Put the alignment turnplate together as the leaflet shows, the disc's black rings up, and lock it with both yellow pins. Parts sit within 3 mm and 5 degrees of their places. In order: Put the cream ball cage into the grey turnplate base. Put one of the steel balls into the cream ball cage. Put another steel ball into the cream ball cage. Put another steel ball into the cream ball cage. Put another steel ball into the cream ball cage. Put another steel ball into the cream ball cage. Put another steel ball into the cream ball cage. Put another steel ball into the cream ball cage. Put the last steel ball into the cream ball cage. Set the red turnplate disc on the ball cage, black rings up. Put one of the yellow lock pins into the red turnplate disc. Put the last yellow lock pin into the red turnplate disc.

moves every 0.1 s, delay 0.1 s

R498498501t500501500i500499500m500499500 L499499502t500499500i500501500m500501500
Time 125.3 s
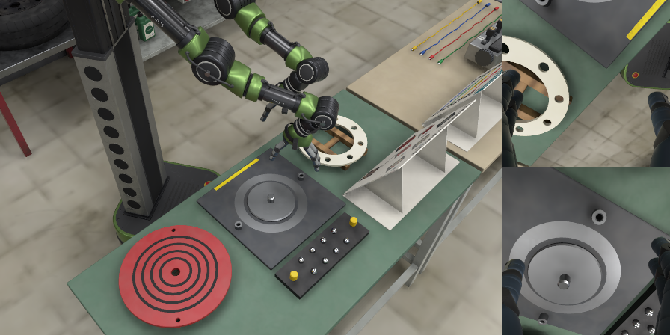C550 R535786502500600500597500477126t500425646i512574647m488574647e473699517 L528775536500600500403500523126t500575645i512426647m488426647e485694590

Rt500509500i500491500m500491500 L501498503500498499500t500491500i500509500m500509500
Rt500512500i500488500m500488500 L506497504499495497500t500488500i500512500m500512500
R499499502t500511500i500489500m500489500 L513495508498488495500t500489500i500511500m500511500
Rt500510499i500490499m500490499 L521493513497481492500t500489500i500511500m500511500
Rt500511500i500489500m500489500 L528489520496474491500t500489500i500511500m500511500
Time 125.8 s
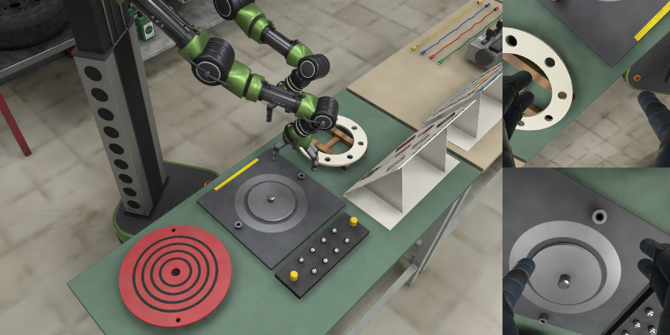C550 R535786502500600500597500477104t500439646i512560647m488560647e473699517 L532774538505600499401505511105t500562646i512440647m488440647e484698594

Rt500511500i500489500m500489500 L532486526495469489500t500489500i500511500m500511500
Rt500512500i500488500m500488500 L531483531494466490500t500489500i500511500m500511500
Rt500511500i500489500m500489500 L528481536493465491500t500489500i500511500m500511500
R500498504499501499500t500511500i500489500m500489500 L523480541492465492500t500489500i500511500m500511500
R504497509497504499500t500511500i500488500m500488500 L518479545492465494500t500489500i500511500m500511500
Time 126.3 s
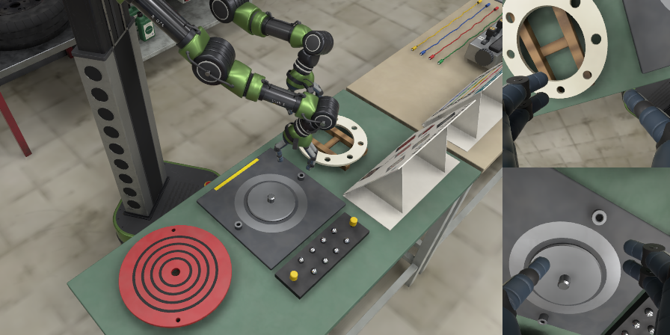C550 R535786502500600500597500476070t500456646i512543647m488543647e473699517 L545766552521598497410518461071t500545646i512456647m488456647e478710609

R510494519495508498500t500512500i500488500m500488500 L512480549492464495500t500489500i500512500m500512500
R518491530492513496500t500501500i500499500m500499500 L507481553492464496500t500497500i500502500m500502500
R522489542490518495500t500509498i500494499m500494499 L500484558491464498500t500492498i500506499m500506499
R524487552489522495500t500504500i500496500m500496500 L495485562491465499500t500496500i500504500m500504500
R521486559491524496500t500509498i500492499m500492499 L490488564491466500500t500492499i500506499m500506499
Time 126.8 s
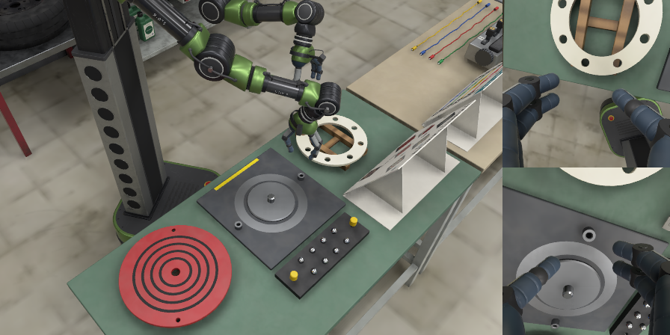C550 R543783516504599488590491457048t500468645i512533646m488533646e474700525 L548759575527596498444514418050t500533645i512467646m488467646e465720626

R517485562492524496500t500516496i500486497m500486497 L485491565491466500500t500484496i500513497m500513497
R512486563495524497500t500504499i500497499m500497499 L482495565492467501500t500496500i500503500m500503500
R507486563496524498500t500496502i500503501m500503501 L479498565493469502500t500503501i500499501m500499501
R502487563498523499500t500491503 L477502564495470502500
R497487564500522500500i500504501m500504501 L475505563496471503500t500505501
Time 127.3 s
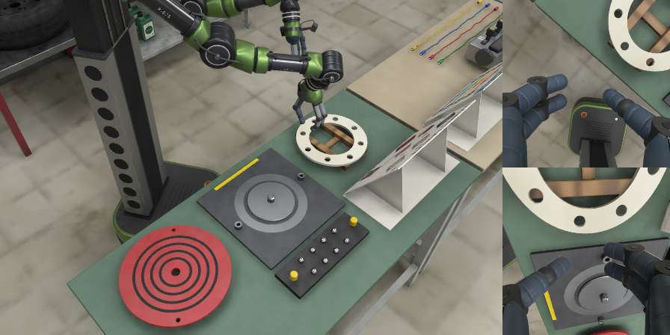C550 R548777543501597477568483429040t500471645i512529646m488529646e475699537 L540757604526597499490502400041t500529645i512471647m488471647e445726638

R493488563502521501500 L475508562497471503500
R490489563503520502500 L475509561497471504500
R487490562504518503500 L474512561498471504500
R484491561505517503500 L475513561498471504500
R481492560507516503500 L476515561499471505500
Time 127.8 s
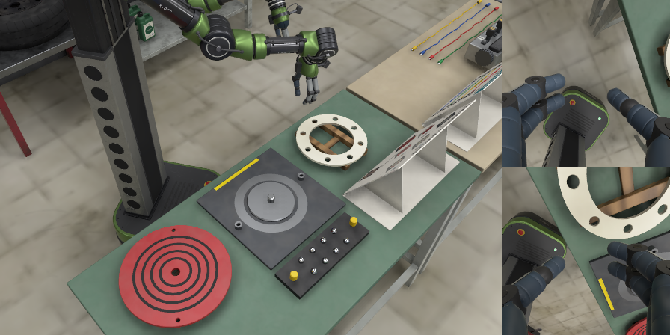C550 R543772571492598481545487412044t500469646i512530646m488530646e472700547 L528761631520598504534497406043t500531645i512470647m488470647e427726639

R478492560508515504500 L477514561499471505500
R476493559510514504500 L479514562499470506500
R475493558512513503500 L481514563499469506500
R473495557514511501500 L484512564498468506500
R471496556517510499500 L485510565498468505500
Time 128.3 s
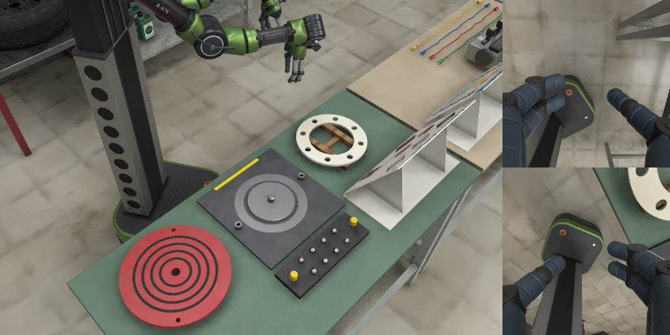C550 R532769598484599498526503403044t500469646i512530646m488530646e464706553 L519767659509599506573498431043t500531645i512470647m488470647e422726635

R469497556518510496500 L486506566498468504500
R467497555518510493500 L487503567497468504500
R468496552515509492500 L487501564497469504500
R471495547511509493500 L487499560497472503500
R478495538507508495500 L489498549498477502500
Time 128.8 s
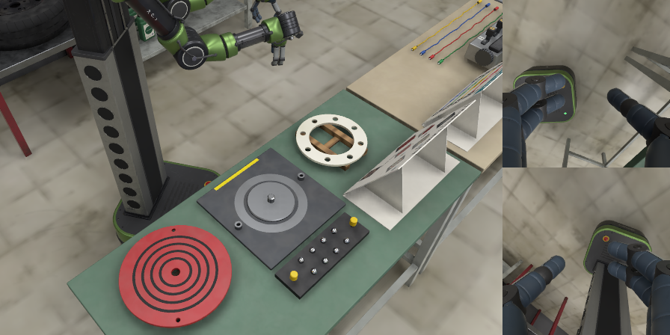C550 R518768622494597523513524404044t500469646i512530646m488530646e447716553 L512769687501600502596500473043t500531645i512470647m488470647e429726635

R485496528503507497500 L492497536499483501500
R491497517 L495498521500490501500
L497498510
hold
L498499500500500500500
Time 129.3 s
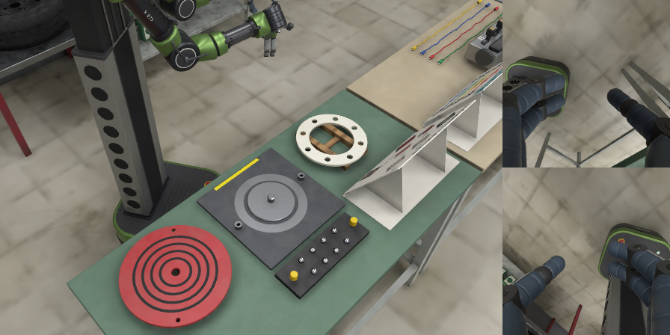C550 R515767630498597526508526404044t500469646i512530646m488530646e443717554 L510769697499600500599501488043t500531645i512470647m488470647e432726638

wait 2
L499499499
hold
R498499499
L499498498
R497499498 L498498498
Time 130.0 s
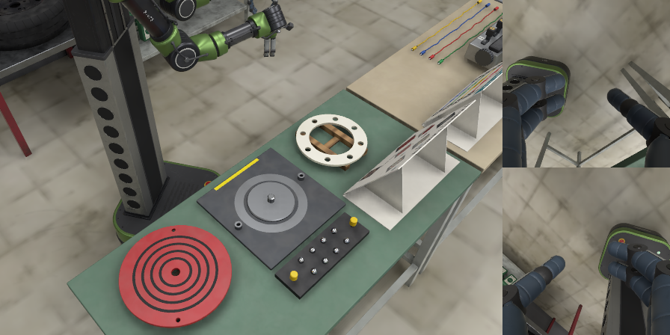C550 R514767630498597526508526404044t500469646i512530646m488530646e443717554 L509769697499600500599501488043t500531645i512470647m488470647e432726638

hold
R498499499
hold
hold
B501500499
B506498492
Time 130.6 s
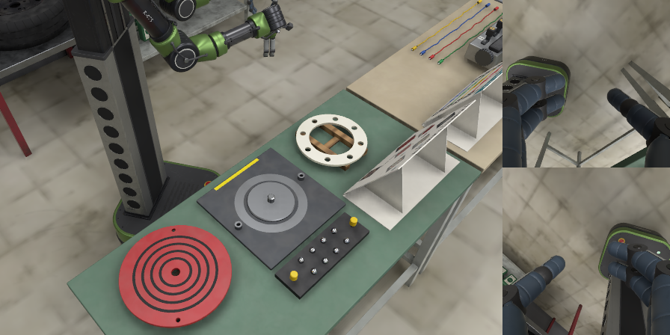C550 R514767630498597526508526404044t500469646i512530646m488530646e443717553 L509768696499600500599501488043t500531645i512470647m488470647e432726638

B514496479
B524493465
B533490452
B540487441
B545485433
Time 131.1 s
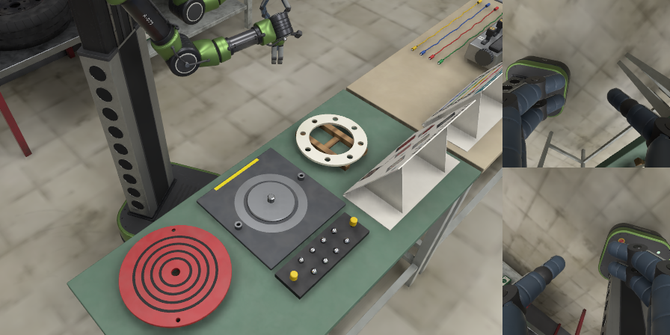C550 R527766611501597526496526403044t500469646i512530646m488530646e449718540 L531768677500600500597500476043t500531645i512470647m488470647e451726625

B549484428
B551483425
B550483426
B547484429
B543486435
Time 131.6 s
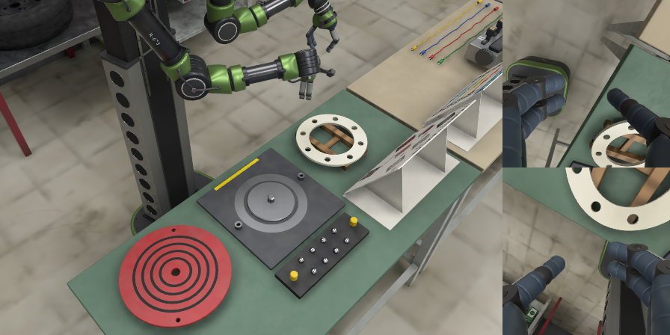C550 R552767559507597525471526408044t500469646i512530646m488530646e456718513 L572769622499600500587501451043t500531645i512470647m488470647e480726594

B538488443
B531490455
B522493468
B512497482
hold
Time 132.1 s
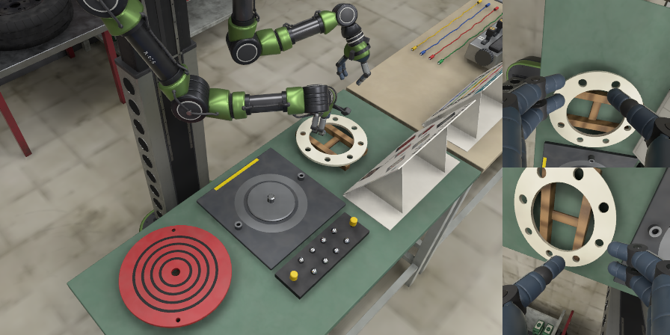C550 R558767524512596524455526415044t500469646i512530646m488530646e457718498 L590769582499600501578501437043t500531645i512470647m488470647e493726574

hold
hold
hold
hold
hold
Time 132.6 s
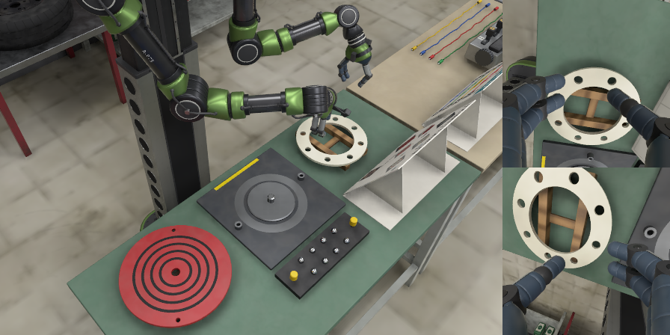C550 R558767524512597523455526414044t500469646i512530646m488530646e457717498 L590768583500600500577500437043t500531645i512470647m488470647e493726574

hold
hold
hold
hold
hold
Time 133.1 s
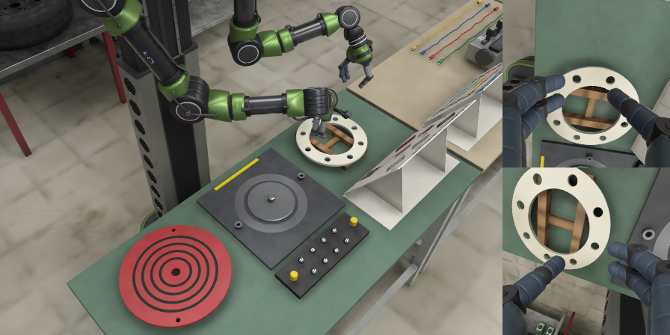C550 R558767524512597523455526415044t500469646i512530646m488530646e457717497 L590768583500600500577501437043t500531645i512470647m488470647e493726574

hold
hold
R499503500e501504500 L499503500e501504500
R498510501e501511500 L498510501e501511500
R498520501e500519500 L498519501e500519500
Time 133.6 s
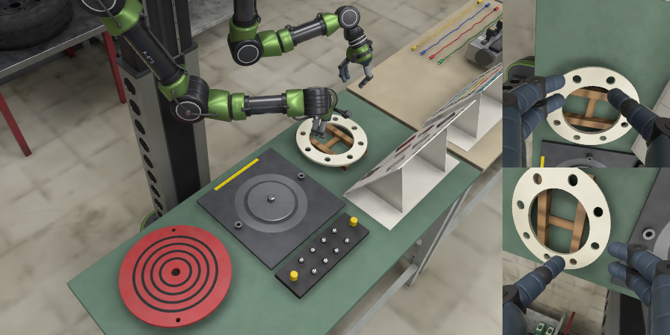C550 R558767524512597523455526415044t500469646i512530646m488530646e457719497 L590769582500600500577501437043t500531645i512470647m488470647e493728574

R498527500e500524500 L498527500e500524500
R499530500e501526500 L499530500e500526500
R499528500e501526500 L499529500e500526500
R499526500e501525500 L499526500e500526500
R498525500e500525500 L499524500e500525500
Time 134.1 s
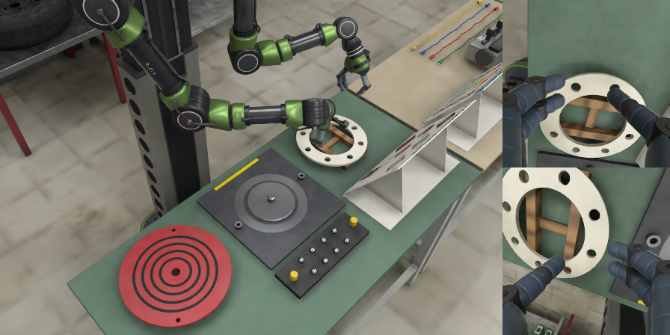C550 R558780524512597523455526415044t500469646i512530646m488530646e457730498 L590781583499600500577501437043t500531645i512470647m488470647e493739574

R498524500e500525500 L498523500e500525500
R498521500e501525500 L498521500e501525500
R499514500e501522500 L499514500e502522500
hold
L499501500
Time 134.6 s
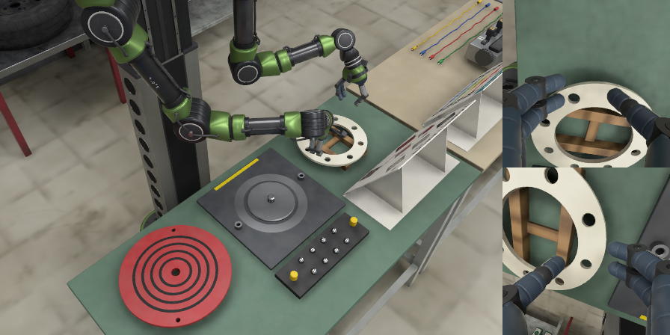C550 R558789524512597523455526415044t500469646i512530646m488530646e457740497 L590790583500600500577500437043t500531645i512470647m488470647e493749574

hold
hold
hold
hold
R498510500500501500500 L500509499500501500500
R497521501500502500500 L500520499
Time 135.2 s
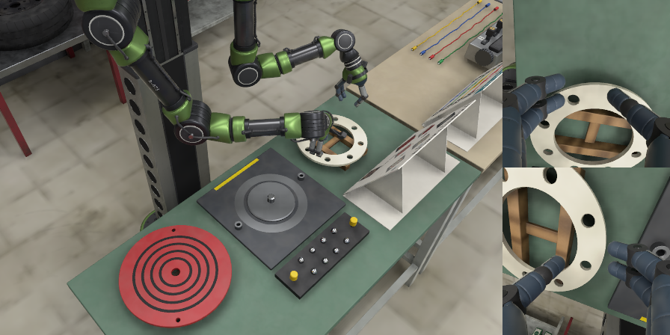C550 R558790524512597523455526415044t500469646i512530646m488530646e457740497 L590791583500600500577501436043t500531645i512470647m488470647e493749574

R496534502500503500500 L501534498500502500500
R497539502 L501540498499503499500
R498535503500502499500 L499536497
R500525504 L497526496
R502514507 L495514493
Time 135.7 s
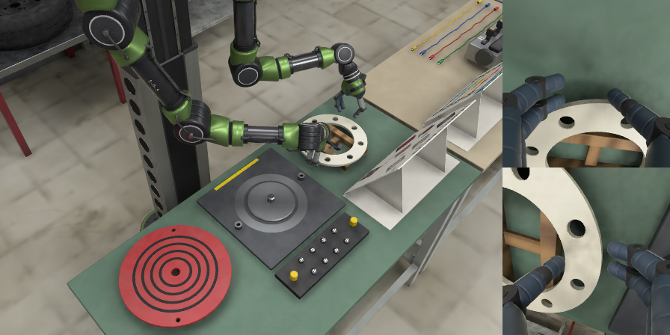C550 R558804525513597523452526416044t500469646i512530646m488530646e457740498 L591806581500600499575500434043t500531645i512470647m488470647e493749574

R504506508 L494506491
R504501508 L494501491
R503499507 L494500493
R501497505500500500500 L495498495500500500500
R501495504i500496500m500496500 L495495496
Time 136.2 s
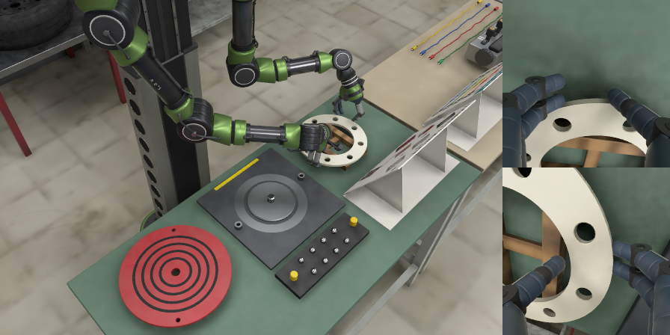C550 R559806527513597522452526416049t500469646i512535647m488535647e459739499 L589808579501600500575500434043t500530645i512470647m488470647e491749574

R500489502i500494500m500493500 L496489496t500501500
R499482501i500491499m500491499 L496483496
R492478496500503499500i500489499m500489499 L493479489500503500500
R482478490500506499500i500488499m500487499 L489480479500507501500
R467484481500511500500i500487498m500486498 L483485463499512501500
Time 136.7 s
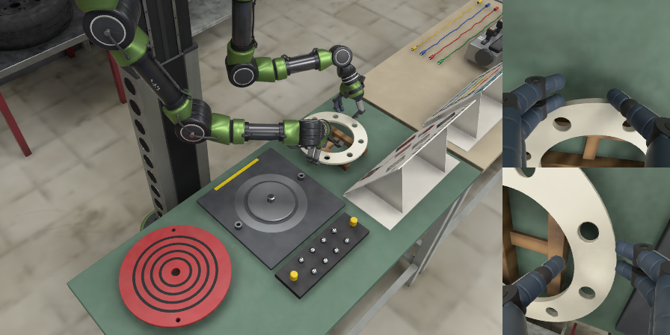C550 R557800526513597521449525418050t500469646i512536647m488536648e454741499 L588801576501600501574500432044t500530645i512470647m488470647e489748574

R456490473501515500500i500486498m500486498 L477491449499516501500t500502500
R449495468501519499500i500486497m500485497 L472496439499519501500m500501499
R446497467501520499500i500485497m500485497 L470498434499521501500
R447497467500520499500i500485497m500484497 L469499433499521501500
R449497469500520499500i500485497m500484497 L468500433499521501500
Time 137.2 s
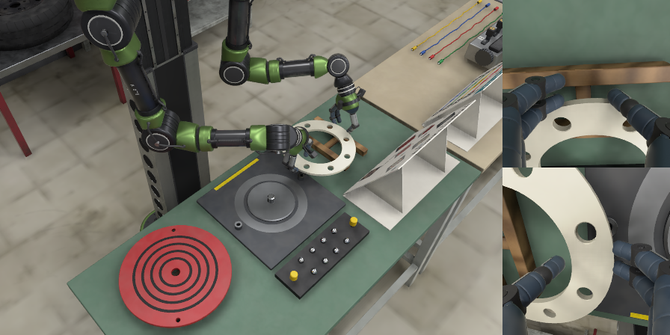C550 R536798511518597517429525434048t500469646i512534647m488534647e427748497 L580799551501600501553501415044t500531645i512470647m488470646e484748576

R451497469500520499500i500484497m500484497 L468500433499520501500
R452497470500519499500i500484497m500483497 L467500433498520501500
R454497471500519499500i500484497m500483496 L466500434498520501500
R456497472500519499500i500484496 L464500434498520501500t500502501
R458497472500519499500i500484496m500484496 L464500435499519501500m500502500
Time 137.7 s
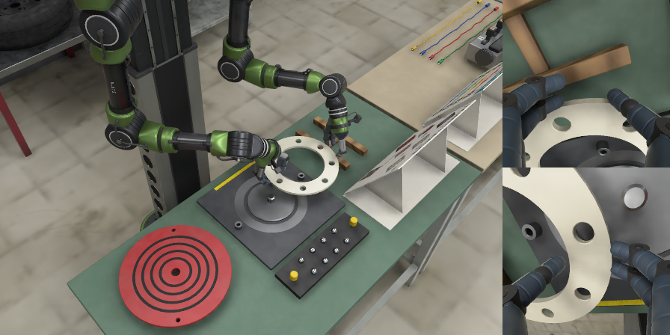C550 R514798497522597511413525457045t500469646i512531647m488531647e402748501 L569799523502600501527500404044t500531645i512470647m488470646e487748580

R460497472500518499500m500484496 L463500436499519502500
R461497473500518499500 L462500437499519502500
R463498474500518499500i500485497 L461500438499519502500t500502500
R467499476499517499500 L463501442499517502500
R472502479499515499500 L466504449499515502500
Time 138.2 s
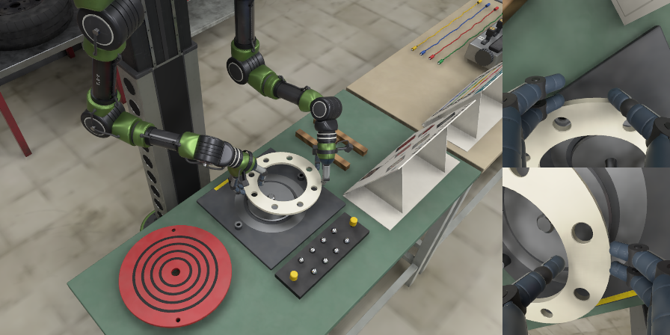C550 R496798484524597505405525481044t500469646i512531646m488530646e386743511 L556800495501600501500501400044t500531646i512470647m488470646e496749575

R481508484499511499500i500484497m500484497 L473510463499511502500
R489512490499507498500 L480515477499508502500m500502500
R497513495 L487515489
R501510498 L491512496
R504504499500501499500 L493507500
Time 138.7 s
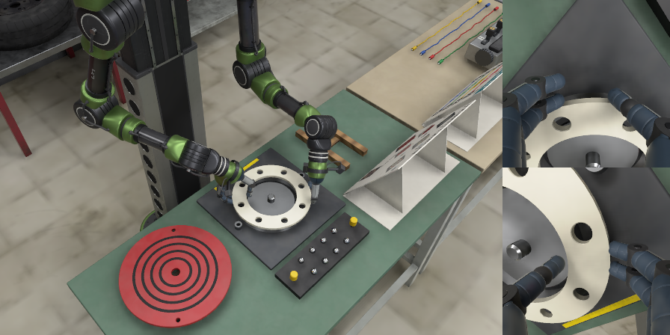C550 R490804480525597502404525491044t500469646i512530647m488530647e383741515 L550805484501600500490500401044t500531646i512470647m488470647e499749571

L494504501500501501500
Lt500501499
hold
hold
R505498500
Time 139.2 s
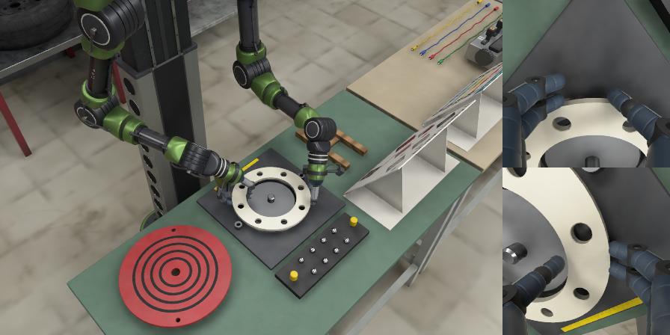C550 R490805479524597502403524492044t500469646i512530647m488530647e383741515 L550806484501600500490500401044t500531645i512470647m488470647e499749571

R504500500 L493502502
R503502500 L492505502t500502501
R502505500 L492508502
R503506500 L492510502
R504506500 L493509502
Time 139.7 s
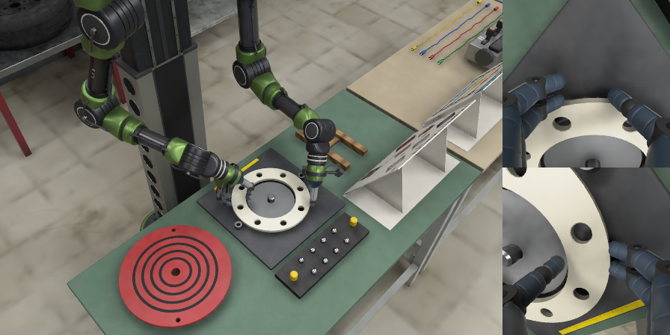C550 R489807480524597503403524491043t500469646i512530647m488530647e383741515 L549808484501600500490500401044t500531645i512470647m488470647e499749571

R504504499i500486497 L494508502
R501501499 L497504502t500501500
R498500499m500486497 L500502502
R495499499m500487497 L503501502
R494498499i500490497m500490497 L505501501
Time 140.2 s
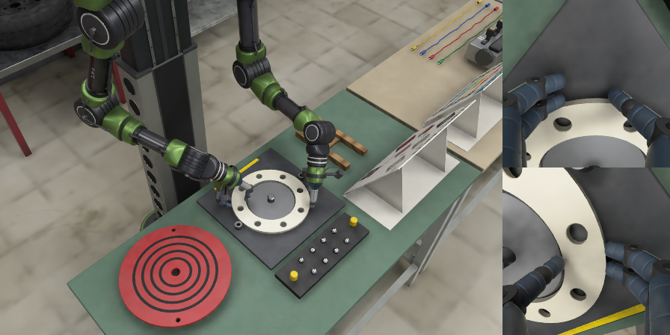C550 R488809479525597502403525492037t500469646i512523646m488523646e383741516 L550810484500600500490500401044t500532645i512471647m488471646e499749571

Ri500494498m500494498 L505500501
Ri500498499m500498499 L503500501500500500500
R499500501i500507502m500507502 Lt500499500i500499500m500499500
Ri500511503m500511503
Ri500511503
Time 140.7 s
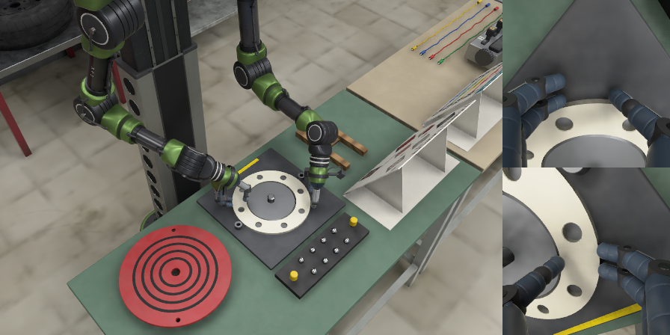C550 R487808479526597502404526492037t500469646i512523645m488523645e382740518 L551810484500600500489500401044t500532645i512470647m488471646e500749570

Ri500507501m500507501 Lm500499500
Lt500499500i500499500
Ri500503500
hold
Rm500502500 Lt500499500m500499500
hold
Ri500502501
Rm500502501 Lt500499500
Ri500503501
R500497501t500505500i500496500m500496500 Lt500502500i500497500m500497500
R500491501i500495500m500495500 Li500496500
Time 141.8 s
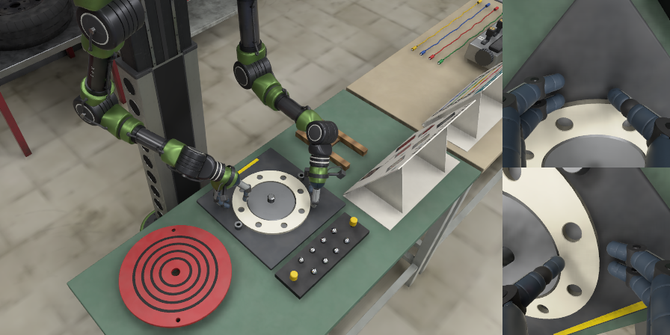C550 R487808479525597502404525492043t500470646i512529647m488530647e382740518 L551810485500600500489500401045t500531645i512469646m488470646e500749570

R504484497t500505500m500495500 L499498501
R512478490500499501500t500501500i500499500m500499500 L499496501t500502500
R524479481500499502500t500504499i500497499m500497499 L500494501i500500501
R536484471499499503500t500502500i500498500m500497500 L500493500i500501500
R545490464499499504500t500505499i500496499m500497499 L500492500
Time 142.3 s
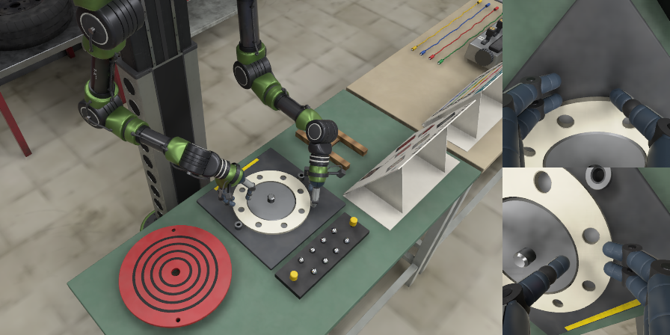C550 R494801474524597502403524491031t500476645i512524646m488524646e390743514 L551808485500600500490500401050t500534645i512466647m488467646e500749570

R549492459500499504500t500508498i500494499m500494499 L500490500
R550494458500498504500t500499500i500499500m500499500 L500489501
R550495458500498504500t500497501i500501501m500501501 L500488503500501500500
R550497459499498505500m500502501 L501488504
R550497459499499505500 L501488506500502500500
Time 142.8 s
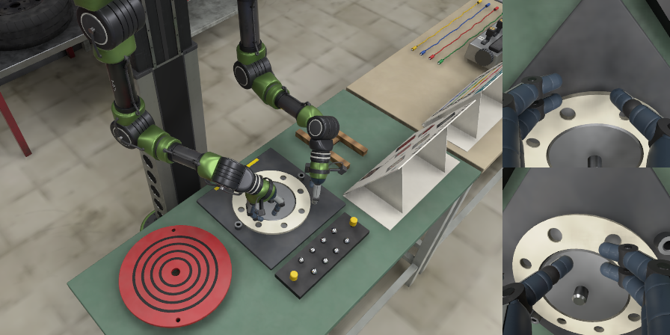C550 R516799456517599503402517488029t500476645i512522647m488522646e417749498 L552804485500600500489500401049t500534645i512467646m488467646e500749571

R551499459499499504500i500501500 L502489506500503500500
R551500459499499504500 L502490507500503500500
R550501459499499504500 L502492507500503500500
R550502459499499504500 L502494508500503500500
R548503460499499504500 L502495508500503500500
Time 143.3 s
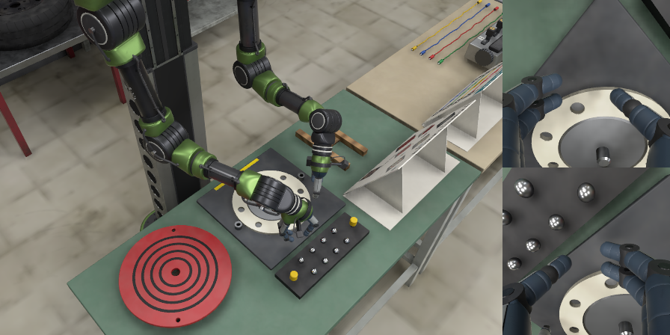C550 R539800438509600502401510486030t500476646i512523647m488523647e444743481 L553800488500600500485500401049t500534645i512467646m488467646e499749571

R546505462499499504500 L502496508500503500500
R537506469499499503500 L502497506
R525507479 L501498505500502500500
R513506489
hold
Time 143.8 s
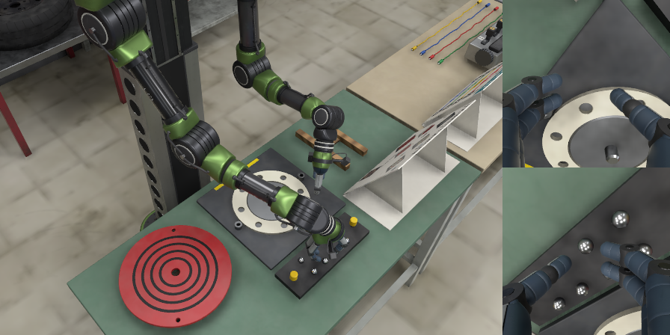C550 R555803426505600502401505485030t500476646i512523647m488523647e463731469 L554799490500600500481500402049t500534645i512467646m488467646e499749572

hold
L499499501
hold
hold
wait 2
L500500501
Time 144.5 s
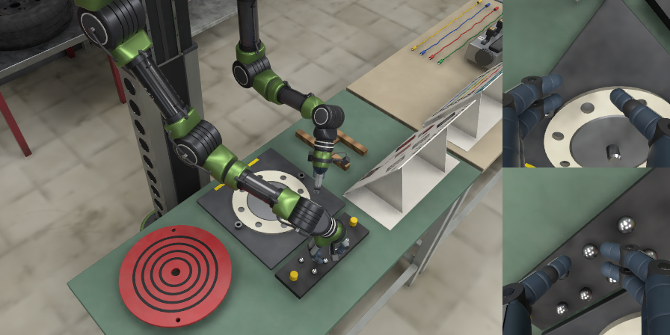C550 R555803426505600501401506485030t500476646i512523647m488523647e463731468 L554799490500600500481500402049t500534645i512467646m488467646e499749572

hold
hold
L499499501
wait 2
R499507500t500505500i500495500m500495500 Lt500495500i500505500m500505500
R499515500
R499518500t500505500i500495500m500495500 Lt500495500i500505500
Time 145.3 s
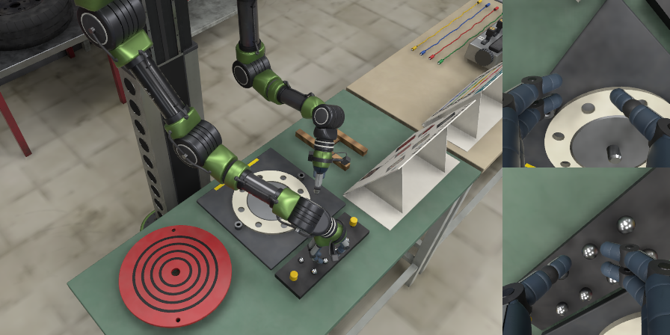C550 R555804426505600501401505485026t500478646i512521647m488521647e464730468 L554799491500600500481500402046t500532645i512469647m488469646e499749572

R499515501t500505500i500495500m500495500 Lt500495500i500505500m500505500
Rt500505500i500495500m500495500 Lt500495500i500505500m500505500
R498504501t500505500i500496500m500499500
Rt500505500i500496500m500501500 Lt500496499
Rt500501499i500500501m500500501 L500500499t500499500
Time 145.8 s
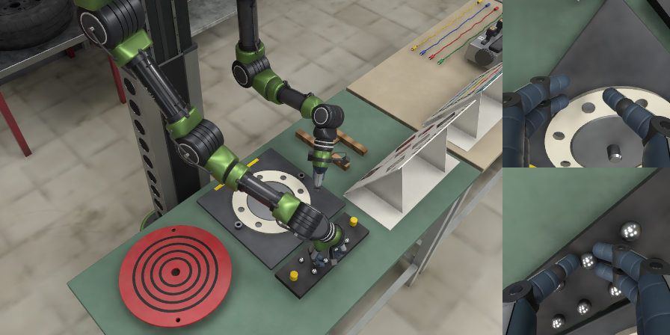C550 R555808425505600501401505485013t500485646i512515646m488515646e465729467 L553799491500600500481500402032t500525645i512476646m488476646e499749572

Rt500505498i500497499m500497499 L501500497t500496499i500503499m500502499
Rt500509496i500494498m500492498 L502499495t500500501i500501500m500501500
Rt500511495i500492497m500490497 L504499490
L506498485499500500500
R499502501 L508498479t500501500
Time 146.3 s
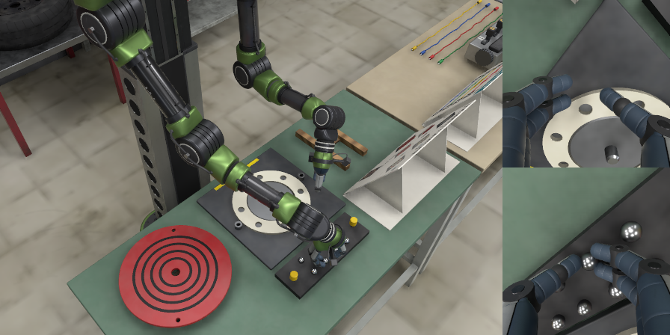C550 R555808425505600501401505485010t500487645i512513646m488515646e465729467 L555799488500600500481500402029t500523646i512477646m488477646e501748570

R499500502m500492498 L510498475
R498492502 L510498471499500501500
R496484504m500490497 L510498469498500501500
R487476511 L508498469
R476474520 L507498469498500500500
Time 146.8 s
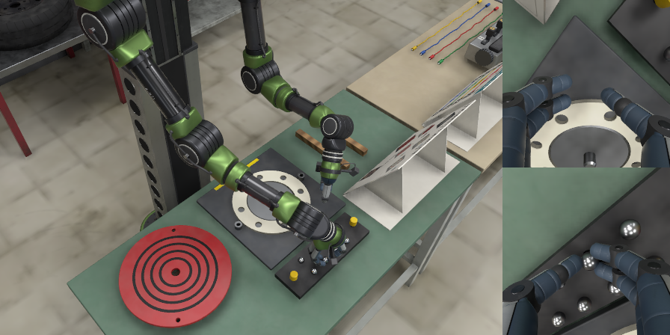C550 R555805426505600501401506485009t500488644i512513646m488515646e462732469 L560799476499600498481498402030t500524646i512477646m488477646e508747560

R465479531 L505499469
R458485539 L504501468498500500500
R456494545 L504502467
R457500549 L504503468
R461507550500499501500 L503504470
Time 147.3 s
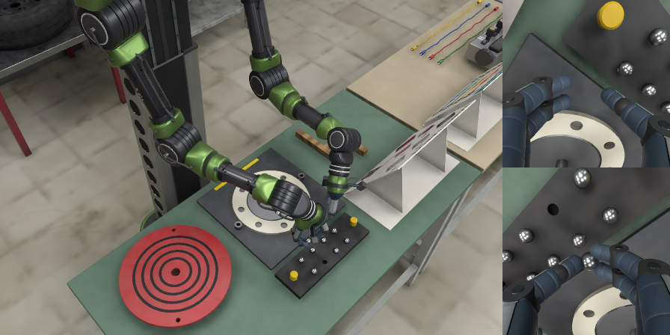C550 R539799440506600501401506485009t500488644i512513646m488515646e442744484 L563799462499600496481496402030t500524646i512477646m488477646e515743550

R466511548 L502506474498500500500
R475516538 L501506480
R484519526 L500506486
R492517514 L500505491
R496514506t500508497 L500505496
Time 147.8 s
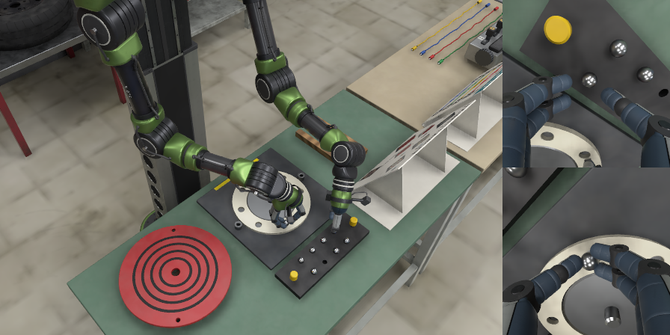C550 R527805457505600500401505484009t500488644i512513646m488515646e429748492 L564802452498600495481495402030t500524646i512477646m488477646e519740543

hold
R499503501 L500500500
hold
hold
hold
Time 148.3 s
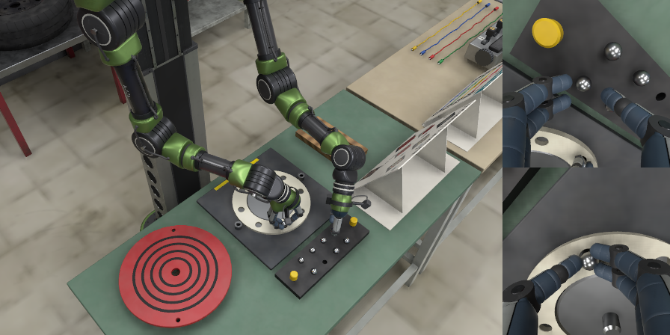C550 R526808457505600501401505484009t500487644i512512646m488515646e428748493 L564803451499600495481495402030t500524646i512477646m488477646e519740542

Rt500504499i500497499m500495498 L499507500t500495500i500505500m500504500
Rt500501500i500499500m500499500 L499515500
Rt500499500i500502500m500502500 L499518501t500495500m500504500
R500497501t500498500i500503500m500503500 L500514501t500495500i500505500m500504500
R499493501t500496499i500504500m500504500 L499508501t500495500i500505500m500504500
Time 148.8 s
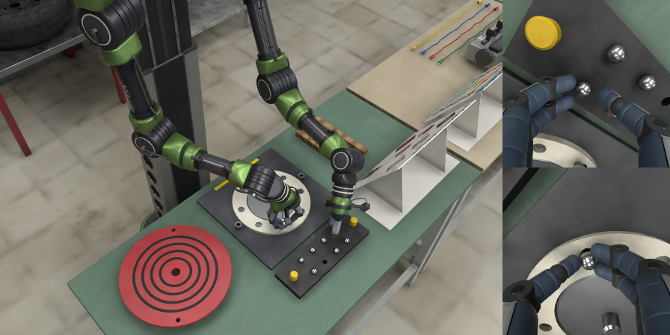C550 R526807457505600501401505484012t500486645i512514646m488516646e428748493 L564808451499600495481495402021t500519646i512482646m488481646e519740542

R499489501t500492500i500508500m500507500 Lt500495500m500504500
R499486500t500492500m500505500 Lt500495500i500504501m500504501
R500485500t500494501i500506501 Lt500499500i500504501m500504501
R500485500 Li500499500m500504500
R500486499 L499504501t500495498i500502499m500502499
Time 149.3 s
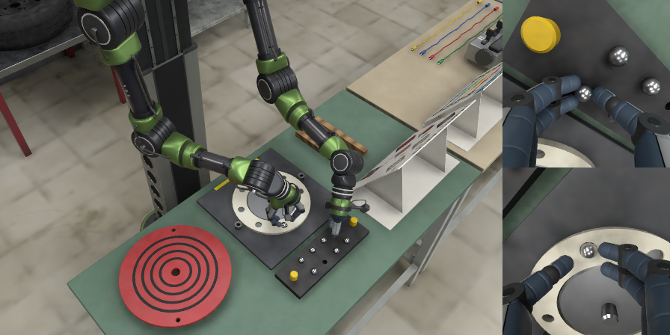C550 R526802458505600501401505484028t500477645i512522646m488522646e428748493 L564808451499600495481495402013t500515646i512486647m488485647e519739542

R501491498t500499500 Lt500490496i500505498m500504498
R501495495 Lt500486494i500508497m500506497
R503497490 L499502501i500509497m500507497
R504497485 L499499502m500508497
R506497480 L498491503t500489496
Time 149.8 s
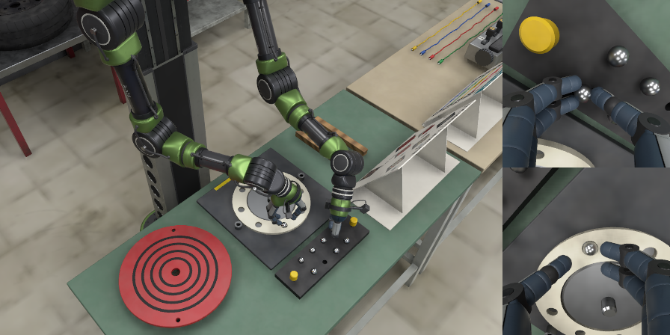C550 R527799455505600501401505484029t500476645i512523647m488522646e430748491 L564808451499600495481495402010t500513645i512487646m488486646e519740542

R508497477 L498482507
R511497475 L495476519
R513497474 L491475534
R516498475 L485481549
R519499478 L481486557
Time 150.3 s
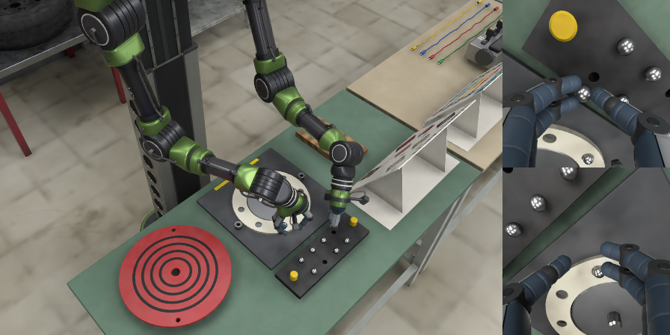C550 R532799444505600501401505484029t500476645i512523647m488522646e438745485 L562801459499600494481494402010t500512645i512486646m488486646e514744551

R522501480 L475494560
R524503483 L469499559
R523505486 L463506554
R520506489 L460511547
R516506492 L466516535
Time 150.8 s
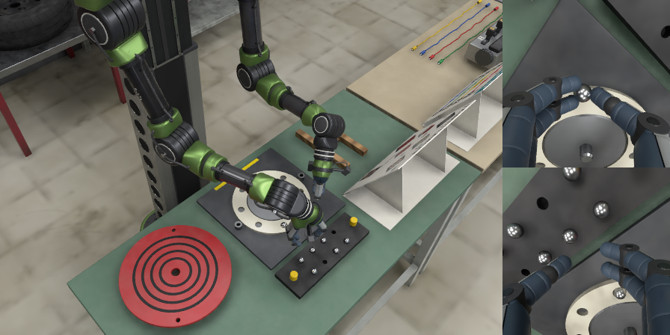C550 R542800437505600501401505484029t500476645i512523647m488522646e449741478 L549800483499600494481494402010t500512645i512486646m488486646e497749573

R512506495 L475519524
R508505497 L486518513
R504505499 L494514505
L498508501
hold
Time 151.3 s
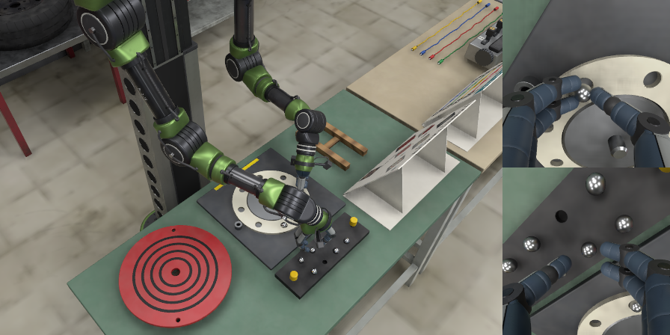C550 R547803435505600501401505484029t500476645i512523647m488522646e453739476 L541807491499600495481495402010t500512645i512486646m488486646e492749580

hold
hold
hold
hold
R498507500t500505500i500495500m500496500 Lt500495498i500505498m500504498
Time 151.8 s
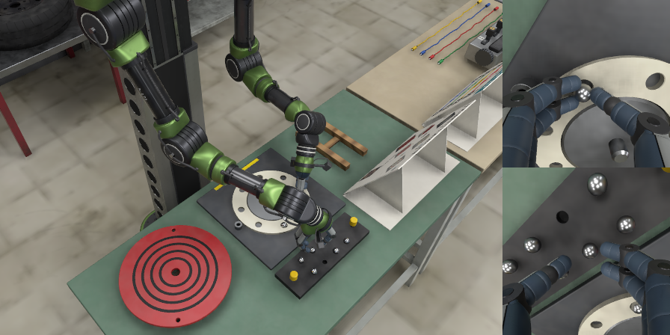C550 R547803435505600501401505484029t500476645i512523647m488522646e453739476 L540807491499600495481495402010t500512645i512486646m488486646e492749580

R498515500 Lt500501500i500501500m500501500
R498518500i500495500m500496500 Lt500502500i500498500m500499500
R499514500t500505500i500495500m500496500 L499497501t500502500i500497500m500497500
R499508501t500504500i500495500m500496500 L499493501t500503500i500496500m500496500
Rt500505500i500495500m500496500 L499490501t500509500i500493500m500492500
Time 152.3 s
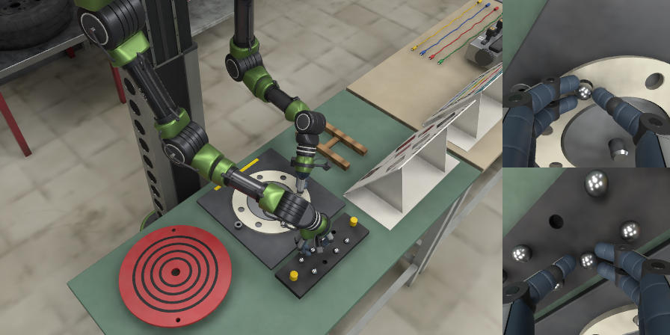C550 R546808434505600501401505484016t500483645i512516646m488517646e454738476 L540806491499600495481495402015t500515645i512484646m488483646e492748580

R499503501t500505500i500496500m500496500 L500487500m500495500
Rt500499500i500501500m500496500 L500485500
Rt500499500i500501500m500499500 L500484500m500499500
Rt500505498i500498499m500498499 L500486500i500499500
Rt500510496i500494498m500495498 L502490498
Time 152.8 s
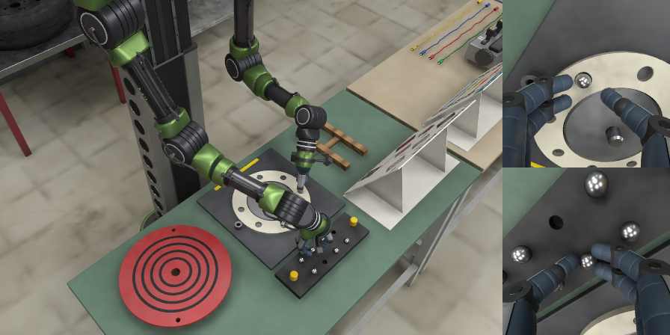C550 R546808434505600501401505484013t500484645i512514646m488515646e454738476 L540800491499600495481494402029t500524645i512478646m488478646e492749580

Rt500513495i500491497m500492497 L504495495
R499501501 L508497490
R499499501t500510496m500491498 L511499486
R498491502 L516498480
R496483504 L519497476
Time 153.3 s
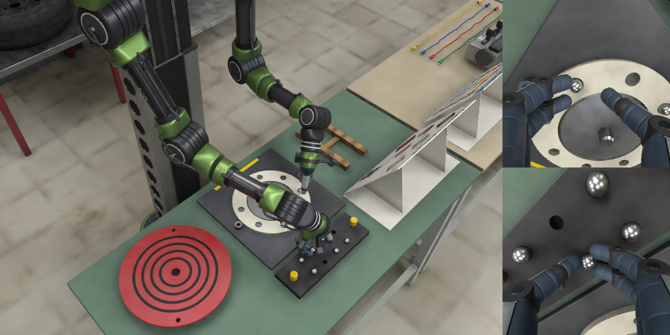C550 R546808434505600501401505484009t500487645i512512645m488514646e453738476 L545799486498600495481495402029t500524645i512478646m488478646e496749575

R487477512 L520497474
R477477522 L520497473
R465482533 L520497472
R458487540 L520497471
R453492545 L520498471
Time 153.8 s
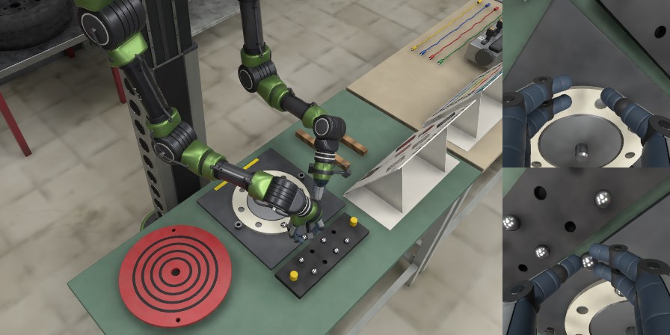C550 R536800444505600500401505484009t500487645i512512645m488514646e440745485 L554798474498600495481495402029t500524645i512478646m488478646e506747563

R453494547 L519499470
R454496548 L519499470
R455498549 L518500469
R456500550 L517501469
R457502550 L516502469
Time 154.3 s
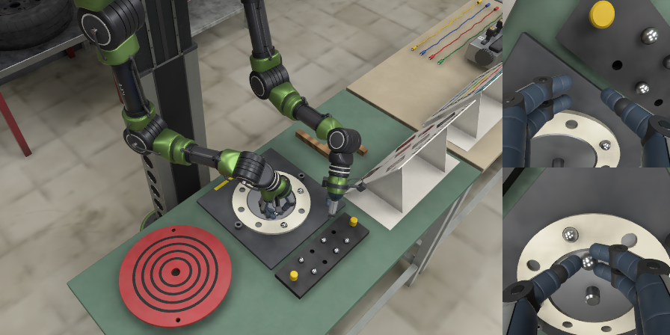C550 R515798464506600500401505484009t500487645i512512645m488514646e417749498 L563799461498600495481495402029t500524645i512478646m488478646e515743550

R459504551m500490496 L515502468
R460506551 L514502469
R462508551 L514503470
R464510548 L513504473
R472513538 L510505478
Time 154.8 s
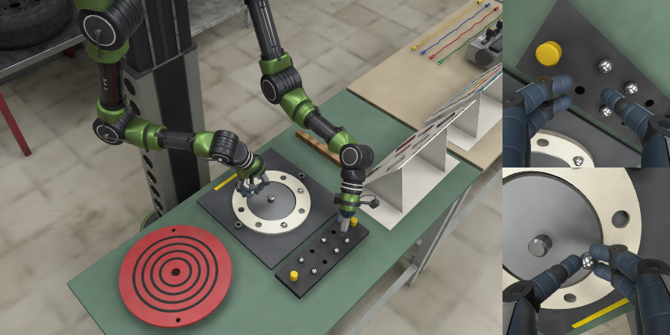C550 R498801486505600500401505484009t500487645i512512645m488514646e393746504 L570800447498600495481495402029t500524645i512478646m488478646e524736537

R481516526 L507506484
R490516514 L504506490
R496513506 L502504495
R499508502 L501502499
R500503501
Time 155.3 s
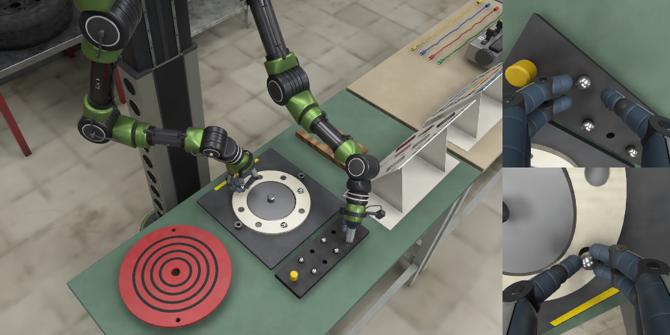C550 R493807492505600501401505484009t500487645i512512645m488514646e387744503 L573803442499600495481495402029t500524645i512478646m488478646e527732532

hold
hold
hold
Rt500505498i500497499m500495498 L499507500t500495500i500504500m500503500
Rt500499500i500499500m500499500 L499515500
R500499501t500498500i500502500m500502500 L499518501m500503500
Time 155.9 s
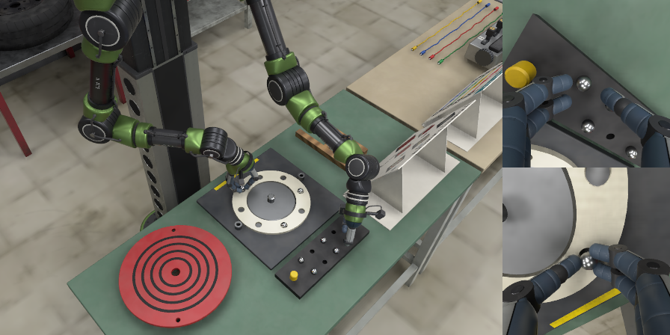C550 R492807492505600501401505484010t500486645i512512646m488514646e387744503 L573804442499600495481495402026t500522645i512479646m488479646e527732531

R500497501t500497500i500503500m500503500 L500515501t500495500i500504500m500503500
R499493501t500497500i500504500m500504500 Lt500495500i500504500m500503500
R499489501t500493500i500508500m500507500 L500503501m500503501
R499486500 Lt500495500i500503501m500503501
R500485500t500495501i500506501 Lt500501500i500503501m500503501
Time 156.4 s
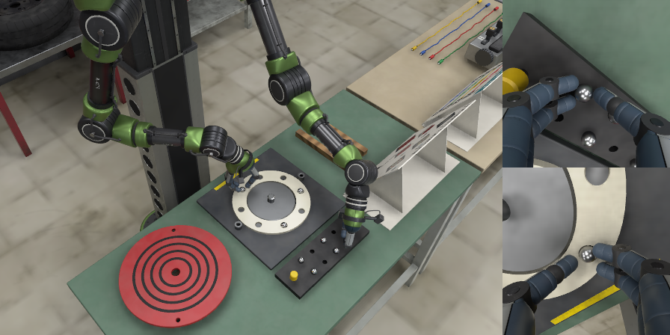C550 R492805493505600501401505484021t500480645i512518646m488520646e387744503 L573808442499600495481495402015t500515645i512484646m488483646e528731530

R500485500i500504501 Lt500501500i500504501m500504501
R501487499 Li500499500m500504500
R503491495t500499500 Li500499500m500505500
R508495489 Lt500496499i500502499m500502499
R514497479 L499502501t500491497i500506499m500504499
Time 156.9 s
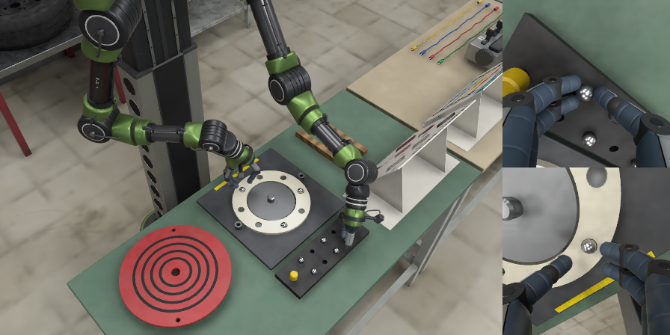C550 R493799492505600501401505484029t500476646i512522647m488523646e388744503 L573808442499600495481495402014t500516646i512486646m488486646e528731530

R520498470 L499500501t500488495i500509497m500507497
R525497463 L498492501t500489495i500510497m500508497
R527498459 L496484504m500509497
R528497458 L490477513
R528497458 L482477526
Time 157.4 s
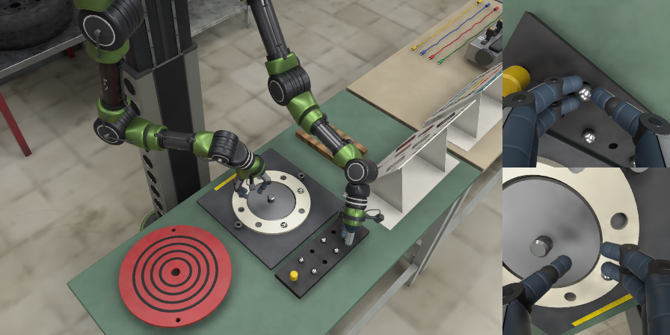C550 R503799477505600501401505484029t500476646i512523647m488523646e404748503 L572805443499600495481495402010t500513644i512488646m488486646e526734533

R528497458 L473482539
R528498457 L467487548
R529498457 L464491553
R529499457 L463494554
R529499457 L463496554
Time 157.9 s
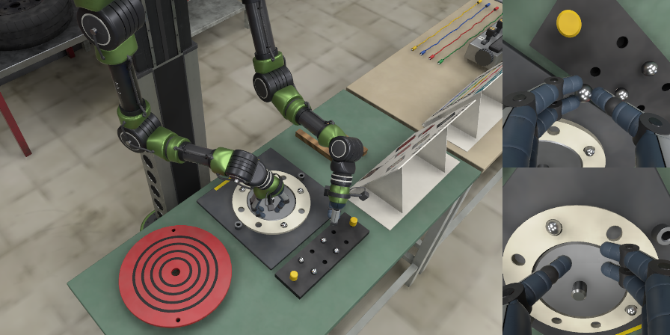C550 R517798458505600501401505484029t500476646i512523647m488523646e422749495 L559799460499600494481494402009t500513644i512488646m488486646e511745554

R528500457 L462498554
R528500457 L463500554
R528501457 L462502554
R528501457 L463504554
R528502457 L463506554
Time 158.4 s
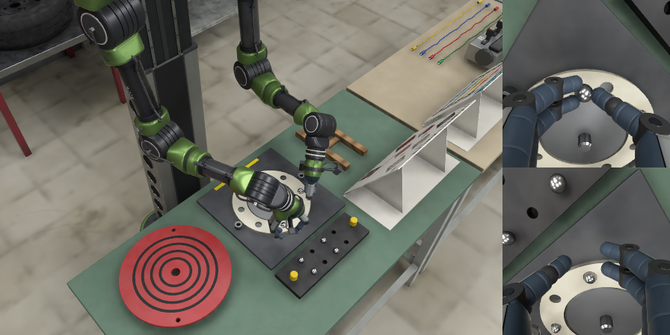C550 R530799440505600501401505484029t500476646i512523647m488523646e440745483 L543798483499600494481494402009t500513644i512488646m488486646e495749577

R528502457 L464508552
R528503458 L467510549
R525504462 L474514537
R521506468 L482517525
R514506478 L490516513
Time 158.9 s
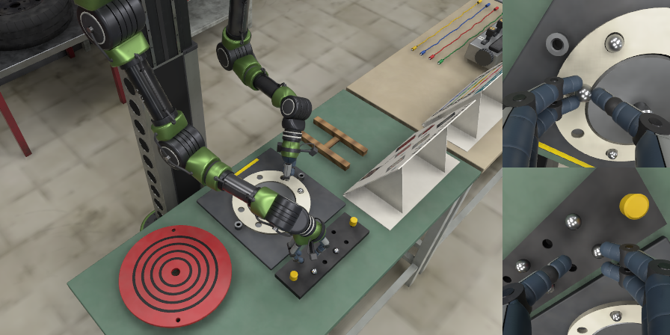C550 R543801422505600501401505484029t500476646i512523647m488523646e455735469 L528803503499600494481494402009t500513644i512488646m488486646e482745595

R508506487 L496513506
R503504495
hold
hold
hold
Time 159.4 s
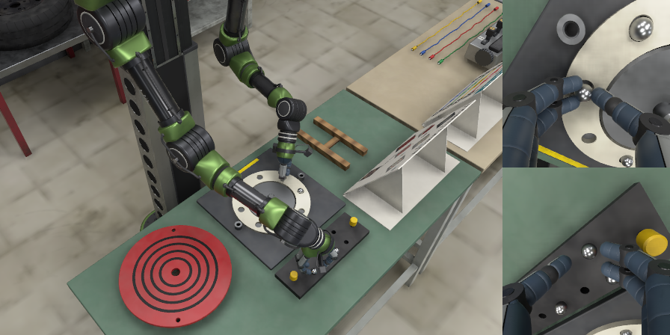C550 R546803417505600501401505484029t500476646i512523647m488523646e459732466 L527807505499600495481495402009t500513644i512488646m488486646e481745596

R499507501t500505500i500495500m500495500 L499500500t500495498i500504498m500505498
R499515501 Lt500501500i500501500m500501500
R499518501t500505500i500495500 L499499500t500501500i500498500m500498500
R499514501t500505500i500495500m500495500 L500497500t500502500i500497500m500497500
R499508501t500505500i500495500m500495500 L499493501t500503500i500496500m500496500
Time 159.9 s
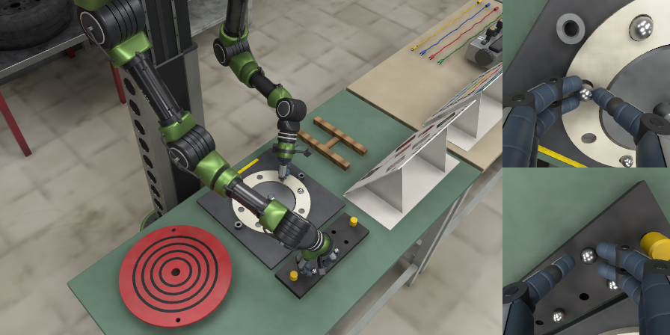C550 R546808417505600501401505484020t500481646i512518647m488518646e460732465 L527807505499600495481495402013t500515645i512486646m488485646e481745596

Rt500505500i500495500 L499490501t500507500i500492500m500493500
Rt500505500i500496500m500496500 L499486501t500507500
Rt500500499i500499500m500496500 L500485500i500494500m500495500
Rt500502499m500501500 L500485500
Rt500506498i500497499m500498499 L500486499t500502500
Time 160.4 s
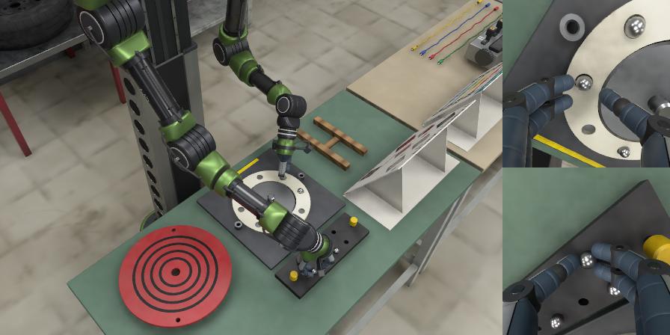C550 R546808417505600501401505484012t500484646i512514646m488514646e460731465 L527802505499600495481494402028t500523645i512478646m488478646e481745596

Rt500511496i500494498m500495498 L502490496
Rt500513495i500491497m500492497 L505494490
R499501501m500491497 L509498482t500500501
R499499501i500491497 L512499473
R498492501 L516498465
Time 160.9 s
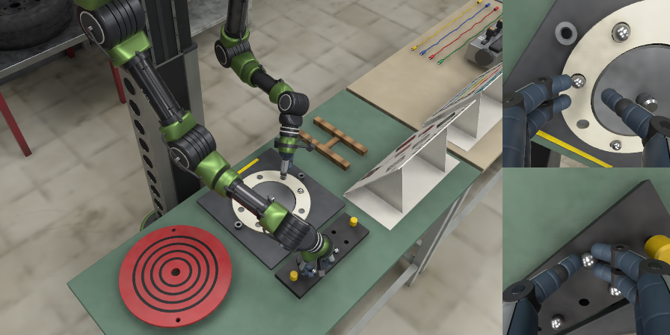C550 R546808417505600500401505484009t500487645i512514646m488513646e460731465 L529799501499600495481495402030t500524645i512477646m488477646e485747591

R496483504 L518497461
R489477512 L519497459
R479477523 L519497459
R469482534 L519497459
R461487542 L519497459
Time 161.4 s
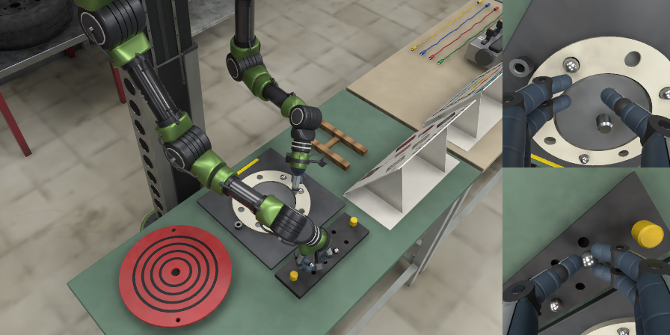C550 R542801421505600501401505484009t500487645i512514646m488513646e451738472 L538799484498600495481495402030t500524646i512477646m488477646e496749575

R457491547 L519498459
R456494548 L520499458
R456496548 L520499458
R456498548 L520499458
R455500549 L519500459
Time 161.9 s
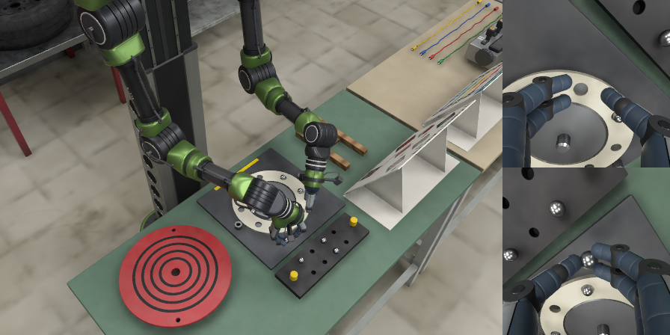C550 R523798441506600500401506484009t500487645i512514646m488513646e429747489 L547798466498600495481495402030t500524646i512477646m488477646e507746557

R455502549 L519501459
R455504548 L520502459
R456506548 L520502459
R458508546 L520502459
R461510543 L519503460
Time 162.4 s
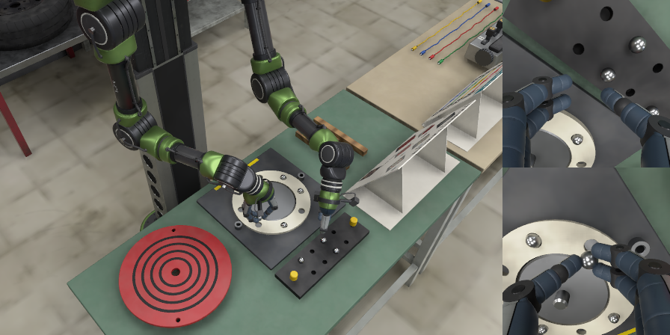C550 R503800461505600500401505484009t500487645i512514646m488513646e406748504 L557799447498600495481495402030t500524646i512477646m488477646e517739539

R470514533 L516504465
R479517522 L513506472
R489516512 L508506482
R495513506 L505506490
R499507502t500510496i500490497
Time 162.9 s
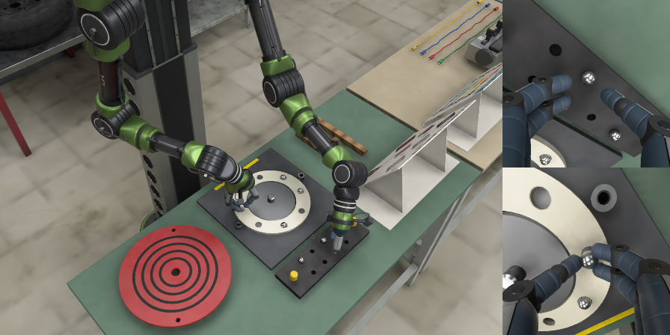C550 R492806472505600501401505484009t500487645i512514646m488513646e395746509 L563802434498600495481495402030t500524646i512477646m488477646e524731527

hold
hold
hold
hold
Rt500507497i500493497m500494498 L500508501t500495500i500503500m500504500
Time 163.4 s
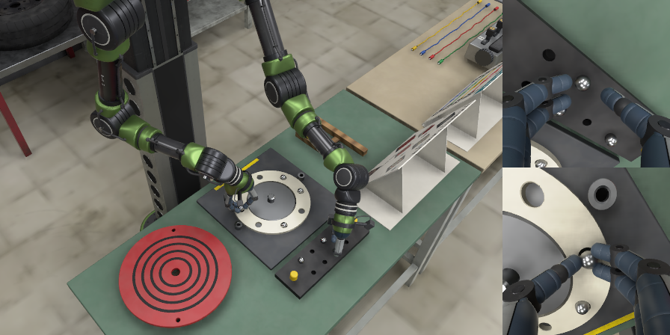C550 R492807472505600501401505484009t500487645i512513646m488513646e395746509 L563803434499600495481495402030t500524646i512477646m488477646e524730527

Rt500503499i500498499m500498499 L500516501i500504500
R500499501t500499500i500501500m500501500 L500518502t500494499m500505500
R500497501t500498500i500502500m500502500 L500514501t500494500i500504500m500505500
R500493501t500497500i500503500m500503500 L500508501t500495500i500504500m500505500
R499489501t500496500i500504500m500504500 Lt500496500m500504500
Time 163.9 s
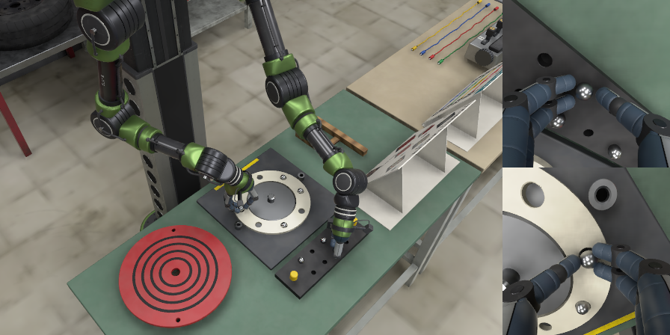C550 R492807472505600501401505484013t500485645i512515647m488515646e395746509 L564808433499600495481495402017t500517645i512482646m488483646e526729525

R499487501t500492500i500507500m500507500 Lt500495500i500503501m500504501
R500485500i500506500 Lt500499500i500503501
R500485500t500495500 Li500504501m500499501
R501486499 Li500505500
R504490495 Lt500497499i500501500m500501500
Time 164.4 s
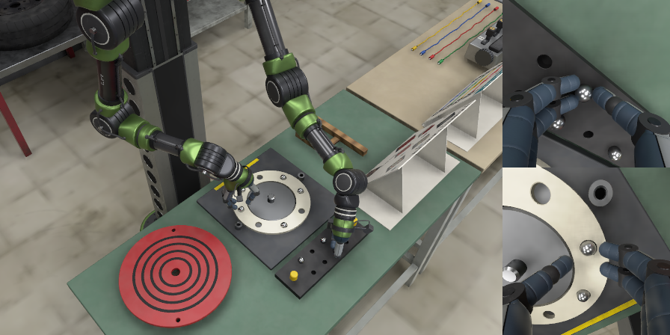C550 R492801473505600501401505484028t500477645i512522647m488522646e395746509 L564808434499600495481495402013t500515646i512485647m488485647e526729525

R508494489 Lt500493498i500504499m500504499
R515497480 L499503501t500488495i500507497m500508497
R522498471 L498500501t500487494i500509496m500510496
R527497464 L498493503i500508497
R530496460 L497484506
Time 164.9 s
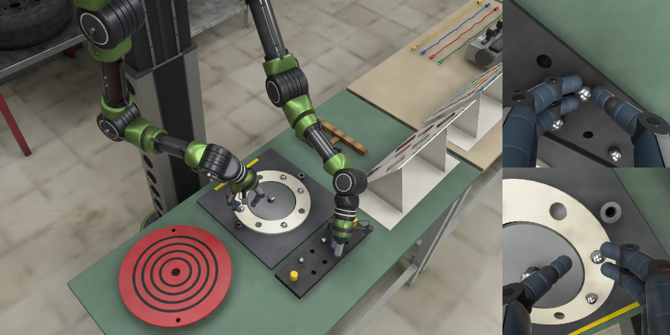C550 R498799465505600501401505484029t500476645i512523647m488522646e406748505 L564808433499600495481495402009t500513645i512487646m488486646e525729525

R531497460 L493476516t500489496i500507498
R532497461 L488474529
R534498462 L481479544
R535498462 L476486553
R536500463 L470493557
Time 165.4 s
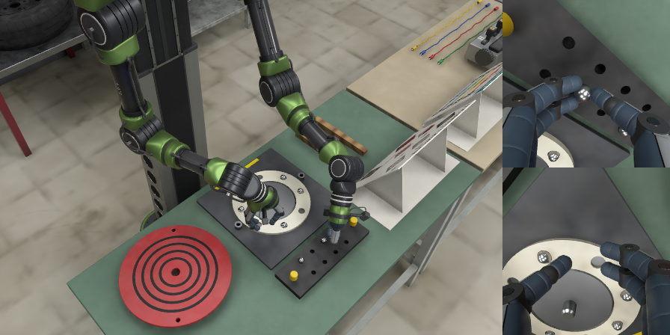C550 R513798447505600501401505484029t500476645i512523647m488522646e424748493 L559799444499600494481494402009t500512645i512487646m488485646e517740541

R537501464 L467500556
R538503465 L464506553
R538504466 L465512548
R534506470 L471516537
R529507475 L480519525
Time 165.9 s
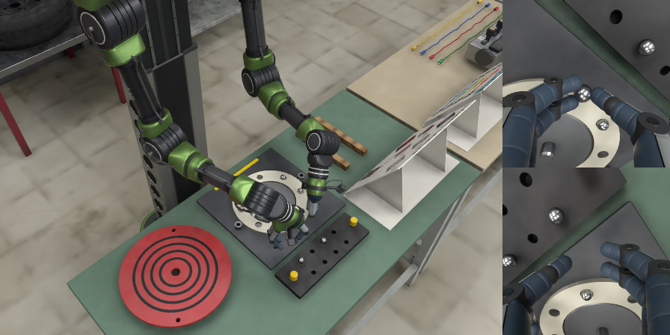C550 R530800432505600501401505484029t500476645i512523647m488522646e442743479 L544801466499600494481494402009t500512645i512487646m488485646e503748563

R520507483 L489517513
R512506490 L495514506
R504504496 L498508501
hold
L499500501
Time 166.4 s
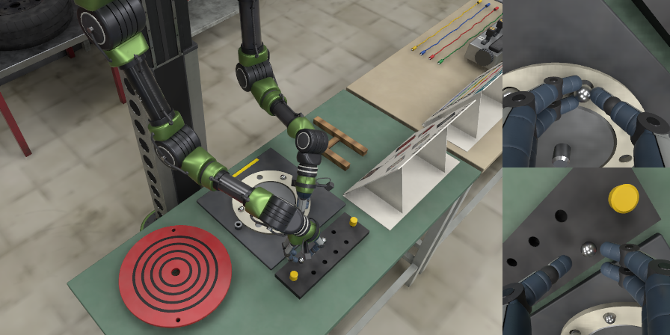C550 R537803426505600501401505484029t500476645i512523647m488522646e448740475 L540807471499600495481495402009t500512645i512487646m488485646e501748566

hold
hold
R500508500t500504500i500496500m500497500 Lt500492497i500506498m500508498
R500515500i500495500m500496500 Lt500497499i500502499m500503499
R500518500t500504500 Lt500501500i500499500m500499500
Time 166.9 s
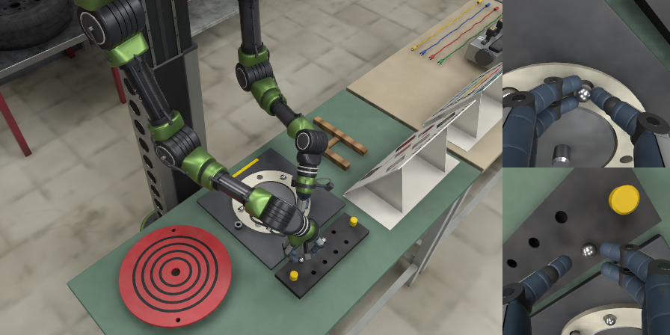C550 R537804426505600501401505484026t500478645i512521647m488521646e449740474 L540807471499600495481495402010t500513645i512487646m488485646e501748566

R500515501t500504500i500495500m500496500 L499497500t500502500i500498500m500498500
Rt500504500i500495500m500496500 L499493501t500503500i500496500m500497500
Rt500504500i500495500 L499489501t500504500i500495500m500496500
Rt500504500i500501500m500496500 L500486501t500509500i500492500m500493500
Rt500504500 L500485500m500495500
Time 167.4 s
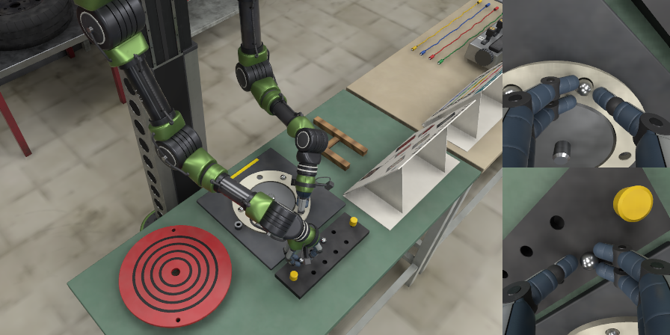C550 R538808426505600500401505484014t500484645i512515646m488516646e449740474 L540805471499600495481495402018t500517645i512483646m488481646e501748566

Rt500502500m500501500 L500485500
Rt500503499i500496500m500498500 L500486500
Rt500507497i500492498m500494498 L501490499
Rt500510495i500490497m500491497 L503494496
L506497492
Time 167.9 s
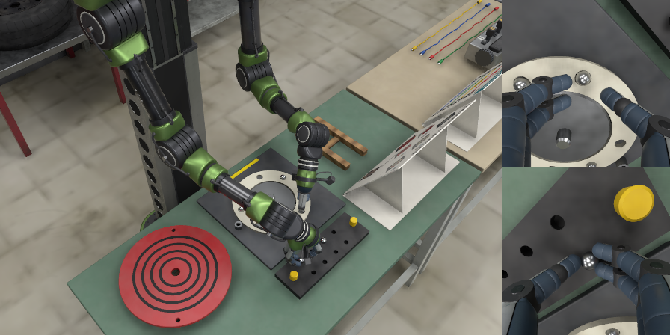C550 R538808426505600501401505484011t500487645i512513646m488515646e449740474 L540799471499600495481495402030t500524645i512477646m488477647e501748566

R499499501 L509498488
R498491502i500493498 L513497484
R495482504 L515497481
R486475512m500491498 L516496477
R475474521 L515497475
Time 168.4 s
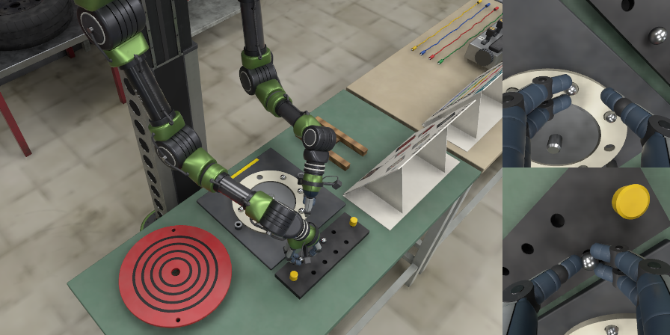C550 R537805426505600501401505484009t500487644i512513646m488515646e447741476 L546799464498600495481495402030t500524645i512477646m488477647e506747558

R463480531 L514499473
R456486538 L512500473
R453494545 L511502472
R455500548 L509503472
R459506550 L508505474
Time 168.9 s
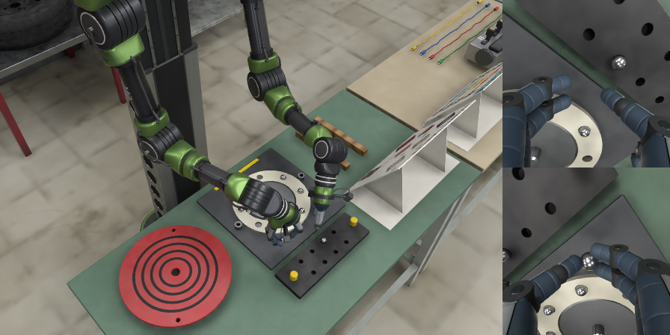C550 R520798441506600500401506484009t500487644i512513646m488515646e427748491 L552799452498600495481495402030t500524645i512477646m488477647e513742546

R464511548 L506506478
R472516539 L505506483
R481519527 L503506488
R490518514 L502505492
R496514506 L500504497
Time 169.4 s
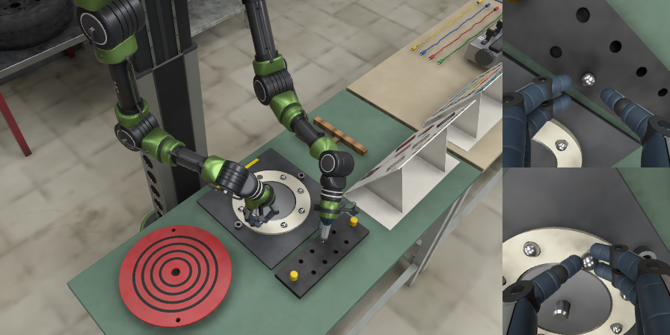C550 R507804457505600500401505484009t500487644i512513646m488515646e413749501 L555802443499600495481495402030t500524645i512477646m488477647e517739538

R499508502 L500502499
Rt500508497m500490496
hold
hold
hold
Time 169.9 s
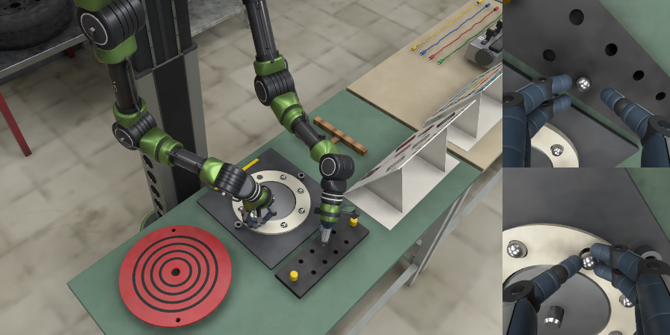C550 R506807458505600501401505484009t500487644i512512646m488515646e413749501 L555803443499600495481495402030t500524645i512477646m488477647e517739538

hold
Rt500504499i500497499m500495498 L500507501t500495500i500504500m500505500
Rt500501500i500499500m500499500 L500515501
Rt500499500i500502500m500502500 L500517501t500495500i500504500m500505500
R500496501t500497500i500503500m500503500 L500514501t500495500i500504500m500505500
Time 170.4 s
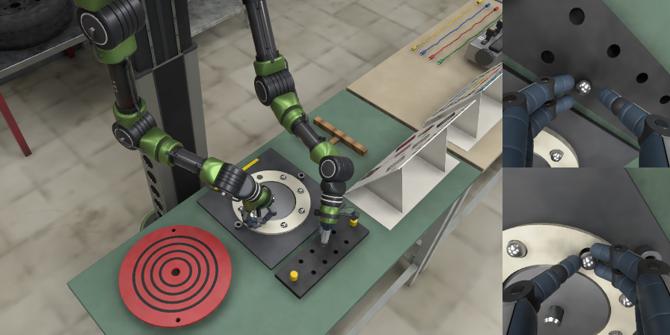C550 R506807458505600501401505484011t500486645i512513646m488516646e413749501 L555807443499600495481495402021t500519645i512481646m488482647e517738537

R500489500t500496500i500504500m500504500 L500508501t500495500i500504500m500505500
R499481500t500493500i500508500m500506500 Lt500495500i500504500m500505500
R496474496497497500500t500493500 L499503501t500495500i500504500m500504500
R492472492494493500500 Lt500500499i500504501m500499501
R487478487491488500500t500497500i500503500m500502500 Lt500501499i500504500m500499500
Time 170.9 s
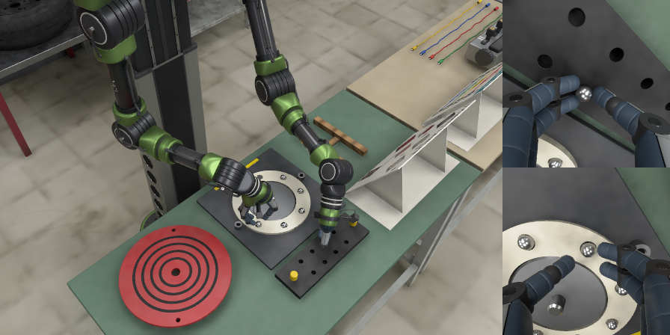C550 R505799457506600498402505481026t500478645i512521646m488522646e412749501 L555808443499600495481495402013t500515646i512486646m488485646e518738537

R483487483488484501500 Li500501500
R482493481487482501500t500499501i500501501 Lt500494498i500501499m500503499
R482494480486481501500 Lt500489497i500505498m500506498
R484494480486481500500 L499502501t500486495i500508497m500509497
R485494481486481500500 L499499501t500488496
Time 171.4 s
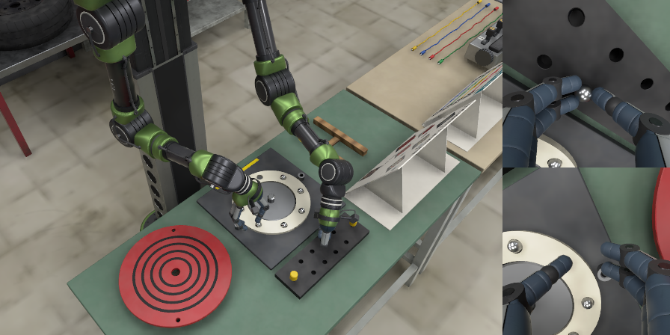C550 R498795448509598480411499455029t500476646i512523647m488523646e410748504 L555808442499600495481495402010t500513645i512487646m488486646e518738537

R486494482486481500500 L498492503m500510497
R487493482486481499500 L496483505500502500500t500490496
R488493483487481499500 L489477515500505500500
R489493483487480499500 L481477526500510500500
R490493482486480500500 L472482539500514500500
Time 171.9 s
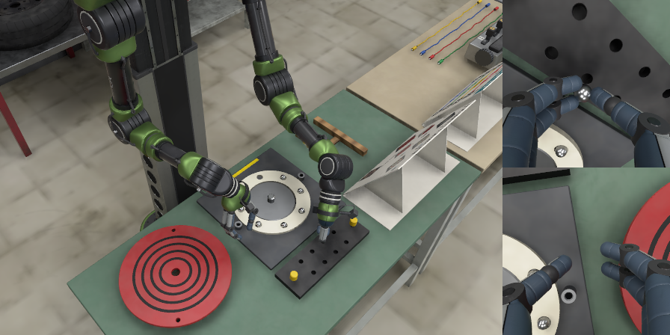C550 R493792439519592465427489432029t500476646i512523647m488523646e408748507 L552802447498600495476495403009t500513645i512487646m488486646e515741542

R491493482486480500500 L466487547500518500500
R491494482487481499500 L463492552500520500500
R492495482487481499500 L462494554500521500500
R493495481487481499500 L461496554500521501500
R493496480487480499500 L461498555501521501500
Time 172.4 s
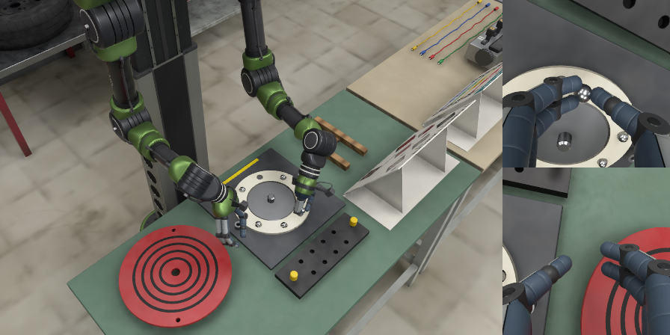C550 R490790430533583455450475417029t500476646i512523647m488523646e409748508 L536798468498600495449494414009t500513645i512487646m488486646e504747561

R493496480487480499500 L461500555501521501500
R493496480487480499500 L461502554501521500500
R493497480487481500500 L461504554500521500500
R493498479487480500500 L461507554501521501500
R492499479487480500500 L462509552501520501500
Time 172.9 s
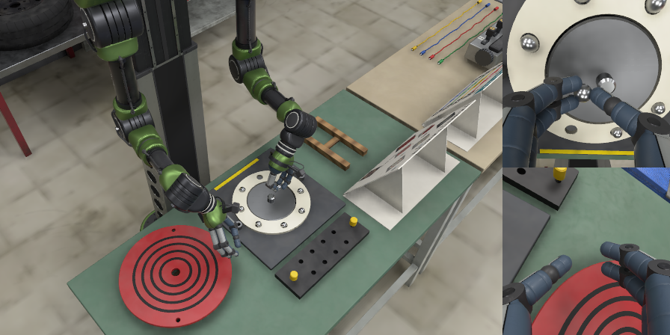C550 R488788421549573452476458412029t500476646i512523647m488523646e412748506 L518799491497600496425495434009t500513645i512487646m488486646e493748581

R492499479488480499500 L464510549501519501500
R491500479488480499500 L472513538500515500500
R490500477488480499500 L481516526500510500500
R489501478488480500500 L490516514
R489501479489481500500 L496514506501502501500
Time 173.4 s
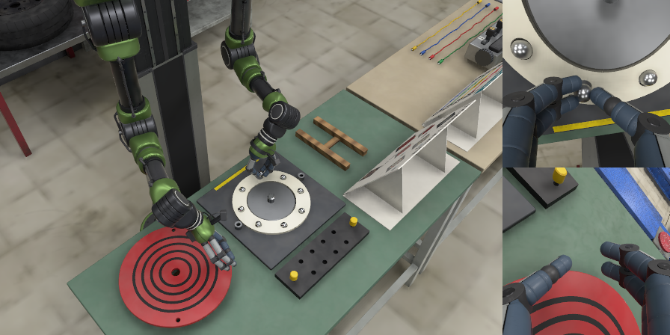C550 R484788411565563457501443418029t500476646i512523647m488523646e416749500 L506805506496600497413495451009t500513645i512487646m488486646e487746594

R492501487492487500500
R495500493496493500500
L500500501
hold
R500499502
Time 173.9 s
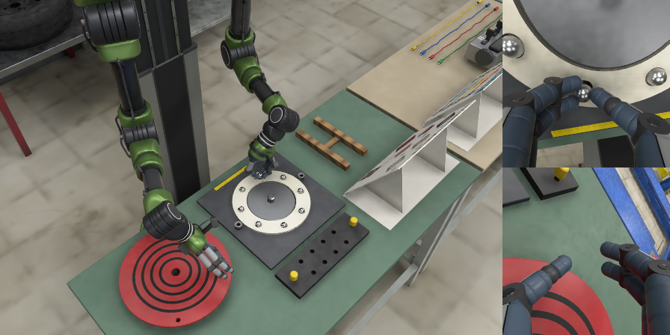C550 R482788407570560461511437423029t500476646i512523647m488523646e417749496 L506807506495600498413494452009t500513645i512487646m488486646e487746593

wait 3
R500499501
hold
hold
R499499500498498500500t500496500i500504500m500504500 Lt500495498i500504499m500506498
R497499498497496500500 Lt500499500i500501500m500501500
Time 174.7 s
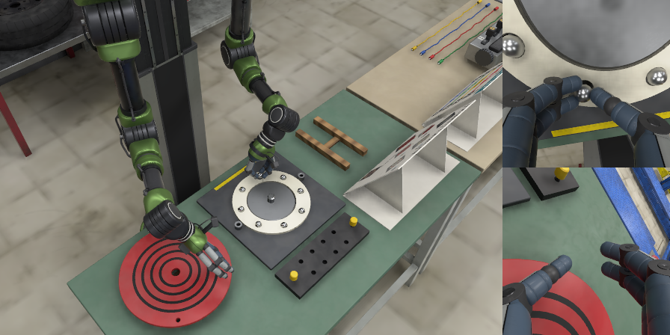C550 R483788407570560461511437423029t500476646i512523647m488523646e417749497 L506807506495600498413494452009t500513645i512487646m488485646e487746593

R494498495494492499500m500503500 L499498501t500502500i500498500m500498500
R492498492492488499500 L499496501t500503500i500497500m500497500
R489498489489483499500 L499492501t500504500i500496500m500496500
R486498487487480500500 L499488500499501499500t500509500i500492500m500492500
R484498487486477500500 L497481497498504498500t500511500i500490500m500491500
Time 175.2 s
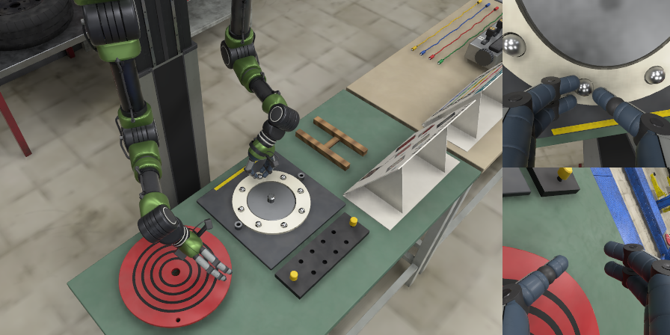C550 R480788404577555467522429433037t500472646i512527647m488526647e418749493 L506806506495600498413494452017t500517645i512484646m488482647e487746594

R483497487486475500500 L495475494497508497500
R482498487486475501500 L490473490495515494500
R482498486486474501500 L485476485493522492500t500502500
R482498486487474502500 L479481481491527490500i500498500
R482498487488474502500 L476486478490531489500
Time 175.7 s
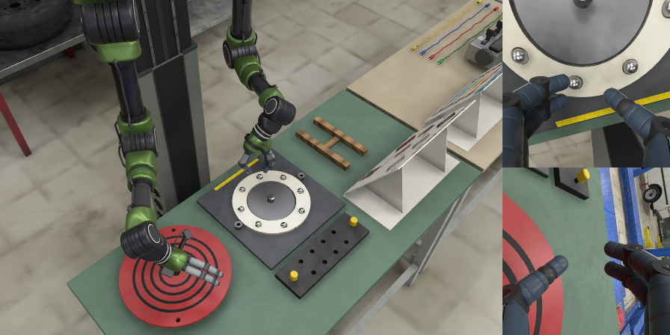C550 R473787398586550487542418462037t500472646i512527647m488526647e419747482 L503796501502600491404499470036t500527645i512475646m488474647e490747592

R481498487488474503500 L474489477490532488500
R481499486488473503500 L472490476489533488500t500501500
R481498485489473503500 L471492476489533489500
R480499485490473504500 L471493476489533489500
R480499486491473504500 L471495476489533489500
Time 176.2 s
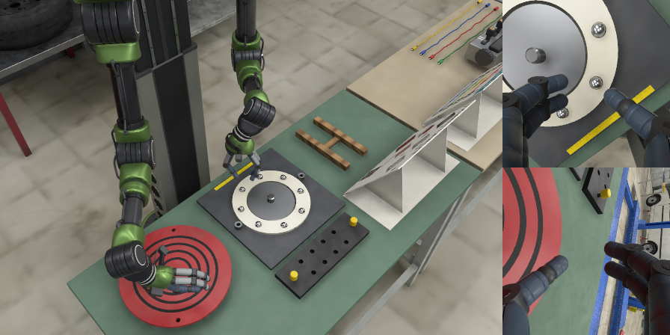C550 R465787391584552513553415497037t500472646i512527647m488526647e419744468 L491791490512595472403517518037t500527645i512473646m488474647e495748587

R480500486491473504500 L471496475489533488500
R480500486491473505500 L471497475489533488500
R479501486491472505500 L471498475490532488500
R478503487492472505500 L472500475490532488500
R477504488493472505500 L472501474490533488500
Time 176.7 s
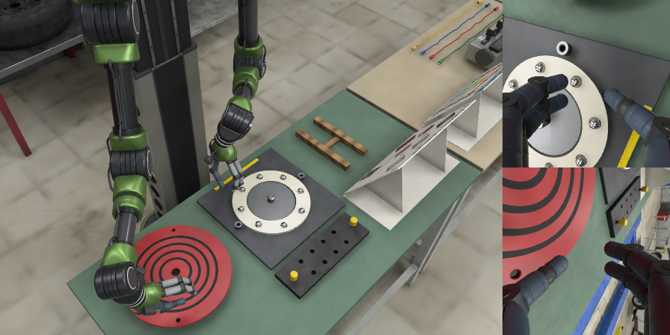C550 R456788385570561539552420531037t500472646i512527647m488526647e420737454 L479790477510587452428540557037t500528645i512473646m488474647e496749578

R477505488493472506500 L472502473491533488500
R476505488493472506500 L473503474491533488500
R475506489493472506500 L474504474492533487500
R475507489494473506500 L475505474492533487500
R475510490495474506500 L475506475493533488500
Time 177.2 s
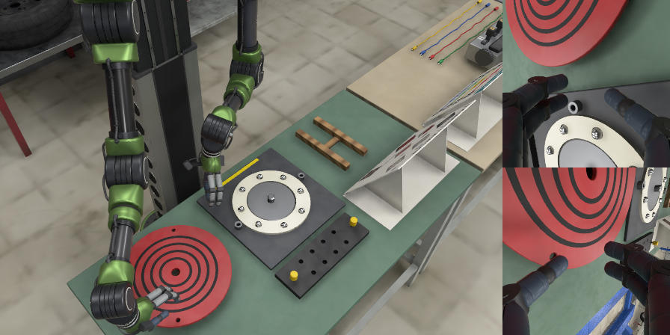C550 R444791379544570557538428558037t500472646i512527647m488526647e421731443 L467791464498579439473559576037t500528645i512473646m488474647e494748567

R477512490496477505500 L476508477494532488500
R481513493497481504500 L480511482495528490500
R485512495497485503500 L484514486496523491500
R491511497498490502500 L490514492498515494500
R495509500 L495513497499509497500
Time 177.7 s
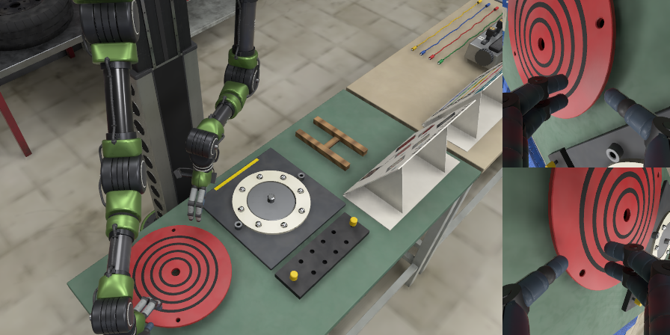C550 R435797375521575563522433571037t500472646i512527647m488526647e421726437 L458796455484576437516565574037t500528645i512473646m488474647e491747559

R498505501499498501500 L498508500
L499503501
hold
hold
hold
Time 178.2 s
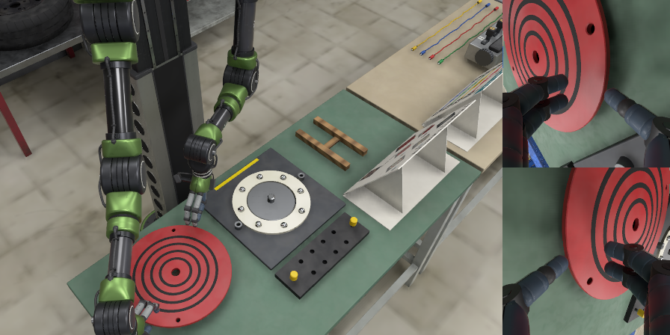C550 R434799375518575563521434573037t500472646i512527647m488526647e421725436 L457799454482576437521565573037t500528645i512473646m488474647e491747558

hold
hold
L501499501
hold
hold
R500498501
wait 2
R500505502 L500506502
R500511502 L500512502
R501519503 L500520502
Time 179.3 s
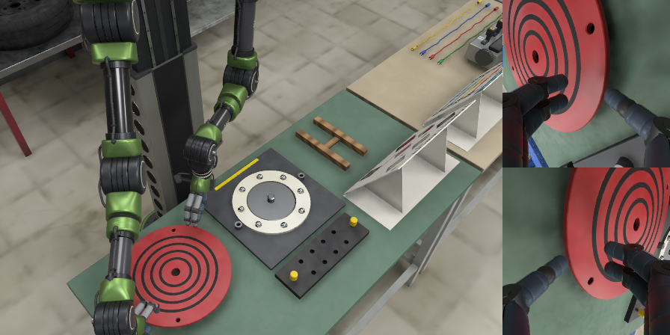C550 R434800375518575563521434572037t500472646i512527647m488526647e421725436 L457801454482576437521565573037t500528645i512473646m488474647e491747558

R501522503 L500523500
R502519506 L499520497
R502512508 L498513494
R503506512 L496506491
R504502514 L496502489
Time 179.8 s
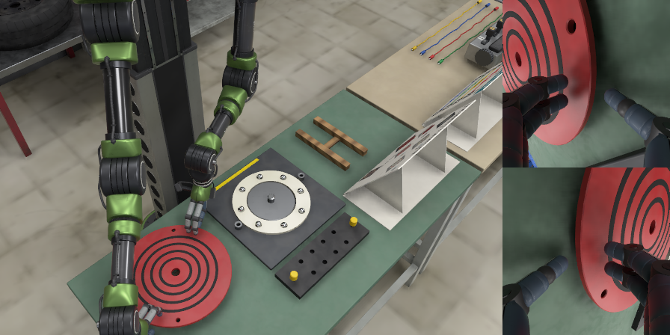C550 R435808377518575563521434572037t500472646i512527647m488526647e422725436 L457808452482576437521565573037t500528645i512473646m488474647e490747556

R504500514 L496499489
R503499511 L497499492
hold
R501498504
hold
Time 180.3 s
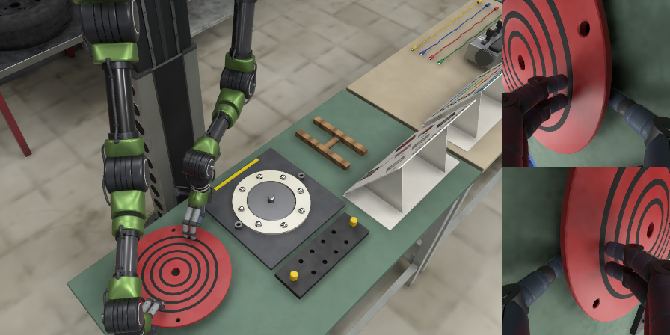C550 R436808380518576563521434573037t500472646i512527647m488526647e422729441 L455808448482576437521565573037t500528645i512473646m488474647e489746552

hold
hold
R500499502t500505500i500495500m500496500 L500500501t500497500i500503500m500504500
Rt500506500i500494500m500495500 L500500500t500496500m500505500
R500499502 Li500504500
Rt500500499i500494500m500495500 Lt500496500i500504500m500505500
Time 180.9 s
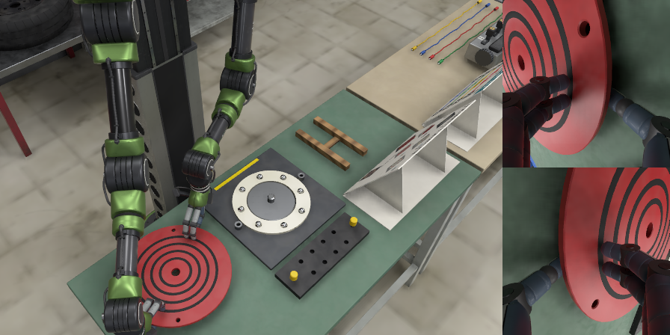C550 R436808381518575563521434573029t500476646i512522647m488522647e422729441 L455808448482576437521565573031t500525645i512476646m488478647e489746552

Ri500494499m500495500 L500499501t500496500m500505500
Ri500494499m500495500 Lt500501500i500504500m500499500
Ri500499499m500495500
Rt500505499i500496499m500497499 Li500504501
R500499501t500515495i500489496m500490496 L500499501t500495499i500502500m500504499
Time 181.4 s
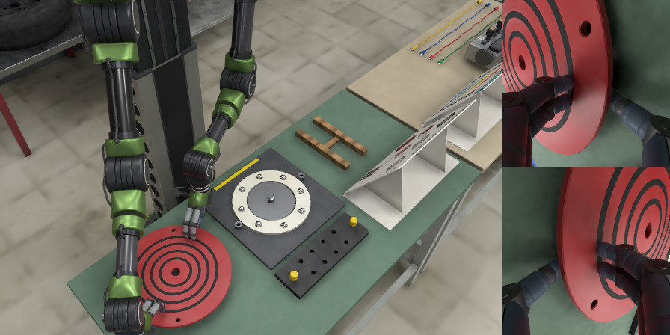C550 R436808381518575563520434572027t500474645i512518646m488519647e422729441 L455808448482576437521566573030t500525645i512480646m488478647e489746552

R500498501t500523491i500483493m500484493 L500498501t500493499m500506499
R500497501t500524490i500481492m500482492 L500497501i500502499
R500495501m500483493 L500495501t500493498i500504498m500505499
R500492501i500483494 L500493501i500505499m500505499
R500489501m500486495 L500490501t500491497i500504499m500505499
R500485502i500485495m500487496 L500485501t500489497
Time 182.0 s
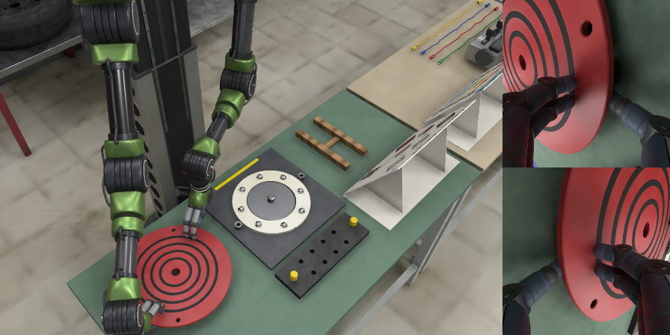C550 R436807381518574565520432571021t500476645i512515645m488514644e422729441 L455808448482576437521565573025t500525646i512483645m488483646e489746553

R500481502 L500480502t500487496m500502499
R500478502 L501476502t500485495i500502499m500502499
R501473503497501501500 L503474503500501499500m500503499
R504474508497503501500 L510471507500503499500t500484494i500503499
R507478515497505501500 L520474512501505500500t500483494i500504499m500504499
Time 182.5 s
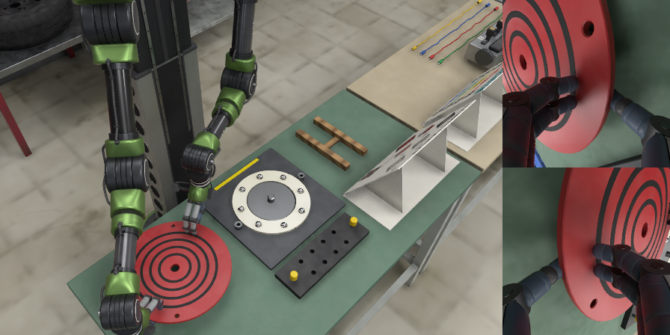C550 R436799381519574565521432571021t500476645i512514645m488514645e422731444 L456800448481575437521566572024t500525646i512484645m488484645e489746554

R512485526497508501500 L533481519501508500500t500483494
R517490534497511501500 L543489524501511500500t500482494i500505498m500505498
R520494542497513501500 L551493528501513499500i500506498m500506498
R522496545497515501500t500524490m500489496 L556495529501515499500t500481493m500507498
R523497548497516502500 L558496529501515499500t500480493i500507498
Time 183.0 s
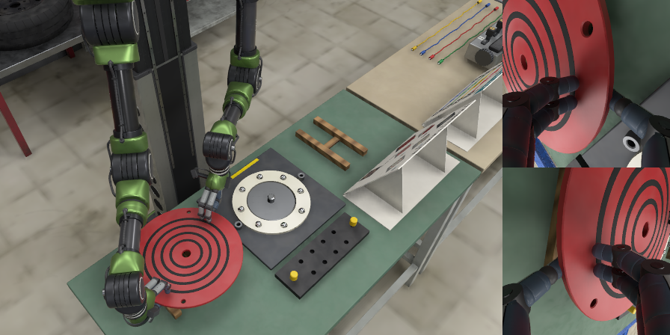C550 R443795394528574561531432567021t500476645i512514645m488514645e422740460 L472795457472575440532566568023t500524645i512485645m488484645e495748566

R524498549497516502500 L558497529501516499500t500479492m500507498
R525498551497516502500 L558497528501516499500i500508497m500508497
R526497553498516501500 L559497528501516499500t500478491
R527497554498516502500 L559497527501516498500
R528497556498516502500 L559497527501516498500t500477490i500509497m500509497
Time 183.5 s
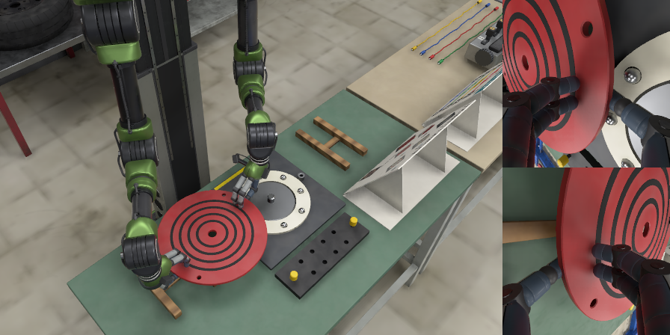C550 R453795415542574553546432557021t500475645i512514645m488514645e420747483 L497795470458574448547567558022t500524645i512485644m488485645e496749574

R528498557497516502500 L558498526502516498500
R529498558498517502500 L557498526502516498500t500475490i500510497m500510497
R530498558498517502500t500525489i500487495m500490497 L556498524502516498500
R530497557498516502500 L555497523501516498500t500474489
R531497557498516502500 L553497522501516498500
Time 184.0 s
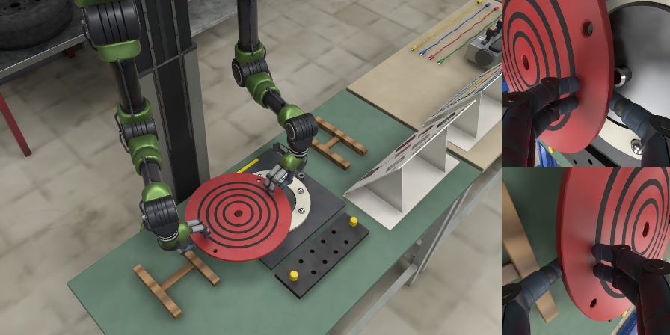C550 R466795440554574540560433544022t500475645i512514645m488514644e413748507 L522795481446574460559567544021t500524645i512486644m488485645e499749570

R531498557498516502500 L551498522501516497500
R530499555499515502500 L548499521502515497500
R528500552499514502500 L544500519502514497500
R524503543499511503500 L536502515502512497500
R518506533499509503500 L527506511501509497500
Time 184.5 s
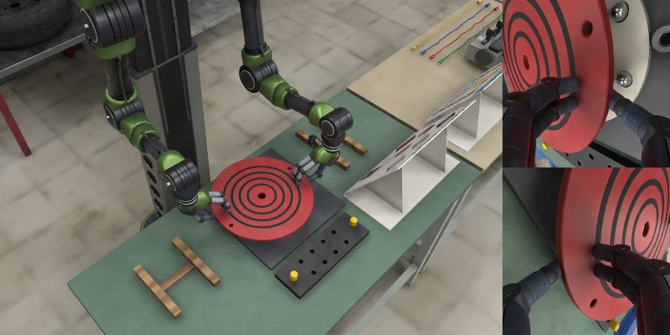C550 R479795464562574527568433529022t500475645i512514645m488514644e397745518 L543795491438574473568567529021t500524645i512485644m488485645e507747563

R511509521 L516509507501506497500
R505510512499503502500 L508510504
R501508505 L502508502
R500505502m500491498 L500505501
R499502501 L499502501
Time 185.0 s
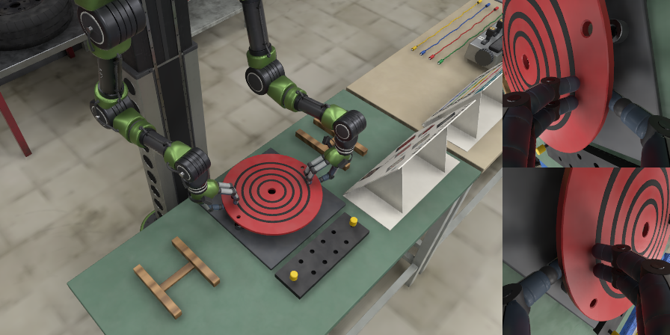C550 R483800471564573522569432524021t500475645i512514645m488514645e393744518 L549800494436574478570567524021t500523645i512485645m488485645e510747562

hold
hold
hold
R498499500 L498500500
R498502499 L497502500
R498505499 L497505500
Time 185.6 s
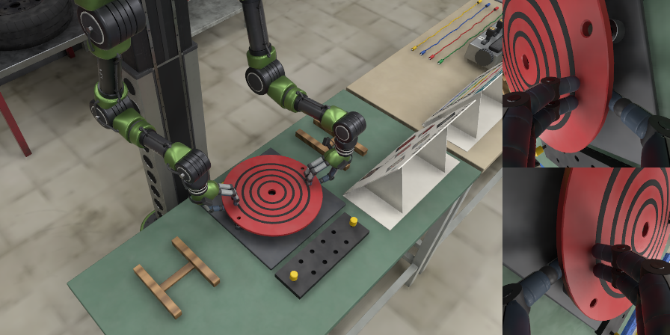C550 R483801471564573522569432524021t500475645i512514645m488514645e393744518 L550801494436574478570567524021t500523645i512485645m488485645e510747562

R498507499 L497507500
R498507500 L497508500
R498507500 L498507500
R499506500 L498506501
R499504500 L498504501
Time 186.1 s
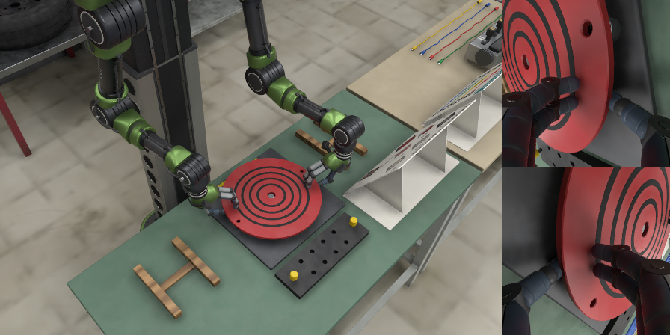C550 R483805470564573522569432524021t500475645i512514645m488514645e393744518 L549805493436574478570567524021t500523645i512485645m488485645e510747562

R499501500
L498500501
hold
hold
R499502500t500519493i500491497m500494499 L498503500t500482493i500508498m500508498
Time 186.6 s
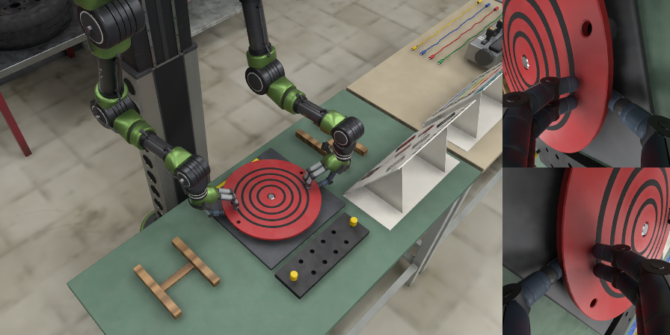C550 R483806470565573522569432524021t500476645i512514645m488514645e394744518 L549806494436574478570567524021t500523645i512485645m488484645e510747561

Rt500506498i500497499m500498499 Lt500495498i500503499m500502499
R498502501t500499500i500501500m500501500 Lt500501500i500499500m500499500
Rt500497500i500502500m500502500 L498502501t500503500i500498500m500498500
R496501500t500496500i500503500m500503500 L501502502t500504500i500497500m500497500
R493501498i500503500m500503500 L504501503t500504500i500496501m500496501
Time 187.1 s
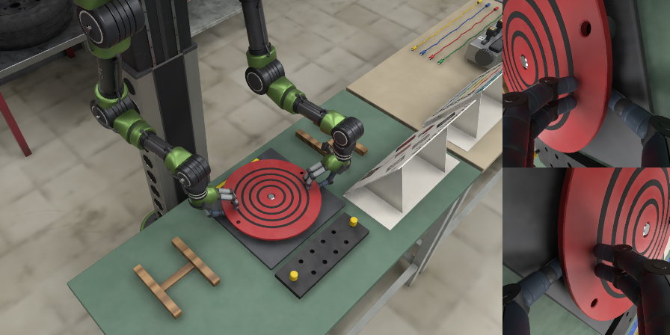C550 R483806470563574522570433525025t500473645i512516645m488516645e394744517 L550806493438575478571566524026t500525645i512483644m488483645e510747561

R488499497t500497500i500503500m500503500 L509500505t500504500m500496500
R484496496t500496500 L512496506t500505500i500498500m500498500
R486487497500500501500t500495500 L511487506
R490478498t500497500i500501500m500501500 L508479504t500504501
R495476498500499501500t500501501i500505501m500506501 L505479502t500499501i500496501m500496501
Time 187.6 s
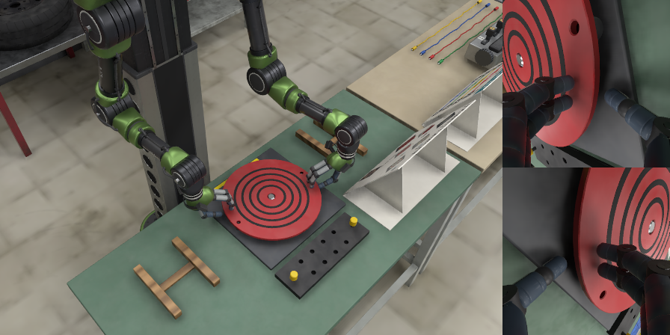C550 R478804469562575522571434525032t500470645i512519645m488519645e394743520 L554804495438576478571565525033t500529645i512480645m488479645e512746561

R499480497499497501500t500504501i500506502 L502484500i500495501
R505484493499494503500t500503501i500506502m500506502 L501488498501501498500m500496501
R510487488498490505500i500504501 L501489494501502497500i500497501m500497501
R516490483497485507500 L502490490502504494500i500498501
R518494479496482509500m500501500 L503490487502505493500
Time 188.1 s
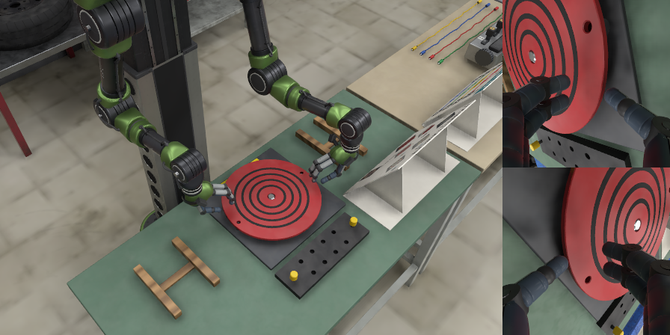C550 R479796466557578525572438532036t500472646i512525647m488526647e399746515 L555798494440577480573563525036t500528646i512475646m488475647e513746559

R520497478495481510500 L504492484502506490500
R521497478494480510500 L504494481502507489500
R521497478493480509500 L504497480502508488500
R521497478493480508500 L504497479502508488500
R521498478493480508500 L504498479502508488500
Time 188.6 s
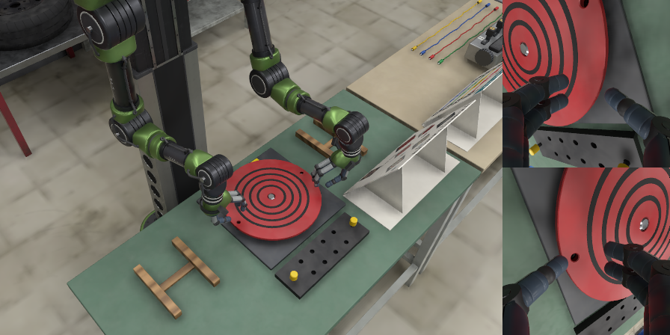C550 R488795456536588532566452558037t500472646i512526647m488526647e414749500 L558796486451586489584550519037t500528646i512474647m488474647e514745554

R521498478492481508500 L504498480502507488500
R521498478491480507500 L505498480502507488500
R521498478491480506500 L507497479501507487500
R523498477490480505500 L509498479501508487500
R525497474490481505500 L512498478500508487500
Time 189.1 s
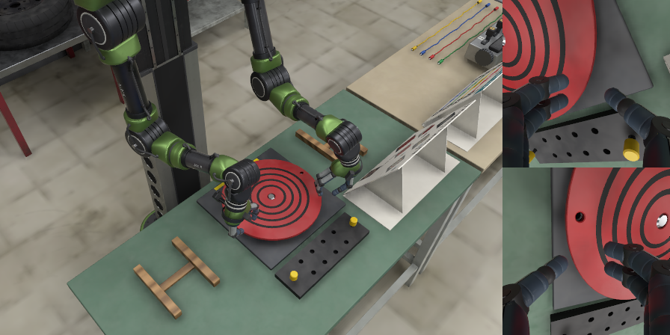C550 R498795446517594529549466580037t500472646i512526647m488526647e427748491 L561795477467594497594533510037t500528646i512474647m488474647e514743548

R530497468490481505500 L516498477500508487500
R534497463490481504500 L519498476500507488500
R537498459489480503500 L523497475499507488500
R539498458489480502500 L525498475499507488500
R540498457488480502500 L524499477499507488500
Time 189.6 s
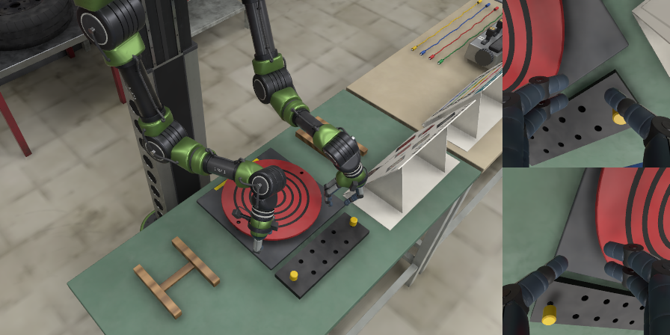C550 R512794431504598517524482595037t500472646i512526647m488526647e443744482 L570795467485599500599515499037t500528646i512474647m488474647e517740540

R539498458489481501500 L522501479499507489500
R535501461489482500500 L517504483499506491500
R530504466491484499500 L513506487499504493500
R521507476493489499500 L508506493499502495500
R513508486496494499500 L504505496
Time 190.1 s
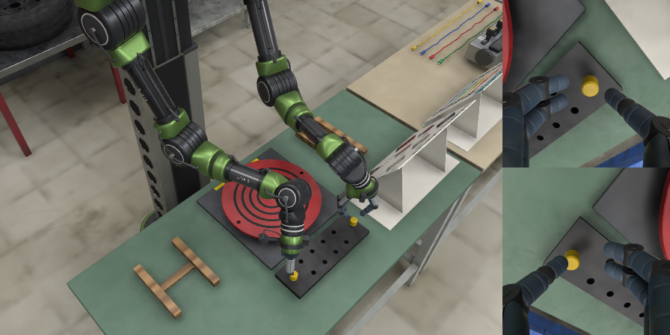C550 R529795413499600503497497600037t500472646i512526647m488526647e455737474 L579796459498600501600502490037t500528646i512474647m488474647e519737535

R505506495497497499500 L501503499
R501503499
L499500501
hold
hold
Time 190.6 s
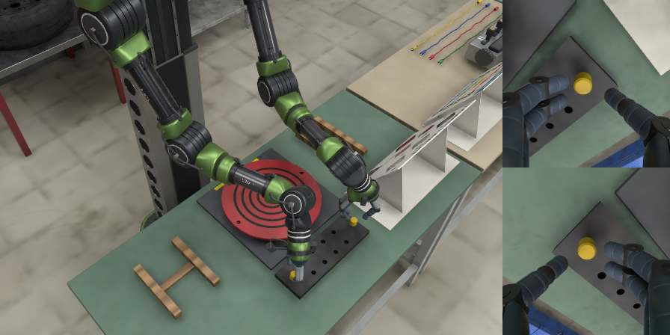C550 R531797411500600500493500600037t500472646i512526647m488526647e456737474 L580798458500600500599500490037t500528646i512474647m488474647e519737535

hold
hold
R499500500
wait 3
R499506501t500505500i500496500m500496500 L499506501t500495500i500504500m500505500
R498513500i500495500m500495500 L498513501t500494500i500505500m500506500
R498518501t500506500i500495500m500495500 L498517501t500494500
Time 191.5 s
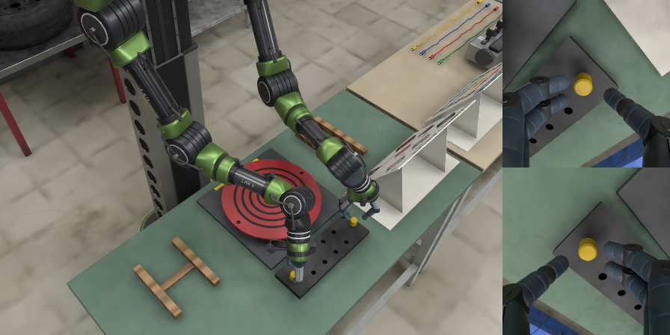C550 R531800410500600500493500600031t500475646i512524647m488524647e456737474 L580800458500600500599500490031t500524646i512476647m488477647e519737535

R499517501t500506500i500495500m500495500 L499516501t500494500i500505500m500506500
R499511501t500506500i500495500m500495500 L499511500t500494500i500505500m500506500
Rt500506500i500495500m500495500 Lt500494500i500505500m500506500
Rt500506500i500495500m500495500 Lt500494500i500505500m500506500
Rt500506500i500495500m500495500 Lt500494500i500505500m500506500
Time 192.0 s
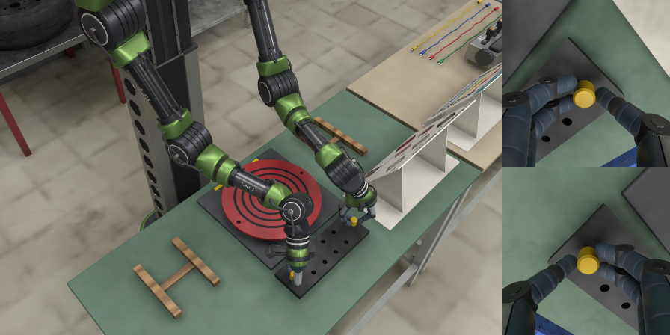C550 R531804410500600500493500600016t500484646i512517647m488517647e456736474 L580804458500600500599500490016t500517646i512483647m488484647e519736534

Rt500501500i500499500m500495500 Lt500500499i500505500m500501499
Rt500504498i500497499m500498499 Lt500496498i500502499m500504498
Rt500510496i500493497m500494497 Lt500490496i500505498m500508497
Rt500515494i500489496m500491496 L500499501t500484494i500508496m500512496
R500498501t500511496i500491497m500492497 L500497501t500488495i500507497m500510496
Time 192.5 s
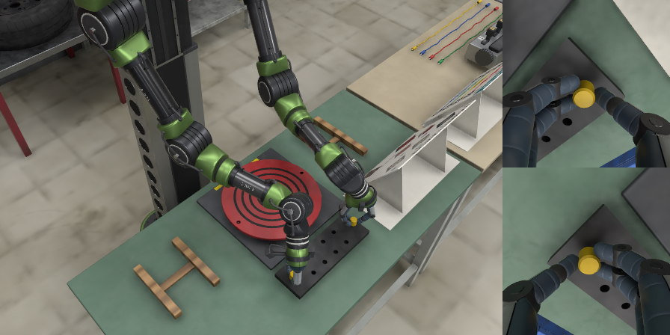C550 R531804410500600500493500600012t500486645i512516647m488515646e456736474 L580805458500600500599500490013t500514645i512485647m488485647e519736534

R500495501 L500494501t500489496
R500487501t500510496i500491497m500491497 L500487501t500490496i500508497
R499479501i500490497 L499479502m500511496
R496470504t500511495 L496470505
R491467510i500490496 L491467511
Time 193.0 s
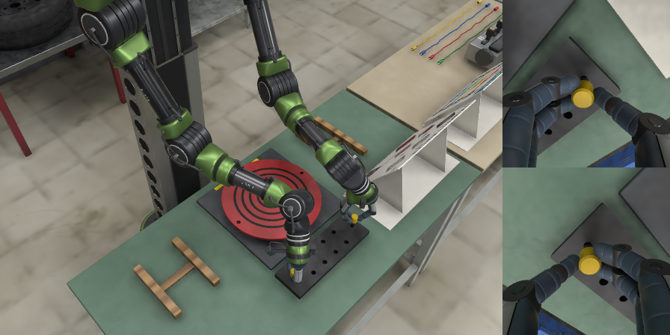C550 R531798411500600500493501600012t500486645i512516647m488515646e455737474 L580798458500600500599500490012t500514645i512485646m488485647e519737535

R480472524m500490496 L481472525
R469482537t500513495i500488496m500489496 L472482539t500489495i500509497m500512496
R460491547t500514494i500488495m500488495 L464492551t500487494i500510496m500513495
R456496552m500488496 L460496557t500486494i500511496m500514495
R455499554 L459499559
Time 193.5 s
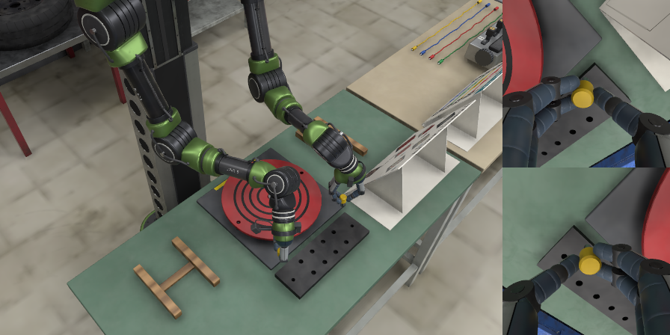C550 R517790426500600499493501600012t500487645i512515646m488515646e440745485 L567791474500600500599500490012t500514645i512485646m488485647e508745552

R454500554 L459500558
R454500554 L459500558
R455501553 L459500557
R458502550 L462502554
R463504544 L466504547
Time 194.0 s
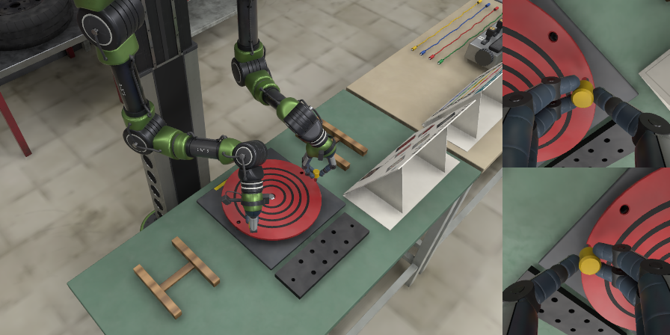C550 R497791448500600499493501600011t500486645i512515646m488515646e417749498 L549791499501600500599499490012t500514645i512485646m488485647e495749578

R474506531 L477506533
R485508517 L487507518t500489496i500510497m500512496
R495506506 L495506507t500491497i500508497m500511496
hold
R500501500501500500500
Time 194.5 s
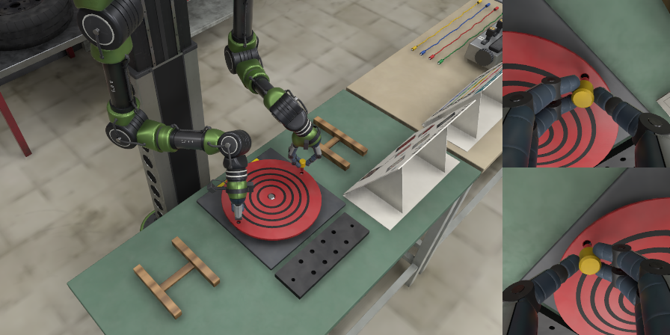C550 R490793456500600499493501600011t500486645i512515646m488515646e408748501 L543793507500600500599500490012t500514645i512485646m488485647e491748588

hold
hold
hold
hold
hold
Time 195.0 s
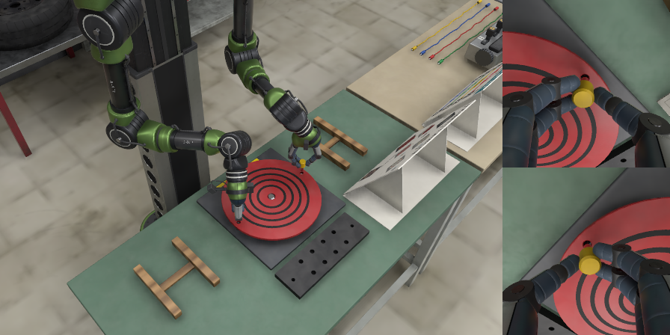C550 R490793456500600500493500600011t500486645i512515646m488515646e408748501 L543793507500600500599500490012t500514645i512485646m488485647e491748588

L499500500
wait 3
R499501501 L500501500
R499504501 L500504500
R499507501 L500507500
R499509501 L499509500
R499510501 L499510500
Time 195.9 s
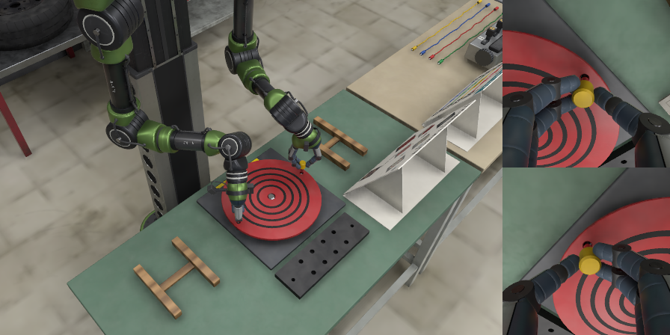C550 R490795456500600500493500600011t500486645i512515646m488515646e408748501 L543795507500600500599500490012t500514645i512485646m488485647e491748587

R499510501 L499510501
R499511501 L499511501
R499511501 L499512501
R499510500 L499510501
R499508500 L499508501
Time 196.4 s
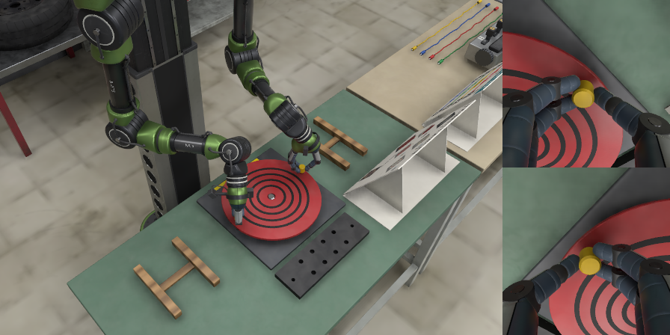C550 R490800456500600500493500600011t500486645i512515646m488515646e407748501 L543800507500600500599500490012t500514645i512485646m488485647e491748588

R499505500
hold
L500500500
hold
hold
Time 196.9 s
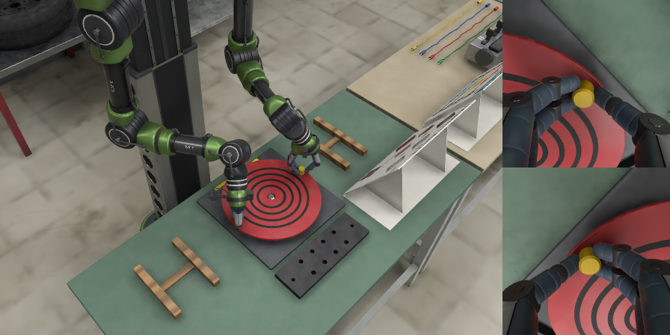C550 R490802456500600500493500600011t500486645i512515646m488515646e407748502 L543802507500600500599500490012t500514645i512485646m488485647e491748588

hold
R499501501t500510496i500491497m500491496 L499500501t500492497i500506498m500508497
Rt500503499i500497499m500497499 L499501501t500497499i500502499m500503499
Rt500499500i500501500m500501500 L499500501t500501500i500499500m500499500
R500499501t500498500i500502500m500502500 L500499501t500502500i500498500m500498500
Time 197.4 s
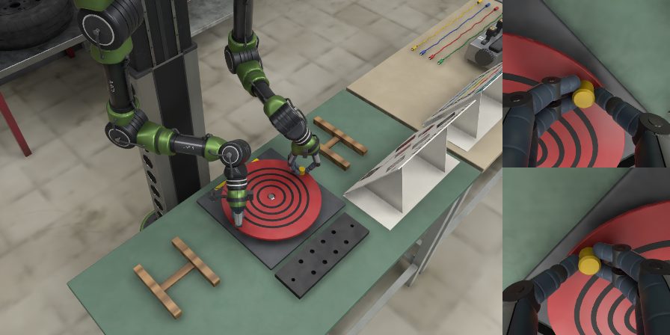C550 R490802456500600500493500600013t500485645i512516646m488515646e407748502 L543802507500600500599500490013t500515646i512485646m488485647e491748588

R500495501t500497500i500504500m500504500 L500495501t500503500i500497500m500497500
R499490500t500496500i500504500m500505500 L500490501t500504500i500496500m500496500
R497480500t500487500i500512500m500512500 L500480503t500513499i500487500m500488499
R493471500t500484500i500514500m500515500 L500471507t500516500i500484501m500484500
R486462499m500512500 L502462514i500488500m500487500
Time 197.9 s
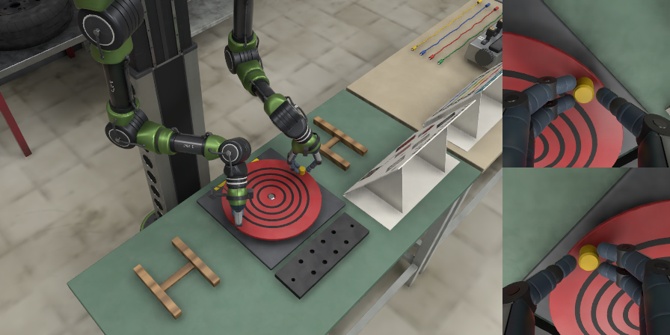C550 R490798456500600500493500600030t500476646i512524646m488524646e407748502 L543798507500600500599500490030t500524645i512477646m488477647e490748588

R478457498 L504457521i500493500
R473455497t500497500 L506455526
R472457496 L506457527
R476465497 L505465523
R482475498 L503475517
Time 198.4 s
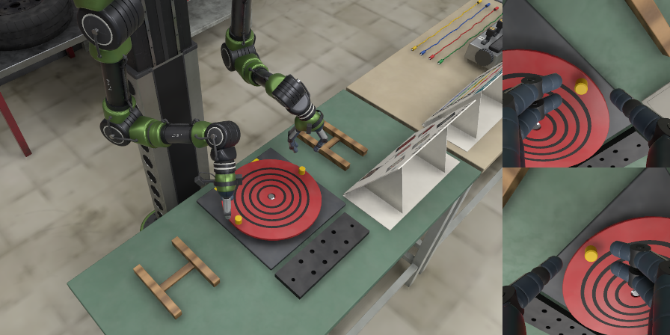C550 R480779454501600500493500600049t500466645i512533646m488533646e402747505 L545779517500600500599500490050t500534646i512467647m488467647e487747592

R490486499 L502486510
hold
hold
hold
hold
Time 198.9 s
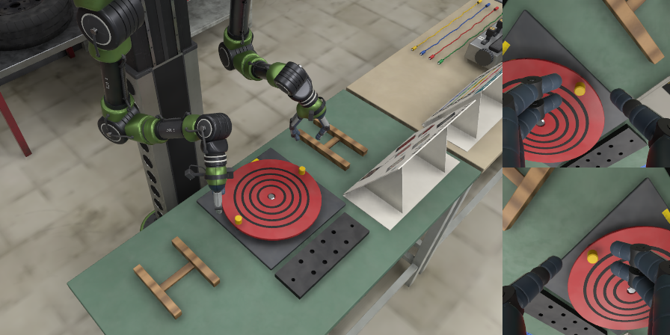C550 R477774454500600500493500600050t500466645i512533646m488533646e401747505 L546775520500600500599500490050t500534646i512467647m488467647e486747592

hold
hold
hold
hold
hold
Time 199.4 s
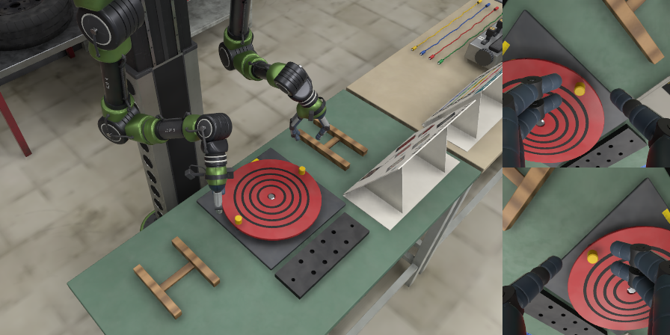C550 R477774454500600500493500600050t500466645i512533646m488533646e401747505 L546775520500600500599500490050t500534646i512467647m488467647e486747592

hold
hold
hold
hold
hold
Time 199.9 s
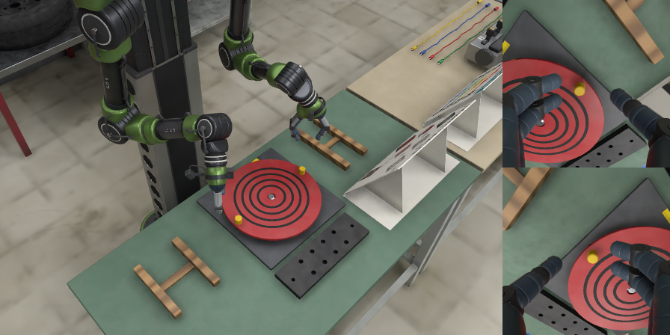C550 R477774454500600500493500600050t500466645i512533646m488533646e402747505 L546775520500600500599500490050t500534646i512467647m488467647e486747592

done
